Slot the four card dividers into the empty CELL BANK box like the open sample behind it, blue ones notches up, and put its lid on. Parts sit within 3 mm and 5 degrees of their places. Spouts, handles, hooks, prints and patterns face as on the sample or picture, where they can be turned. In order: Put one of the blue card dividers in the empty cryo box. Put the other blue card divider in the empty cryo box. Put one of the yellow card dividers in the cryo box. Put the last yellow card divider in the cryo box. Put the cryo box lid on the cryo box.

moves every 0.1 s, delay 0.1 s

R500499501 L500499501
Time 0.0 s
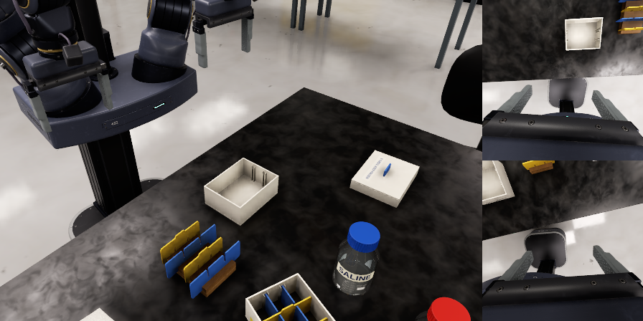C539 R423605410500600500425500434110e361517448 L492594454500600500425500434110e478518529

B504499494
B512496480
B524492463
R499501498 L499501498 B533489448
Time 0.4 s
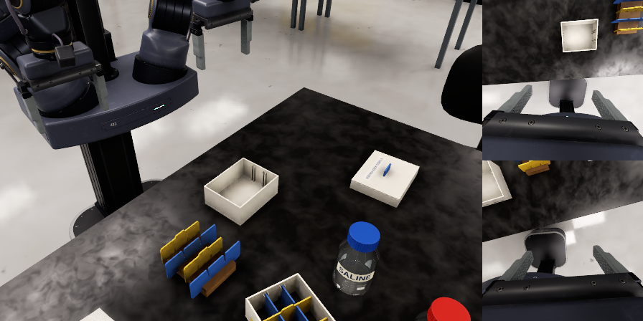C539 R419604405500600500421500438110e359517446 L490594445500600500421500438110e481518520

B538487441
B539486438
B534488445
B524492460
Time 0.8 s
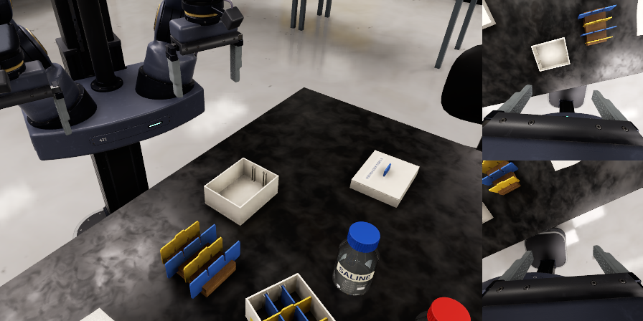C539 R405605387500600501412500453110e353517439 L482595414500600501412500452110e485518491

B514495477
hold
hold
hold
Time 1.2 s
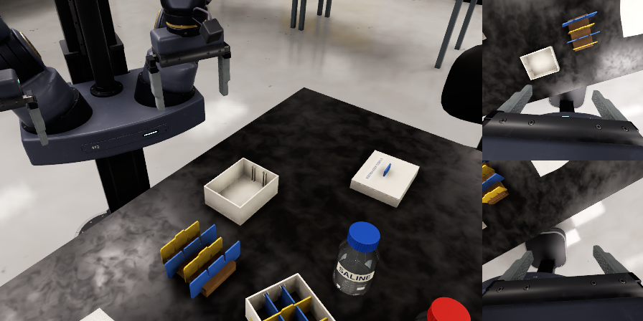C539 R401605385500600500410500456110e351517438 L478594409500600500410500456110e486518485

hold
hold
hold
hold
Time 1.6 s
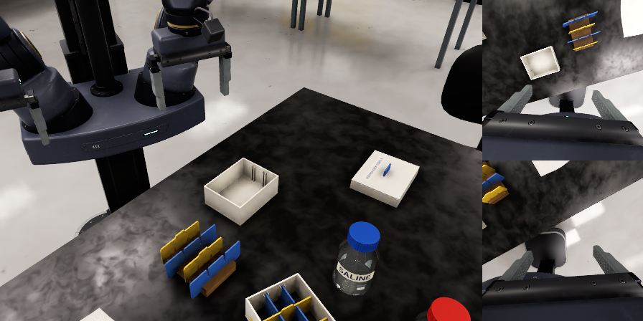C539 R401605384500600500410500456110e351517438 L479594408500600500410500456110e486518484

L499504496500506500460
L499510489500513500460
L499520478500520500460
L498528468500525500500
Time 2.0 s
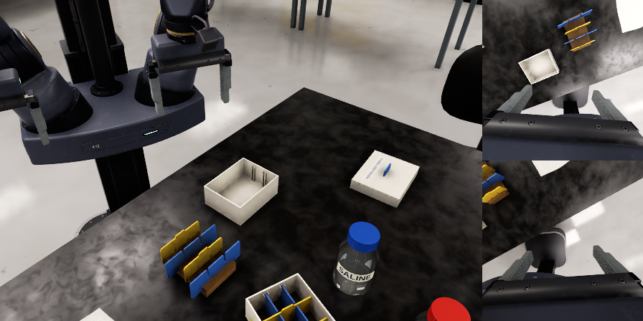C539 R401605385500600500410500456110e351517438 L478599403500600501404500472099e486520478

L497537462500528500460
L496543459499529500460
L497549459499529500460
L497551462499529500460
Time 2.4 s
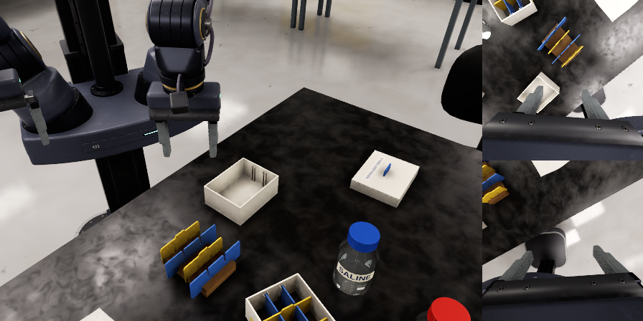C539 R401605384500600500410500456110e351517438 L477617386500600501401500513070e487530458

L498553469499529500460
L498553475499528500460
L499546484499527500472
L499538491499525500500
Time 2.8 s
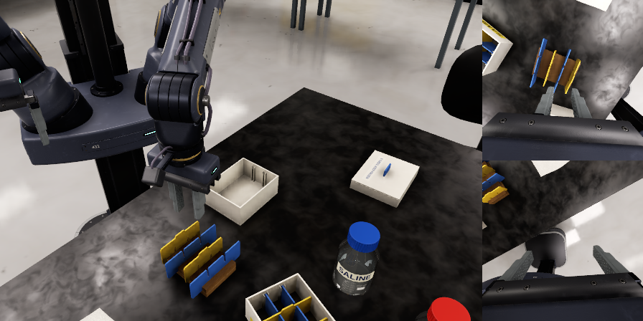C539 R401605384500600500410500456110e351517438 L476638375500600501415500552018e489544444

L500525497499518500500
L500515499499510500500
L500506501
hold
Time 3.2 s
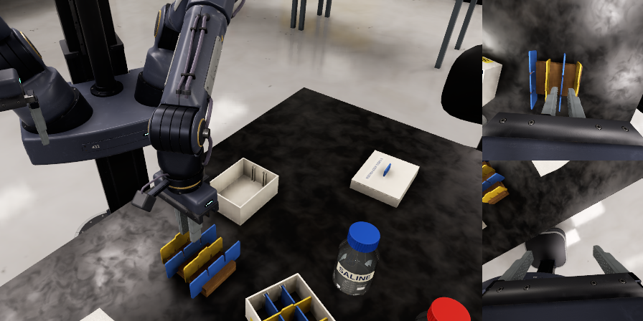C539 R401605385500600500410500456110e351517438 L476646374500600500425500566018e490549441

hold
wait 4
L500498501
hold
L500499501
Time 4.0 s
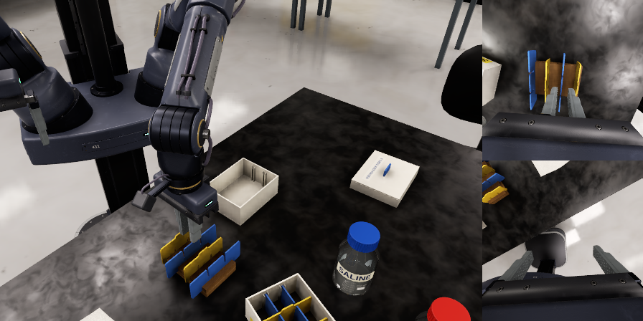C539 R401605384500600500410500456110e351517438 L476646374500600500425500566018e490549441

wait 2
L501504500
L501509500
L501514500
L500516500
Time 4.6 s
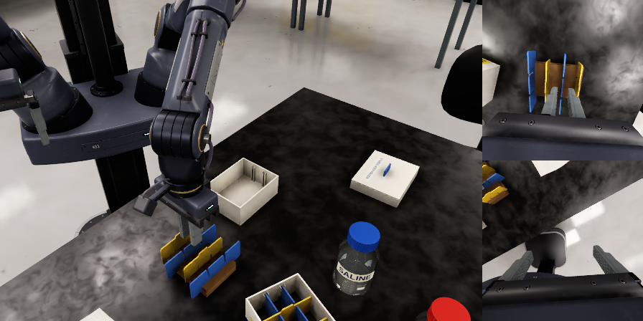C539 R401605384500600500410500456110e351517438 L476649374500600500425500566018e490550440

L500515501
L500510501500500500482
L500505501
hold
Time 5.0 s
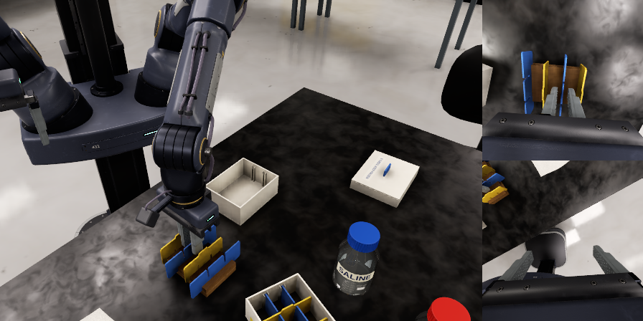C539 R401605384500600500410500456110e351517438 L476654373500600500425500566018e490553438

L500500501
hold
hold
hold
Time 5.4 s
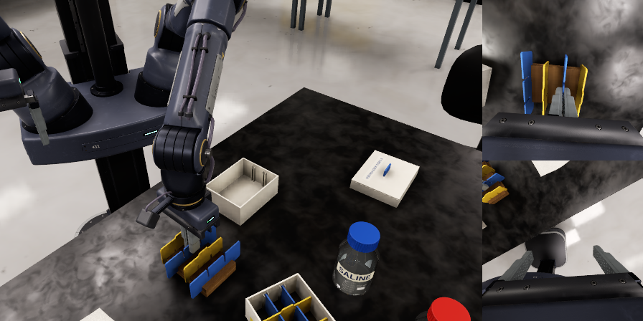C539 R401605385500600500410500456110e351517438 L476655373500600500425500566001e490553438

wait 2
L500493501
L500485501
L500472502
L502463505
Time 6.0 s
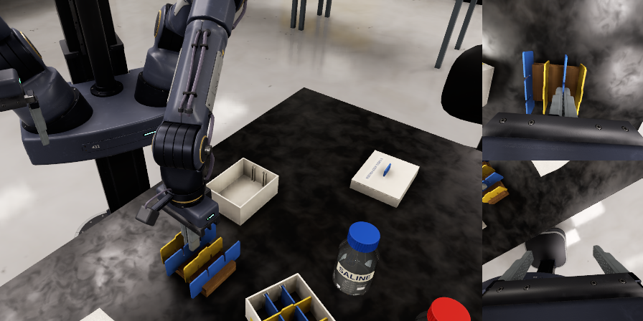C539 R401605384500600500410500456110e351517438 L476651374500600500425500566001e490550440

L509463521
L517470538
L523481551
L524491556
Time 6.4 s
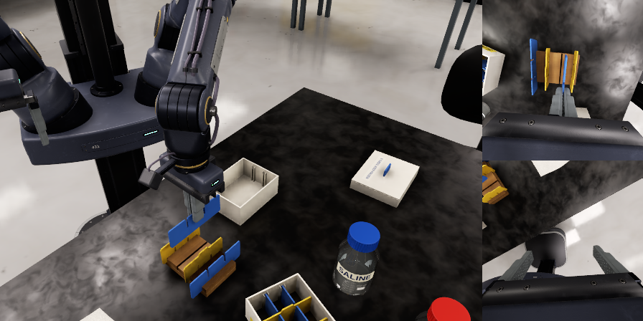C539 R401605385500600500410500456110e351517438 L481637384500600500425500566001e495538454

L524498557
L525501558
L523504553500499500500
L520507546
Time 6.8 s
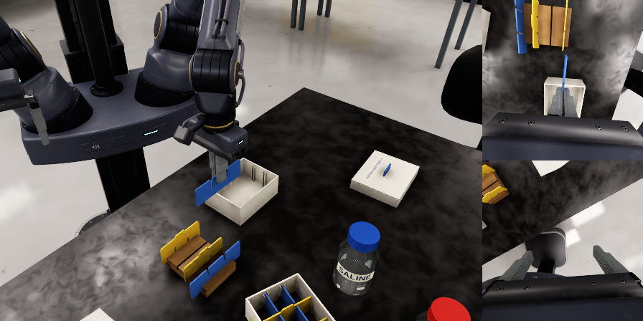C539 R401605385500600500410500456110e351517438 L491636408500600500425500566001e500529471

L515511536
L510513523501500500500
L505511513
L501508505
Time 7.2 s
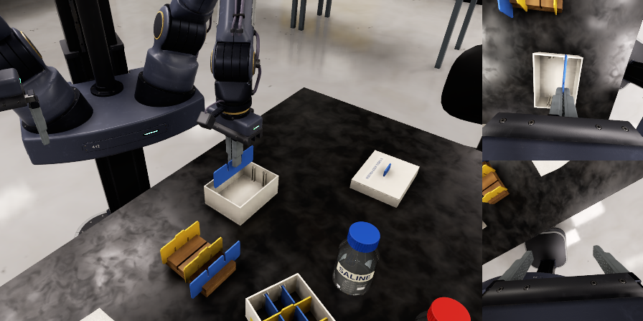C539 R401605385500600500410500456110e351517438 L497641421500600500424500565001e502528477

hold
hold
hold
L500501500
L500503500
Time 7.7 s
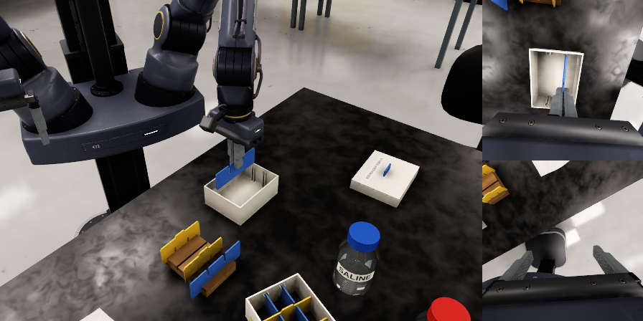C539 R401605385500600500410500456110e351517438 L497643421500600500424500565001e502528476

L500506500
L500507500
L500508501
L500509501
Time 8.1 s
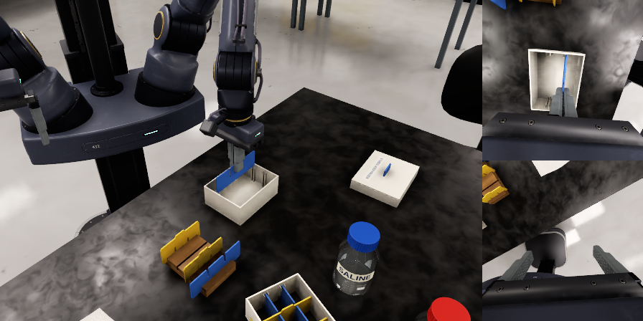C539 R401605385500600500410500456110e351517438 L498646421500600500424500565001e503530474

L500512501
L500514501
L500515501
L499514501
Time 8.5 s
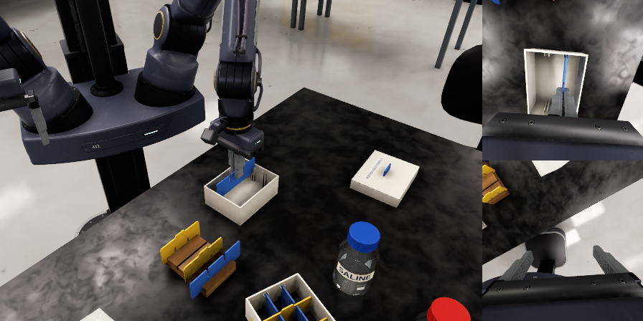C539 R401605385500600500410500456110e351517438 L498651421500600500424500565001e504532470

L499512501
L499509501
L500507500
L500505500500500500517
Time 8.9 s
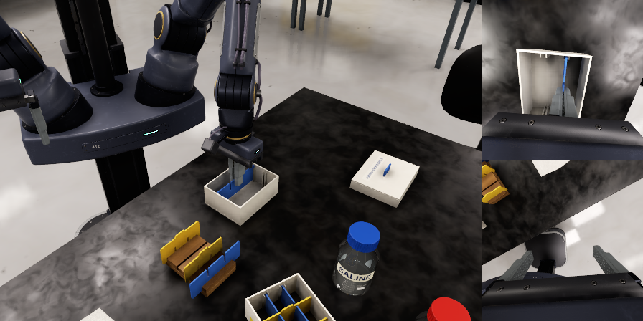C539 R401605385500600500410500456110e351517438 L497656421500600500424500565001e504534466

hold
L500501501
hold
L500499501
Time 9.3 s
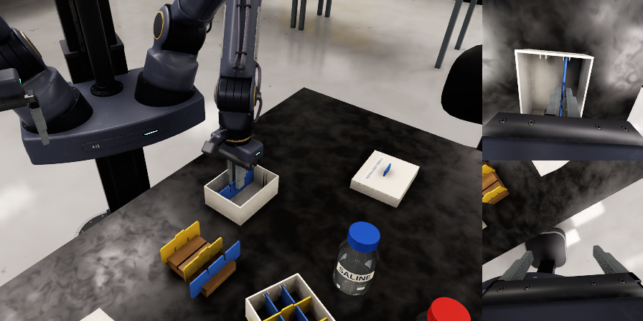C539 R401605385500600500410500456110e351517438 L498657421500600500424500565018e504535466

hold
hold
hold
hold
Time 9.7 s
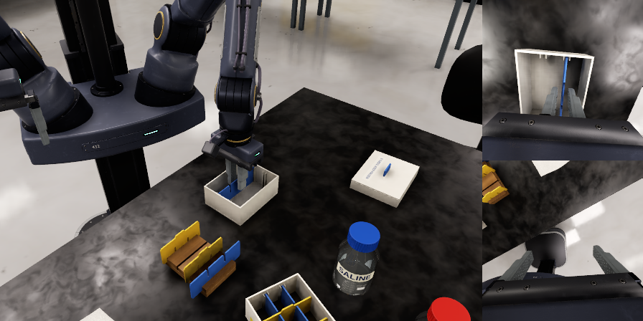C539 R401605385500600500410500456110e351517438 L498657421500600500424500565018e504535466

L500493501
L500485500
L499476497
L497470490
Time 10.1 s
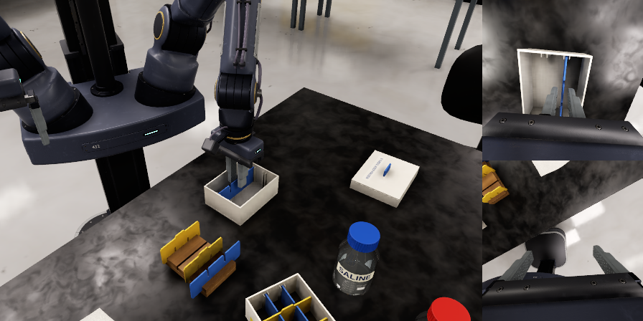C539 R401605385500600500410500456110e351517438 L498653421500600500424500565018e504532470

L495473472
L492482454
L490490442
L490495441
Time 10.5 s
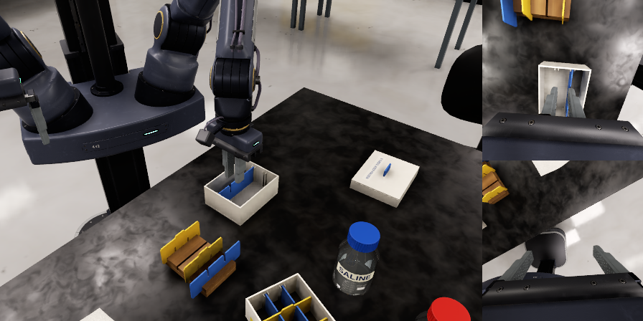C539 R401605385500600500410500456110e351517438 L496644410500600500424500565018e502533467

L490497441
L490499440499501499500
L491501444
L491502447
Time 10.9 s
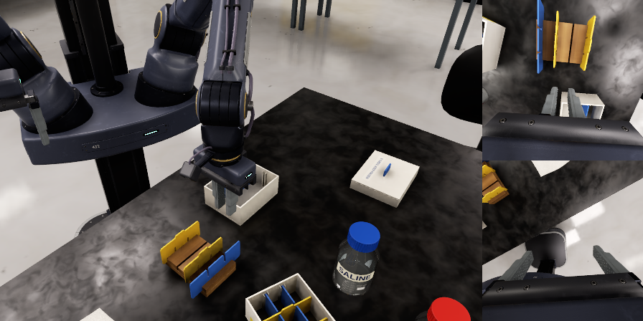C539 R401605384500600500410500456110e351517438 L491643381500600501425500566018e497546446

L493504456
L495505466
L498506480
L499507491
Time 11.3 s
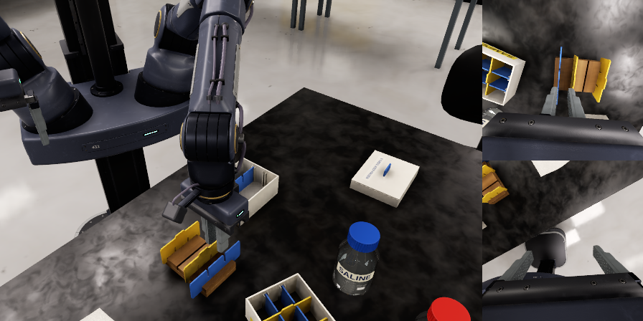C539 R401605384500600500410500456110e351517438 L488645364501600501425500566018e492557436

hold
hold
L500499501
hold
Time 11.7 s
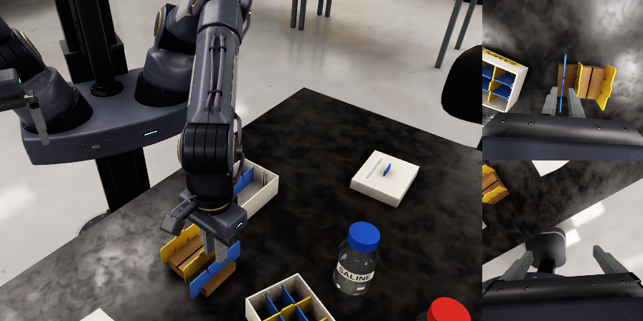C539 R401605385500600500410500456110e351517438 L488646363501600500425500566018e491558435

L500500501
L500504501499500501500
L500508501
L500513501
L500516501
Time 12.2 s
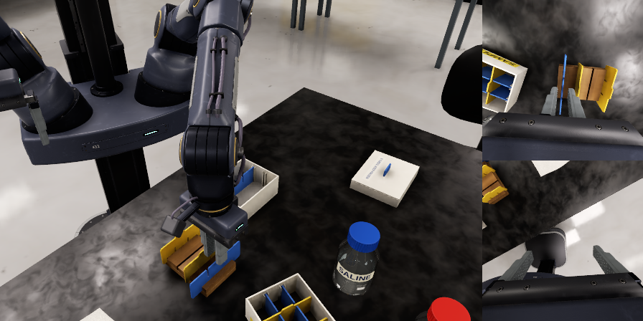C539 R401605385500600500410500456110e351517438 L488649362500600499425500566018e492560435

L500514501
L500509501500500500482
L500505501
hold
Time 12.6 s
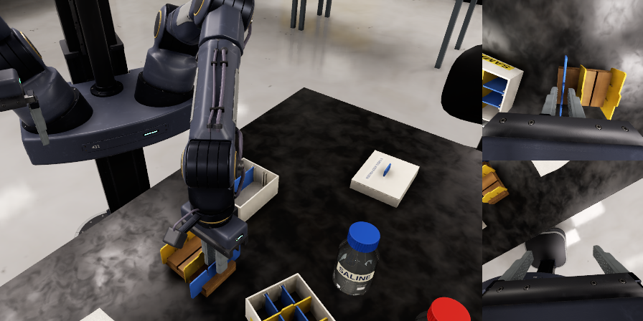C539 R401605384500600500410500456110e351517438 L488654363500600500425500566018e492562434

hold
L500499501
hold
hold
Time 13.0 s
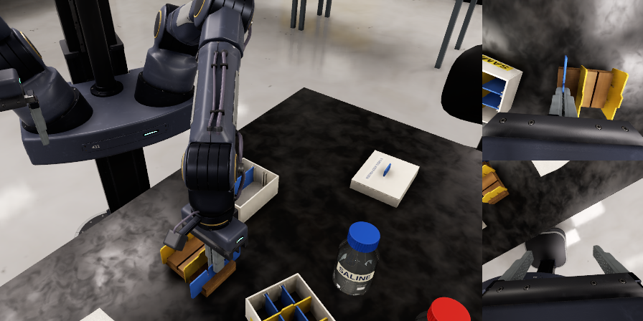C539 R401605385500600500410500456110e351517438 L488655362500600500425500566001e492562433

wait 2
L500492501
L500484501
L500471503
L502463507
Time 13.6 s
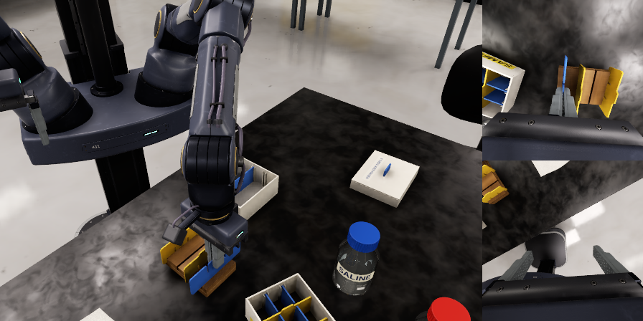C539 R401605384500600500410500456110e351517438 L488649363500600500425500566001e492559435

L507462524e512470524
L512472542
L517482555
L517492560
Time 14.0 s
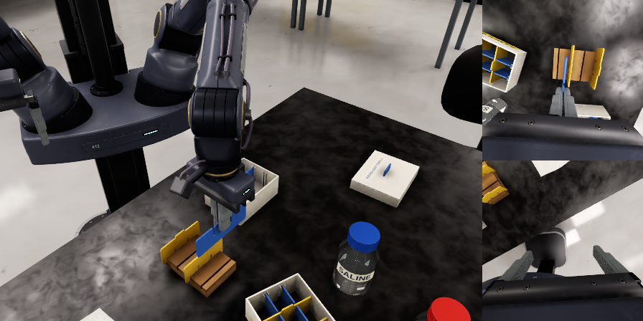C539 R401605385500600500410500456110e351517438 L493636378500600499425501566001e498544449

L518498563
L518501563
L516504557
L515507552
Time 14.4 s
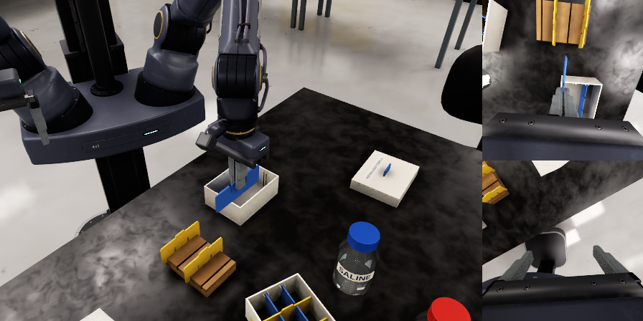C539 R401605385500600500410500456110e351517438 L500637403500600499425500566001e503533467

L511511540501499500500
L507513527
L503512514
L501509506500500500500
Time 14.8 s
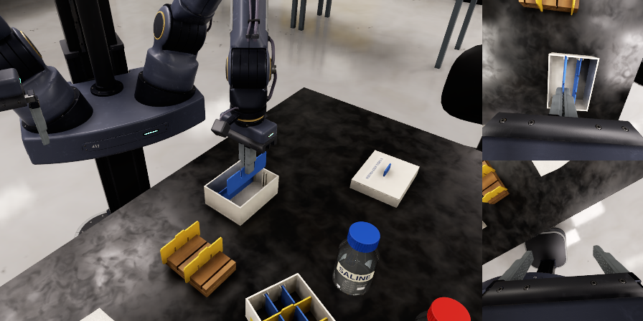C539 R401605385500600500410500456110e351517438 L504641415500600500424500565001e505531474

hold
hold
L500499500
hold
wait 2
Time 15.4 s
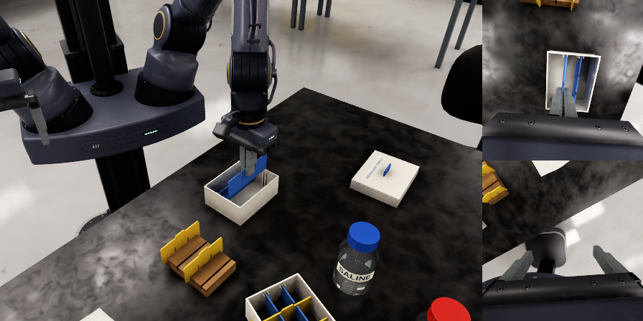C539 R401605385500600500410500456110e351517438 L504643415500600500424500565001e505531473

L499500501
L499502501
L500516501
L500540500
L500544501500500500517
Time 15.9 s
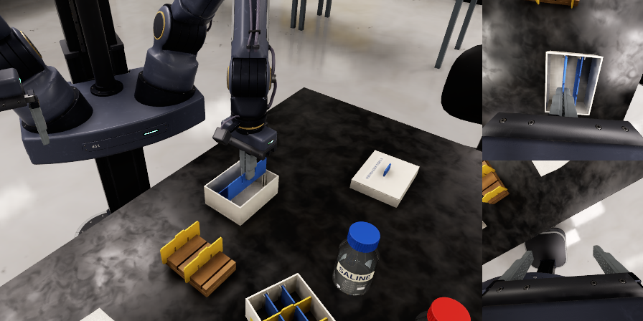C539 R401605385500600500410500456110e351517438 L504651415500600500424500565001e507535468

L499523501
L500503501
L500499501
hold
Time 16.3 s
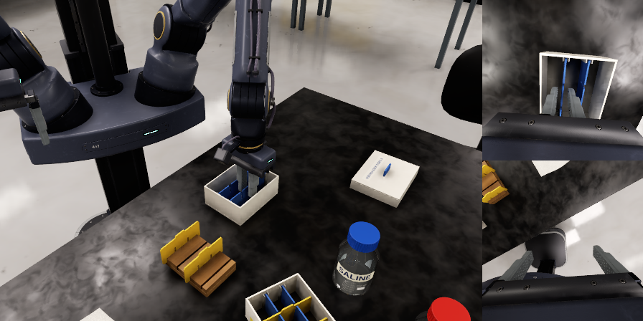C539 R401605385500600500410500456110e351517438 L504657415500600500424500565018e508538465

hold
hold
hold
hold
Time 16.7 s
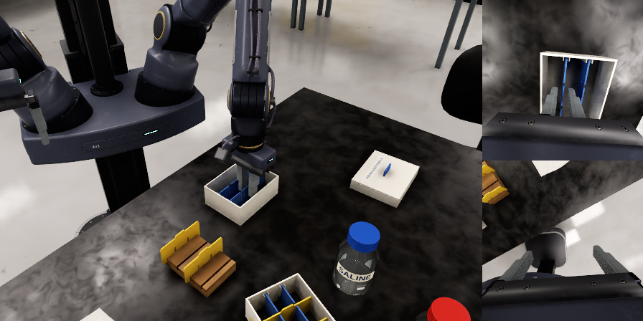C539 R401605385500600500410500456110e351517438 L504657415500600500424500565018e508538465

L499492501
L499484500
L496475497
L490469490
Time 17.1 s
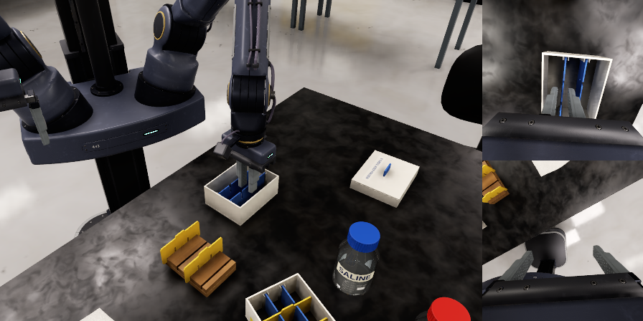C539 R401605385500600500410500456110e351517438 L503651415500600500424500565018e506535468

L477473476
L465482463
L459492456
L457496454500501500500
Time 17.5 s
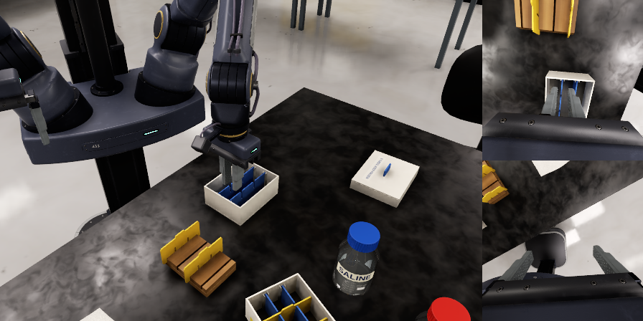C539 R401605385500600500410500456110e351517437 L491643401500600500424500565018e500535461

L457499455
L461501458
L467504465
L475506474
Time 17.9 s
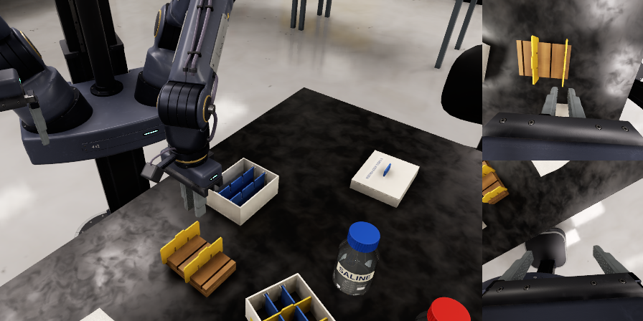C539 R401605384500600500410500456110e351517438 L474643383500600500425500566018e491542447

L485507485
L493507493
L499505499
hold
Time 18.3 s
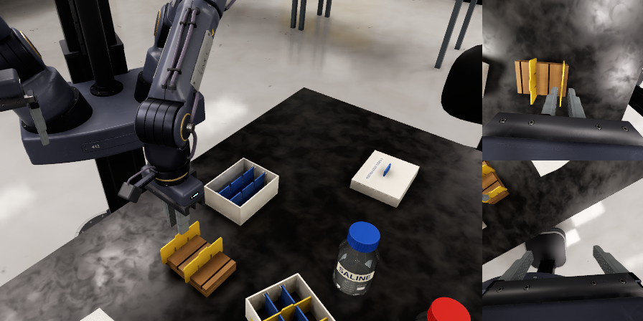C539 R401605385500600500410500456110e351517438 L470646378500600500425500566018e488546442

hold
hold
L501503501
L501508501
L501514501
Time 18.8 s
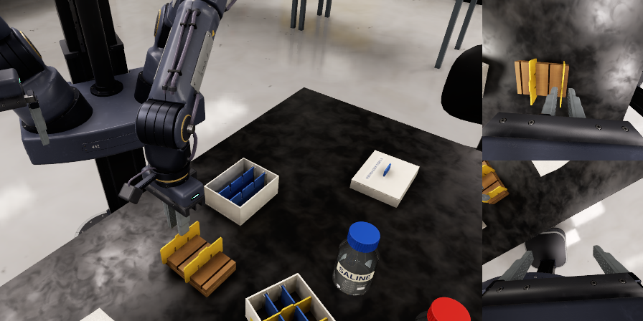C539 R401605385500600500410500456110e351517438 L470647379500600500425500566018e488546442

L500516501
L500513501
L500509501500500500482
L500505501
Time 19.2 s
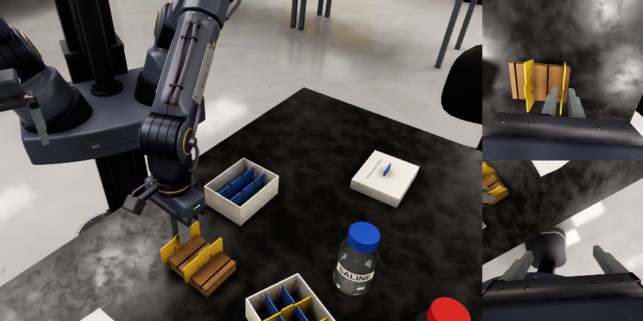C539 R401605384500600500410500456110e351517438 L470653379500600500425500566018e488549440

L500502500
hold
L500500501
hold
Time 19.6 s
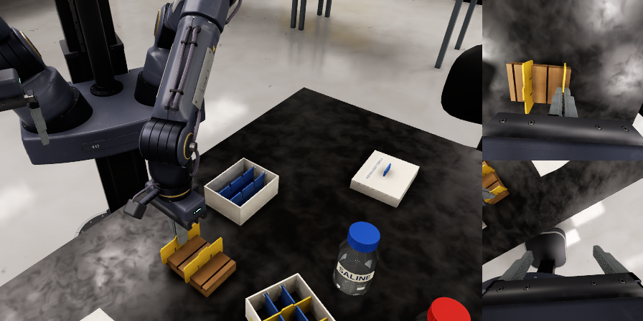C539 R401605384500600500410500456110e351517438 L470655378500600500425500566001e488550439

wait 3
L500493501
L500485501
L499475501
L500469503
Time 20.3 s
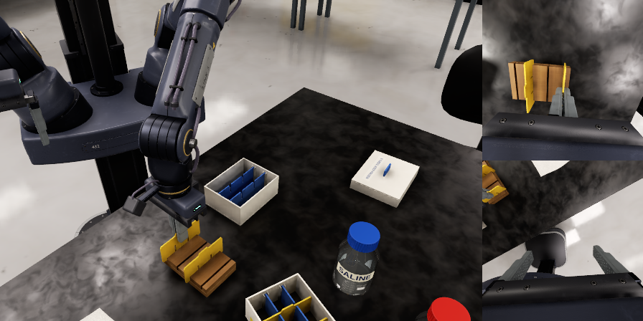C539 R401605384500600500410500456110e351517438 L470651378500600500425500566001e488547441

L506467508500498500500
L512471515500494500500
L517479523500485500500
L520487527500476500500
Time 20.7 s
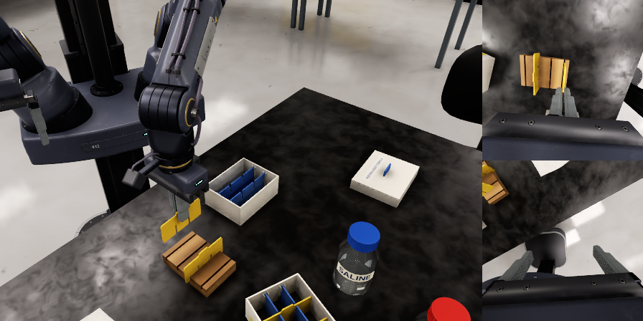C539 R401605385500600500410500456110e351517438 L473638382500600500421500561001e490539450

L522492529500471500500
L522495530500469500500
L522497530500469500500
L522499530500469500500
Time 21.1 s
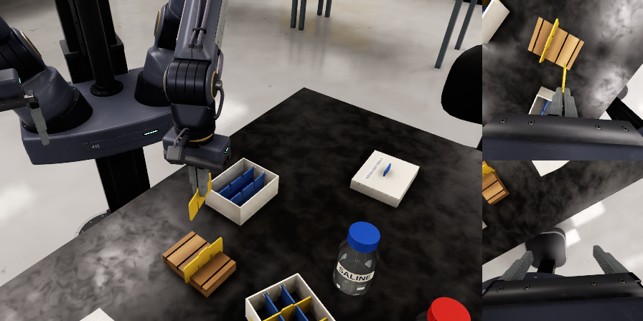C539 R401605385500600500410500456110e351517438 L483635395500600500403500523001e492531460

L522500529500470500500
L522500530500469500500
L522501530501469500500
L522503529501469500500
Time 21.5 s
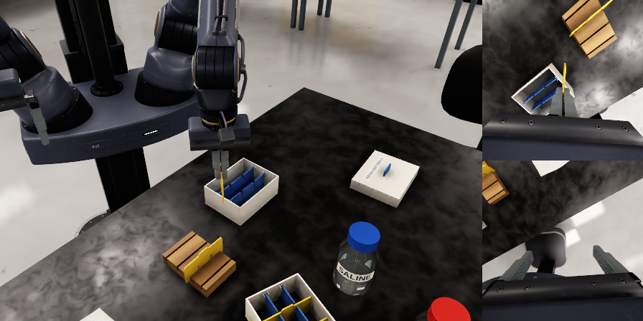C539 R401605385500600500410500456110e351517438 L492636407500600499402500478001e492526468

L522505529500469500500
L521506528500470500500
L518509525500473500500
L514513520500476500500
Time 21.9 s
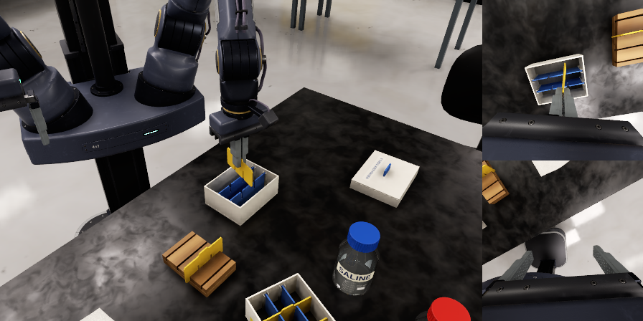C539 R401605385500600500410500456110e351517438 L501638418500600500422500438001e493524474

L508512511500485500500
L503509505500493500500
hold
hold
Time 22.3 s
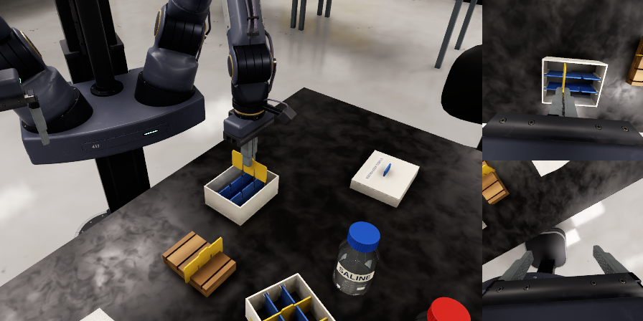C539 R401605385500600500410500456110e351517438 L504643422500600500435500424001e493525473

hold
hold
L499501500
L499502500
L499505500
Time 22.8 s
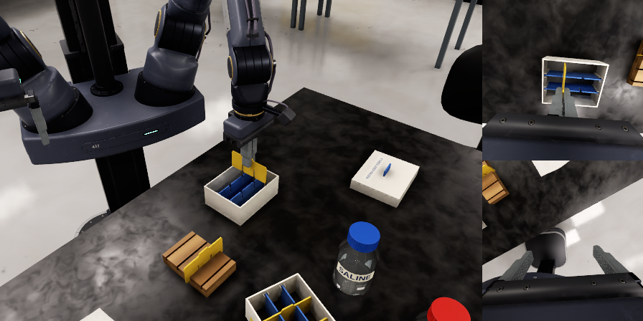C539 R401605385500600500410500456110e351517438 L504643422500600500435500424001e493525472

L500507501
L500509501
L500510501
L500512501500500499500
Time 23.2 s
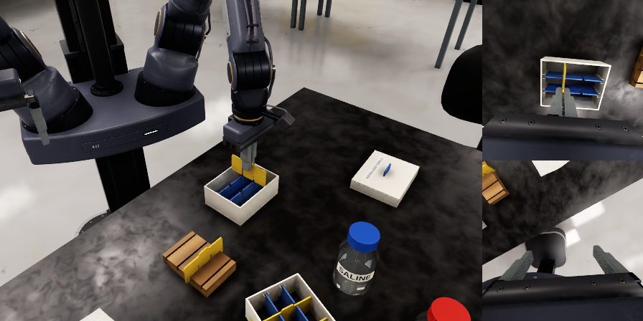C539 R401605385500600500410500456110e351517438 L504646422500600500435500424001e494527470

L500514501
L500515500
L500515501
L500512501
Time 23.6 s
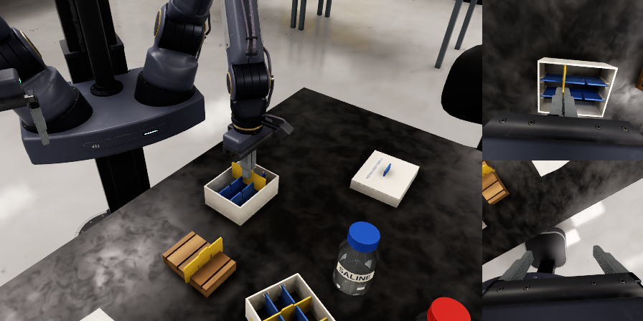C539 R401605385500600500410500456110e351517438 L504651422501600500435500424001e494529466

L500510501
L500508501
L500506501500500500517
hold
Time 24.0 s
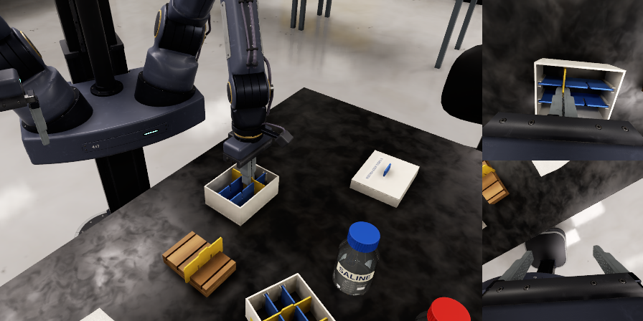C539 R401605385500600500410500456110e351517438 L504656422501600500435500424001e495531463

L499500501
hold
hold
L500499500
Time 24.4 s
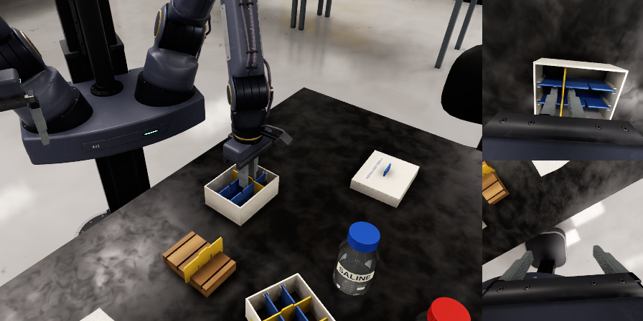C539 R401605385500600500410500456110e351517438 L504657422501600500435500424018e495531462

hold
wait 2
L500493501
L500485500500501500500
L498475498500502500500
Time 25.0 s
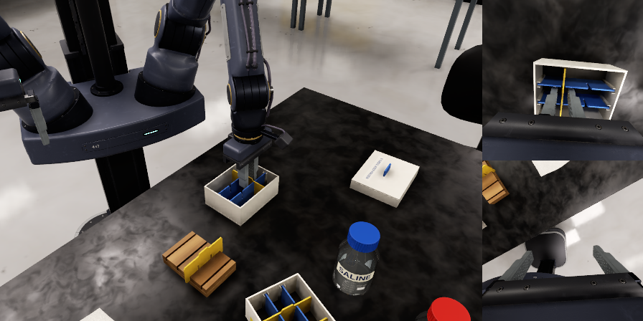C539 R401605384500600500410500456110e351517438 L504655422501600500435500424018e495530464

L496470493500504500500
L492474482500512500500
L489483472500520500500
L486491466500527500500
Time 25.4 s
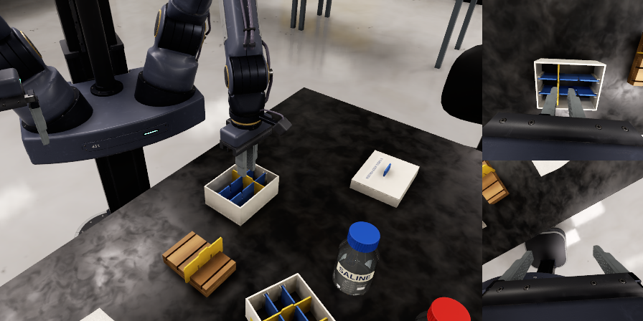C539 R401605385500600500410500456110e351517438 L502644417501600500425500433018e493527467

L485495466500530500500
L485496464500531500500
L486497465500530500500
L485499465500531501500
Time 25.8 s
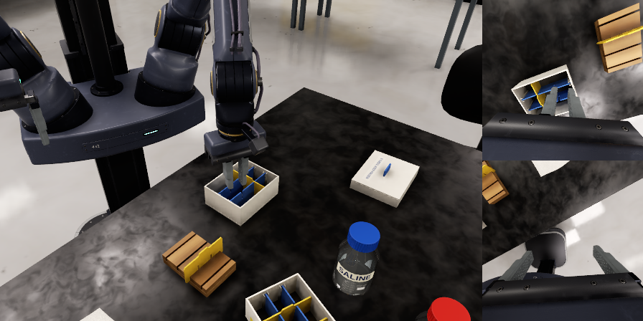C539 R401605385500600500410500456110e351517438 L496642401501600500405501470018e493532459

L485500464499532501500
L485500465499531500500
L485500464499531500500
L485501465500530500500
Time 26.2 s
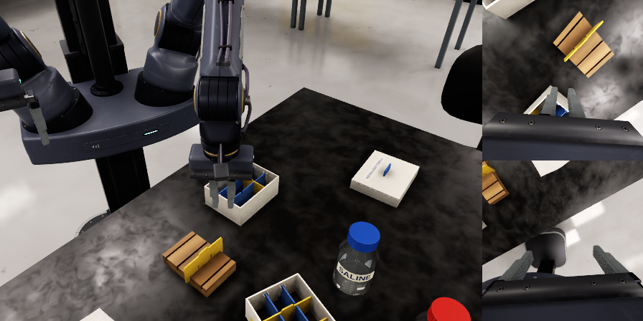C539 R401605385500600500410500456110e351517438 L489642386500600500401500516018e494540450

L486503465500531500500
L486505468499530500500
L489506473499526500500
L493507483499517500500
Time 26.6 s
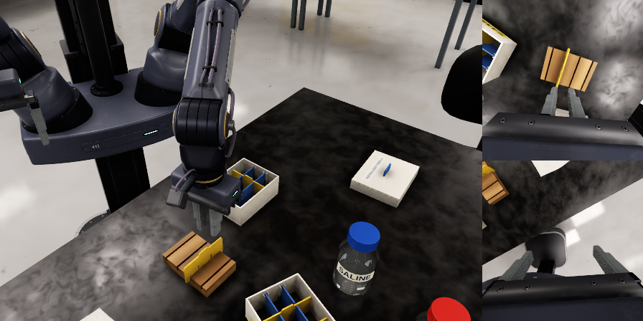C539 R401605384500600500410500456110e351517438 L483644372500600500418500557018e492551440

L496507492500508500500
L499505499500503500500
hold
hold
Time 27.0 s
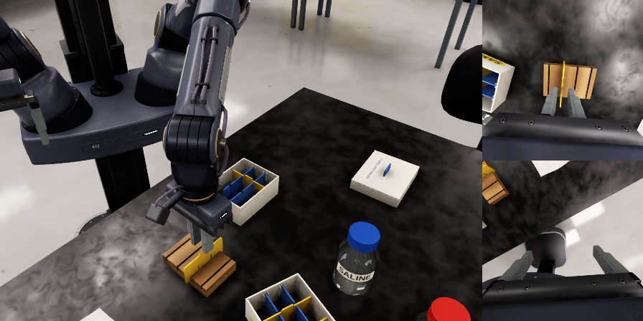C539 R401605385500600500410500456110e351517438 L482647368500600501425499567018e491554438

L500499501
hold
L500503500
L500508500499500500500
L501514501
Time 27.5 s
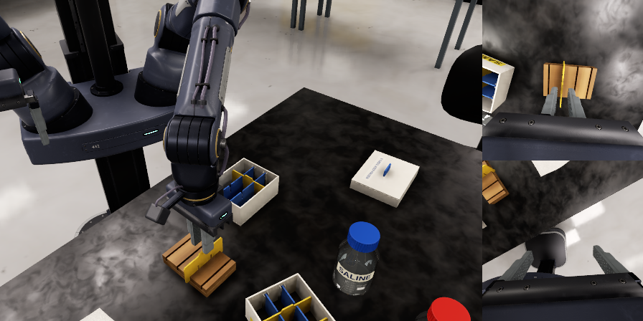C539 R401605385500600500410500456110e351517438 L482647368500600500425500566018e491554438

L501515501
L500513501
L500509501500500499482
L500505501
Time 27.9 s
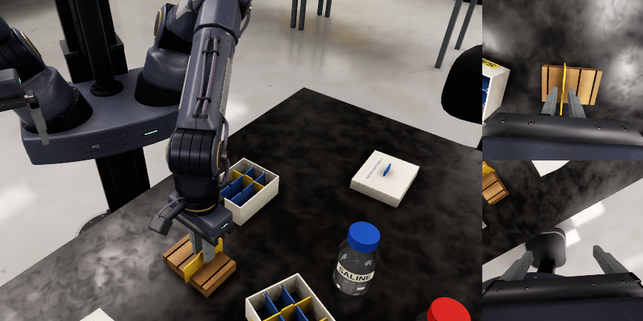C539 R401605384500600500410500456110e351517438 L482654368500600500425500566018e491557436

hold
L500500501
hold
hold
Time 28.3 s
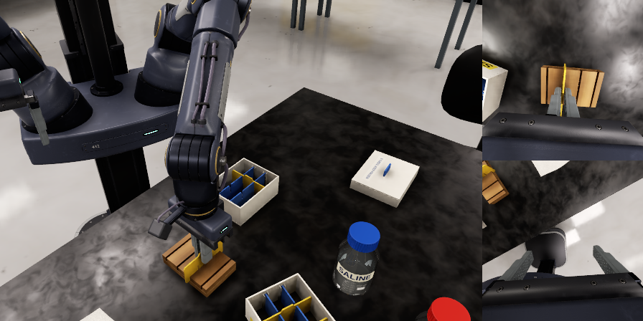C539 R401605385500600500410500456110e351517438 L482655368501600500425501566002e491557436

hold
hold
L500493501
L500485501
L500475501e503491507
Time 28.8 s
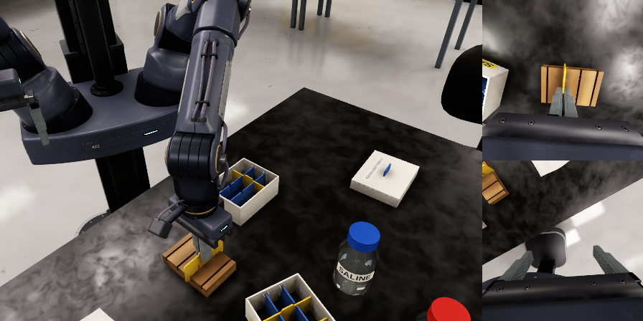C539 R401605384500600500410500456110e351517438 L482652368501600500425501566001e491556436

L500471502
L503470507500498500500
L504473514500495501500
L507479522500487501500
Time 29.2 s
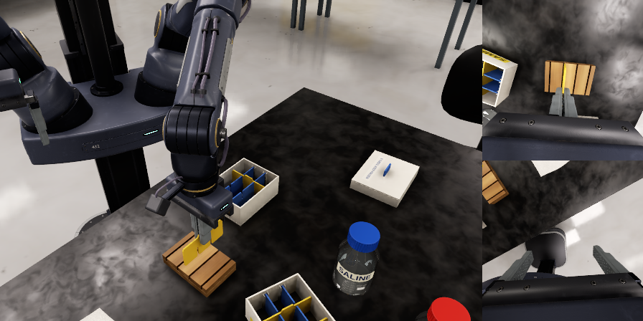C539 R401605384500600500410500456110e351517438 L483640370500600500423500564001e493549442

L509486528500478500500
L509492531500471500500
L509495531500469500500
L510497532501468500500
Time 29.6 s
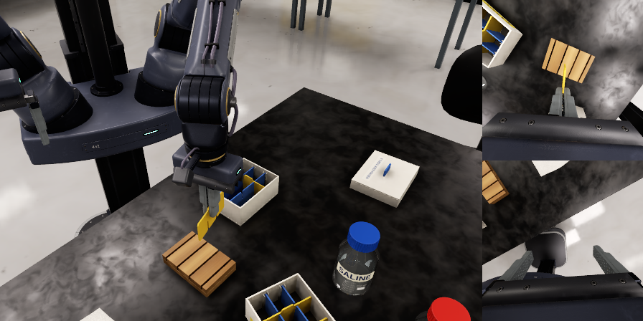C539 R401605385500600500410500456110e351517438 L487636382500600499405500531001e494539451

L510498532501468500500
L510499532500468501500
L510500532500468501500
L510501532500469500500
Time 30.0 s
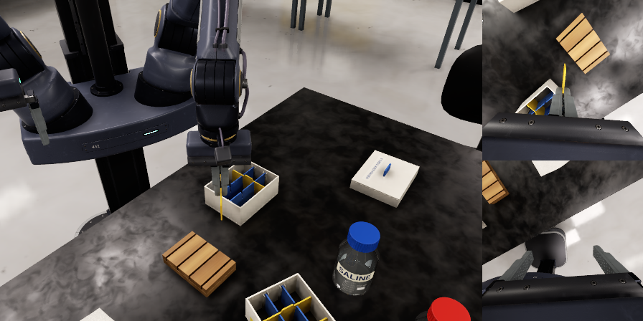C539 R401605385500600500410500456110e351517438 L491636395500600500401499485001e493532460

L509503532500469500500
L509504531500468500500
L510506531501468501500
L508509526501472501500
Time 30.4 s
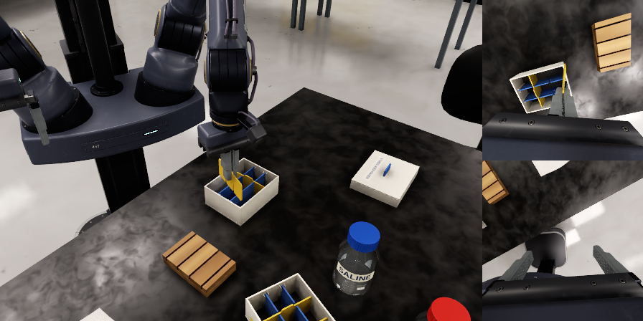C539 R401605385500600500410500456110e351517438 L495638408499600500418499443001e492527467

L506512521501476500500
L503511512500485500500
L501509506500493500500
hold
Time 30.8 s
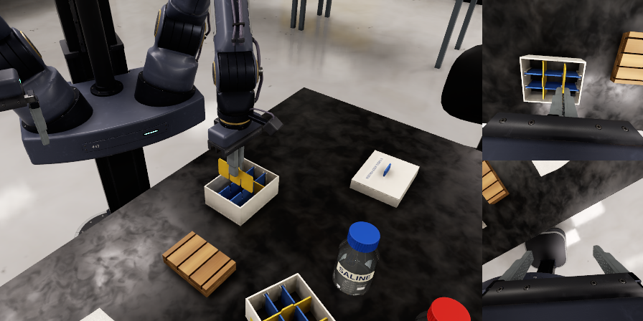C539 R401605385500600500410500456110e351517438 L497643414499600500435499424001e492527467

L500501501
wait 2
L500500500500500499500
L500501500
L500504500
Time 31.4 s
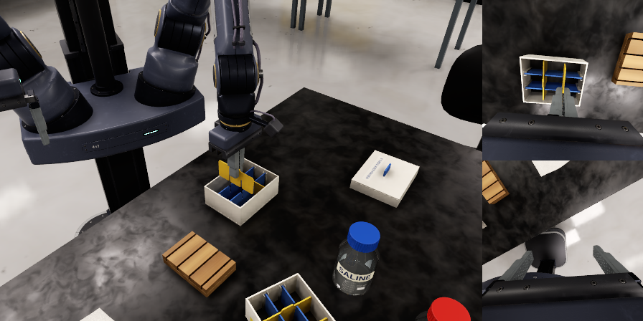C539 R401605385500600500410500456110e351517438 L497643414500600500435500424001e491527466

L500507501
L500509501
L500510501
L500512501
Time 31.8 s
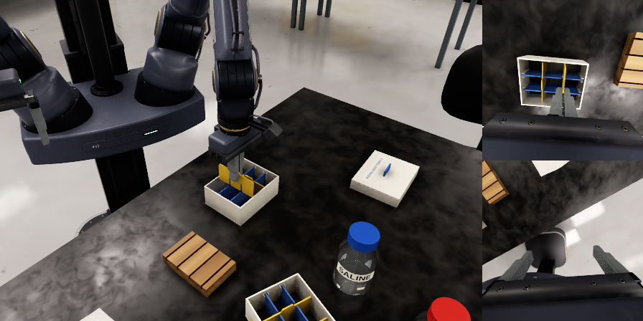C539 R401605385500600500410500456110e351517438 L497647414500600500435500424001e492529464

L500513501
L500515501
L500515501
L500513501
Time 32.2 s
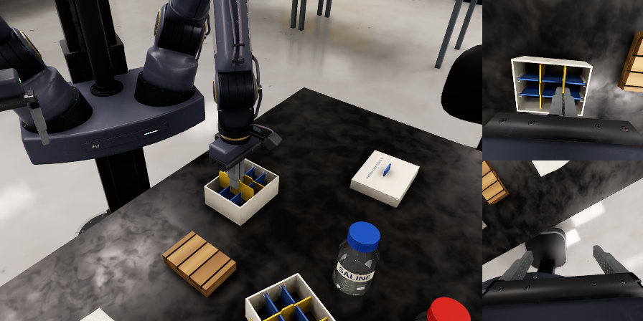C539 R401605385500600500410500456110e351517438 L497652414500600500435500424001e492531460

L500511501
L500508501
L500506501500500500517
hold
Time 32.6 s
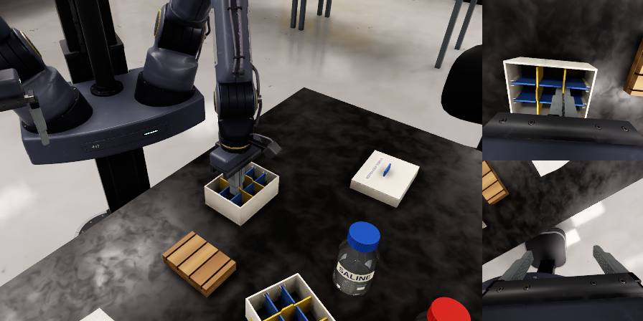C539 R401605385500600500410500456110e351517438 L497656414500600500435500424001e493533458

L500500500
hold
hold
L499498501
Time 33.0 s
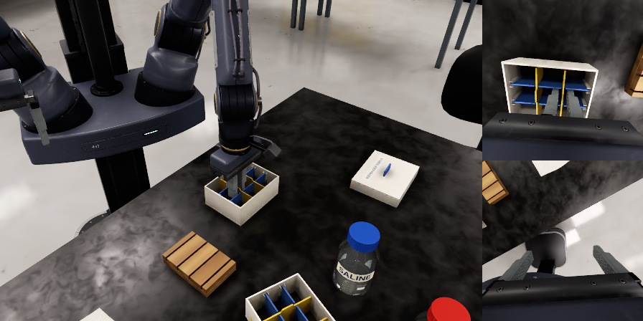C539 R401605384500600500410500456110e351517438 L497657414500600501435500424018e493534457

hold
hold
hold
L500492501
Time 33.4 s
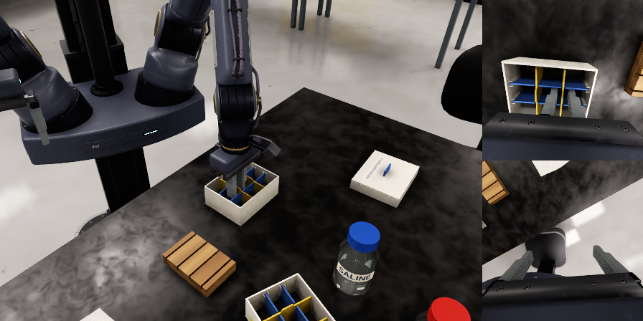C539 R401605385500600500410500456110e351517438 L497657414500600500435500424018e493533458

L501484501
L506474502499502500500
L515469504499505500500
L534473508500513499500
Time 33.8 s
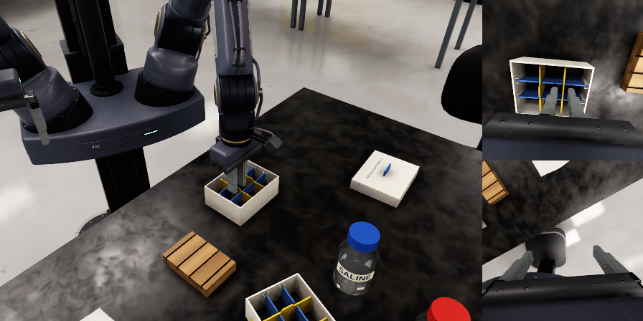C539 R401605385500600500410500456110e351517438 L498651414500600500434500425018e493530462

L552483512500521499500
L561492514500526500500
L564496514500528500500
L563498514500529500500
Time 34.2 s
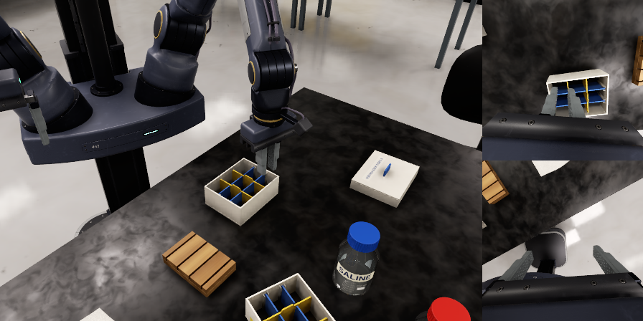C539 R401605385500600500410500456110e351517438 L520642419500600500414500449018e504530474

L565499515500530499500
L564500514500529499500
L565500514500530499500
L563501514500529500500
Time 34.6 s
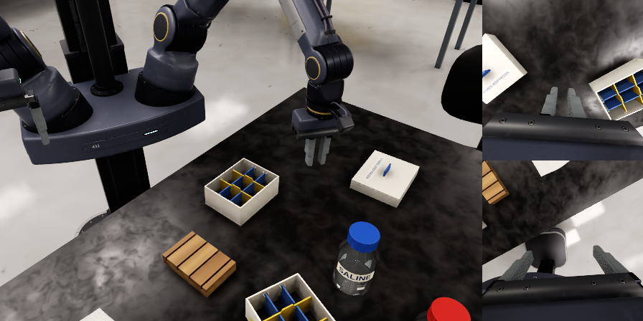C539 R401605385500600500410500456110e351517438 L548642424500600500401500489018e516538478

L564503515500530499500
L560504514500529499500
L556505512500529499500
L548507510500529499500
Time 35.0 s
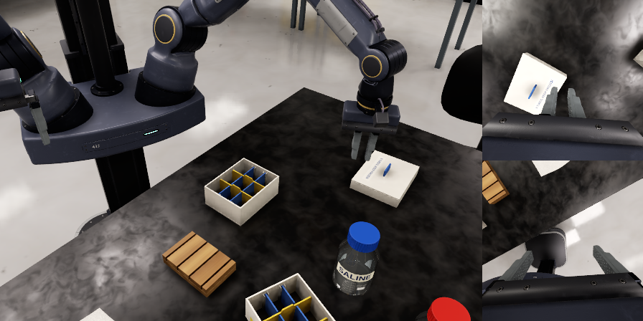C539 R401605385500600500410500456110e351517438 L574644430500600500405500531018e528550480

L534509507500525499500
L520509505500517499500
L508509502500509499500
hold
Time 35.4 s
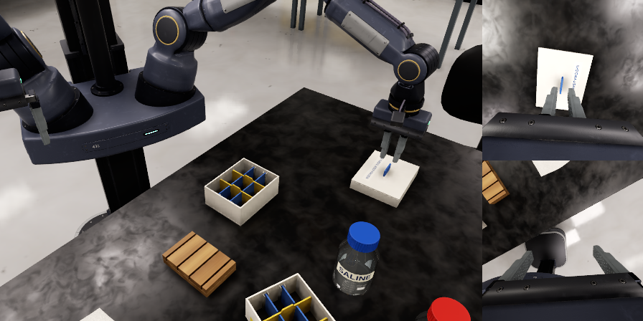C539 R402605385500600500410500456110e351517438 L587647433500600500418500558018e532558480

L499501500500501500500
hold
hold
hold
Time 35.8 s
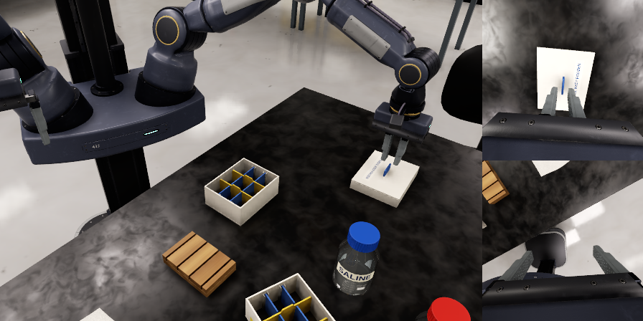C539 R402605385500600500410500456110e351517438 L588649433500600500420500560018e533559480

hold
L498498500
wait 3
L499503500
L498508500
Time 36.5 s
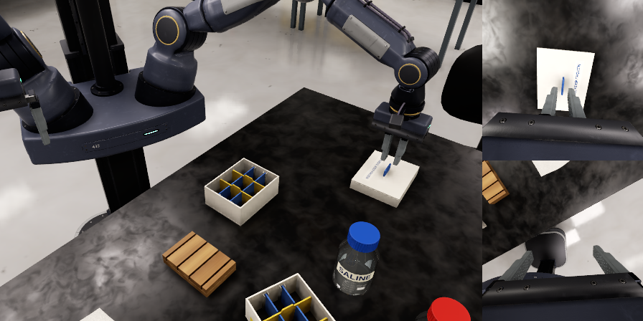C539 R402605385500600500410500456110e351517438 L587649432500600500420500560018e533559480

L498514501
L499516501
L499514501
L500509500499500500482
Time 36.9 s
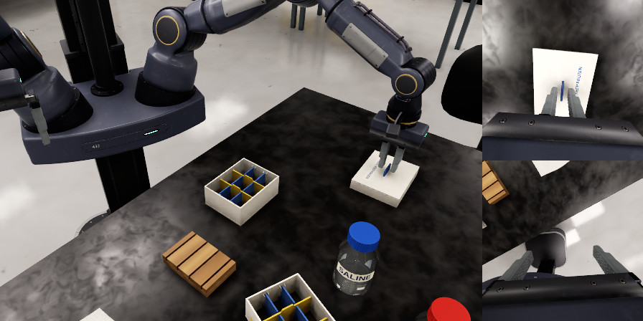C539 R402605385500600500410500456110e351517438 L587655432500600500420500560018e534561479

L499505500
L499502500500500500500
hold
hold
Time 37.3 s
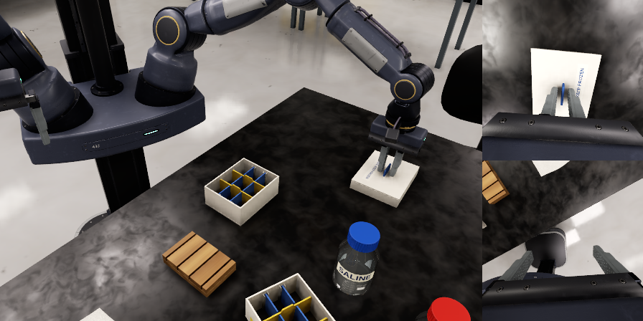C539 R402605385500600500410500456110e351517438 L587657432500600500420500560006e535563479

hold
hold
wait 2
L499492501
L499483501
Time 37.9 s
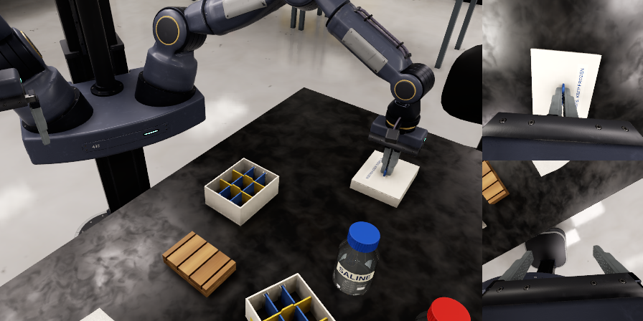C539 R402605385500600500410500456110e351517438 L587656432500600500420500560003e534563479

L497470500
L491462499
L473463496500501500500
L454471493
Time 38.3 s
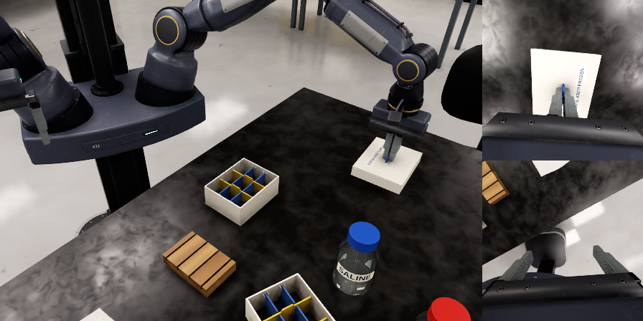C539 R402605385500600500410500456110e351517438 L583643432500600499420501560003e530553481

L442482491500501500500
L438489490500501500500
L436494490500502501500
L437496490e482480503
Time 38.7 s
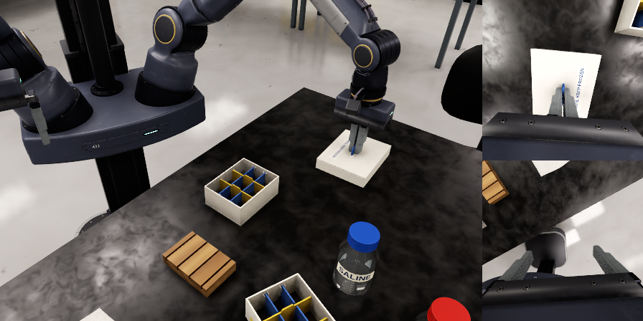C539 R401605385500600500410500456110e351517438 L558638427501600499422501562003e520539484

L435497490500501501500e482483501
L435498490500501500500e482485498
L437499490500501500500
L438500490500502500500
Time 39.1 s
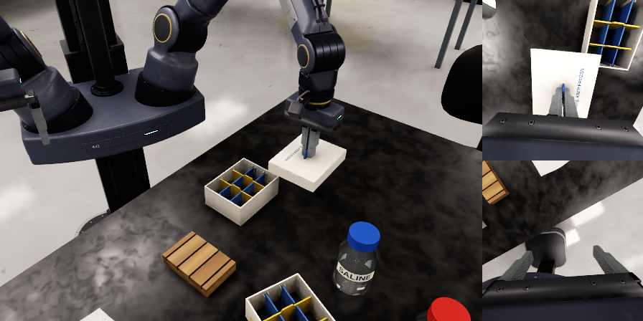C539 R401605385500600500410500456110e351517438 L534637423501600499422501563003e514533484

L439501491
L442502491501501501500
L451503492500501501500
L463505495
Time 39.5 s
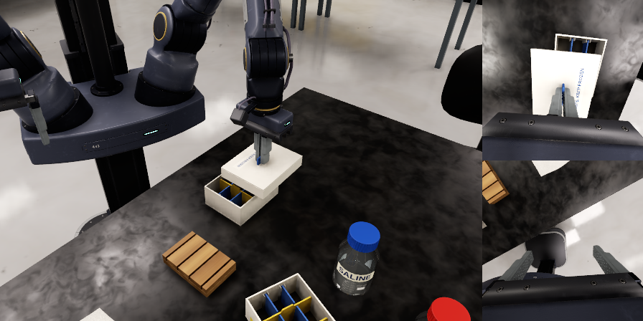C539 R401605385500600500410500456110e351517438 L507638419500600500424500565003e506529479

L476506497500501500500
L488507499
L495507500
L498506500
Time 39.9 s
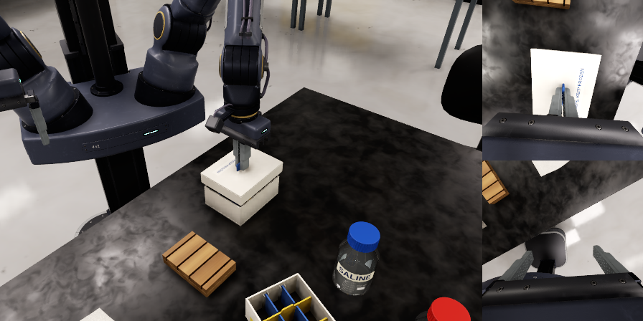C539 R401605385500600500410500456110e351517438 L500641418500600500424500565003e504530476

L500503500
hold
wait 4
L501499502
hold
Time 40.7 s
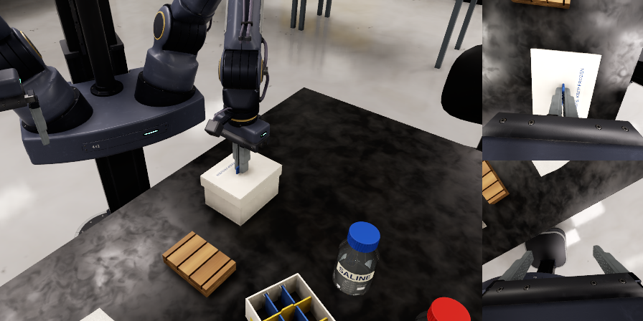C539 R401605385500600500410500456110e351517438 L500643418500600500424500565003e505530475

L500500501
hold
hold
hold
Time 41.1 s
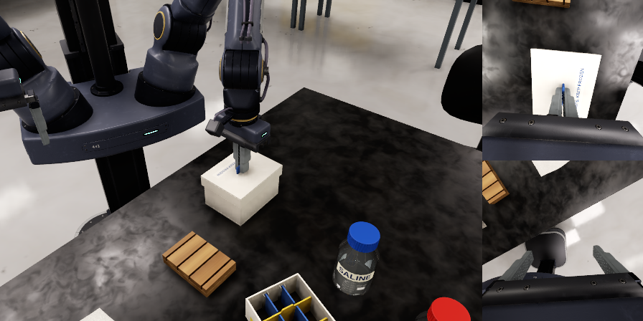C539 R401605385500600500410500456110e351517438 L500643418500600500424500565003e505530475

L500500501
L500501500499500501500
L499503500
L499505501
L500506501
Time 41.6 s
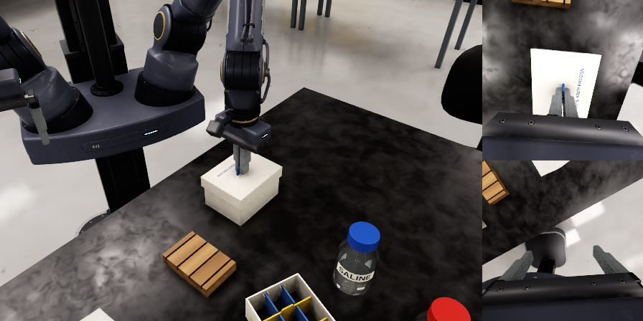C539 R401605385500600500410500456110e351517438 L500644418499600499424500565003e505531474

L500506501
L500505501
L499505501
L499505501
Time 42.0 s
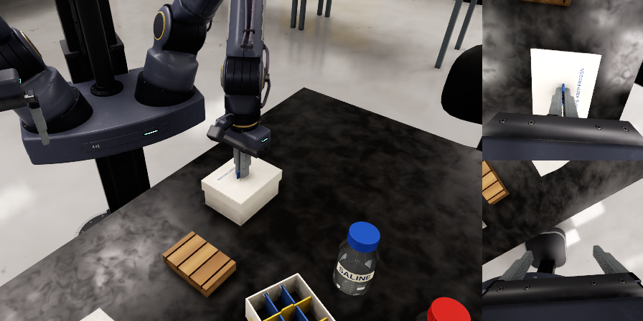C539 R401605385500600500410500456110e351517438 L500647418499600499424500565003e506532473

L499505501
L500505501
L500505500
L500505500
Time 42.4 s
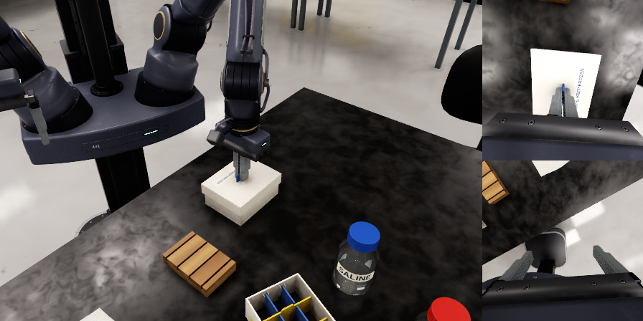C539 R401605385500600500410500456110e351517438 L500649418499600499424500565003e506533471

L500503501500500500515
L500500501
hold
hold
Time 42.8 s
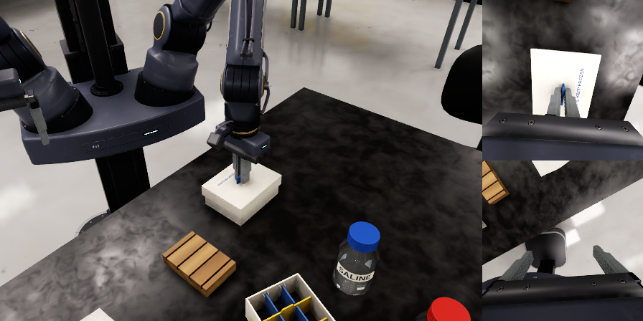C539 R401605385500600500410500456110e351517438 L501650418499600500424500565018e506533470

L499499501
hold
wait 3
L500491501
L500480501
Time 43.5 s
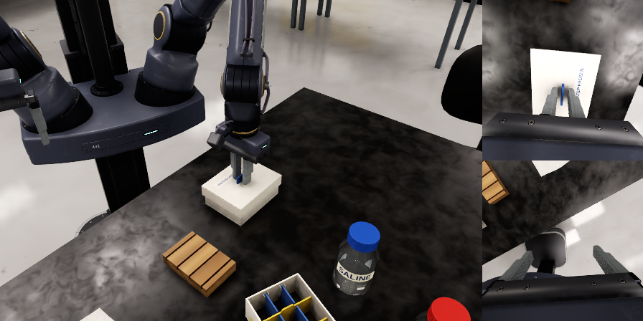C539 R401605385500600500410500456110e351517438 L500650418499600500424500565018e506533471

L497465503
L493455507
L488454513
L485463517
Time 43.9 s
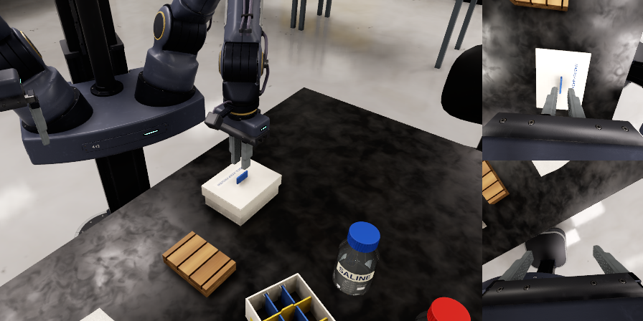C539 R401605385500600500410500456110e351517438 L499634419499600499424500565018e502525483

L487475515
L490485511
L495493506
L498498503
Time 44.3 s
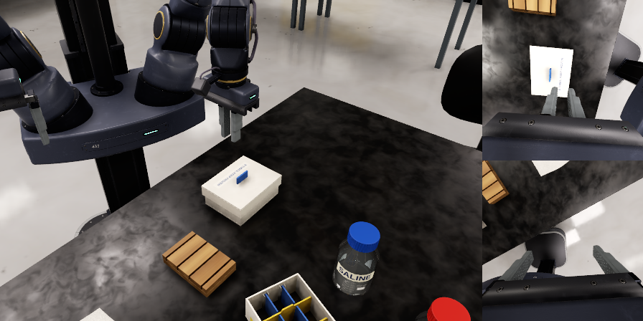C539 R401605385500600500410500456110e351517437 L494625425499600499424500565018e499522490

hold
hold
hold
hold
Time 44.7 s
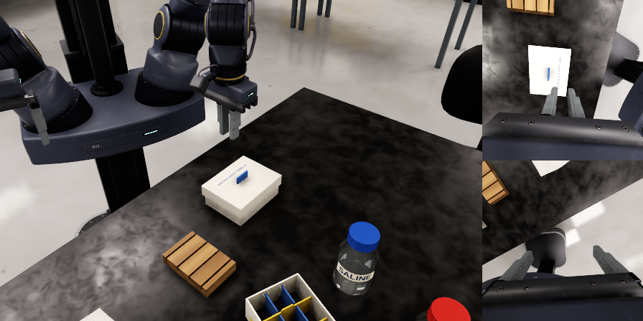C539 R401605385500600500410500456110e351517437 L494625425499600499424500565018e499522490

hold
hold
hold
hold
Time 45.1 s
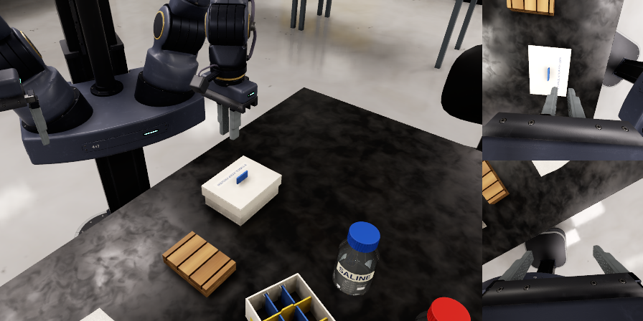C539 R401605385500600500410500456110e351517438 L494625425499600499424500565018e499522490

done
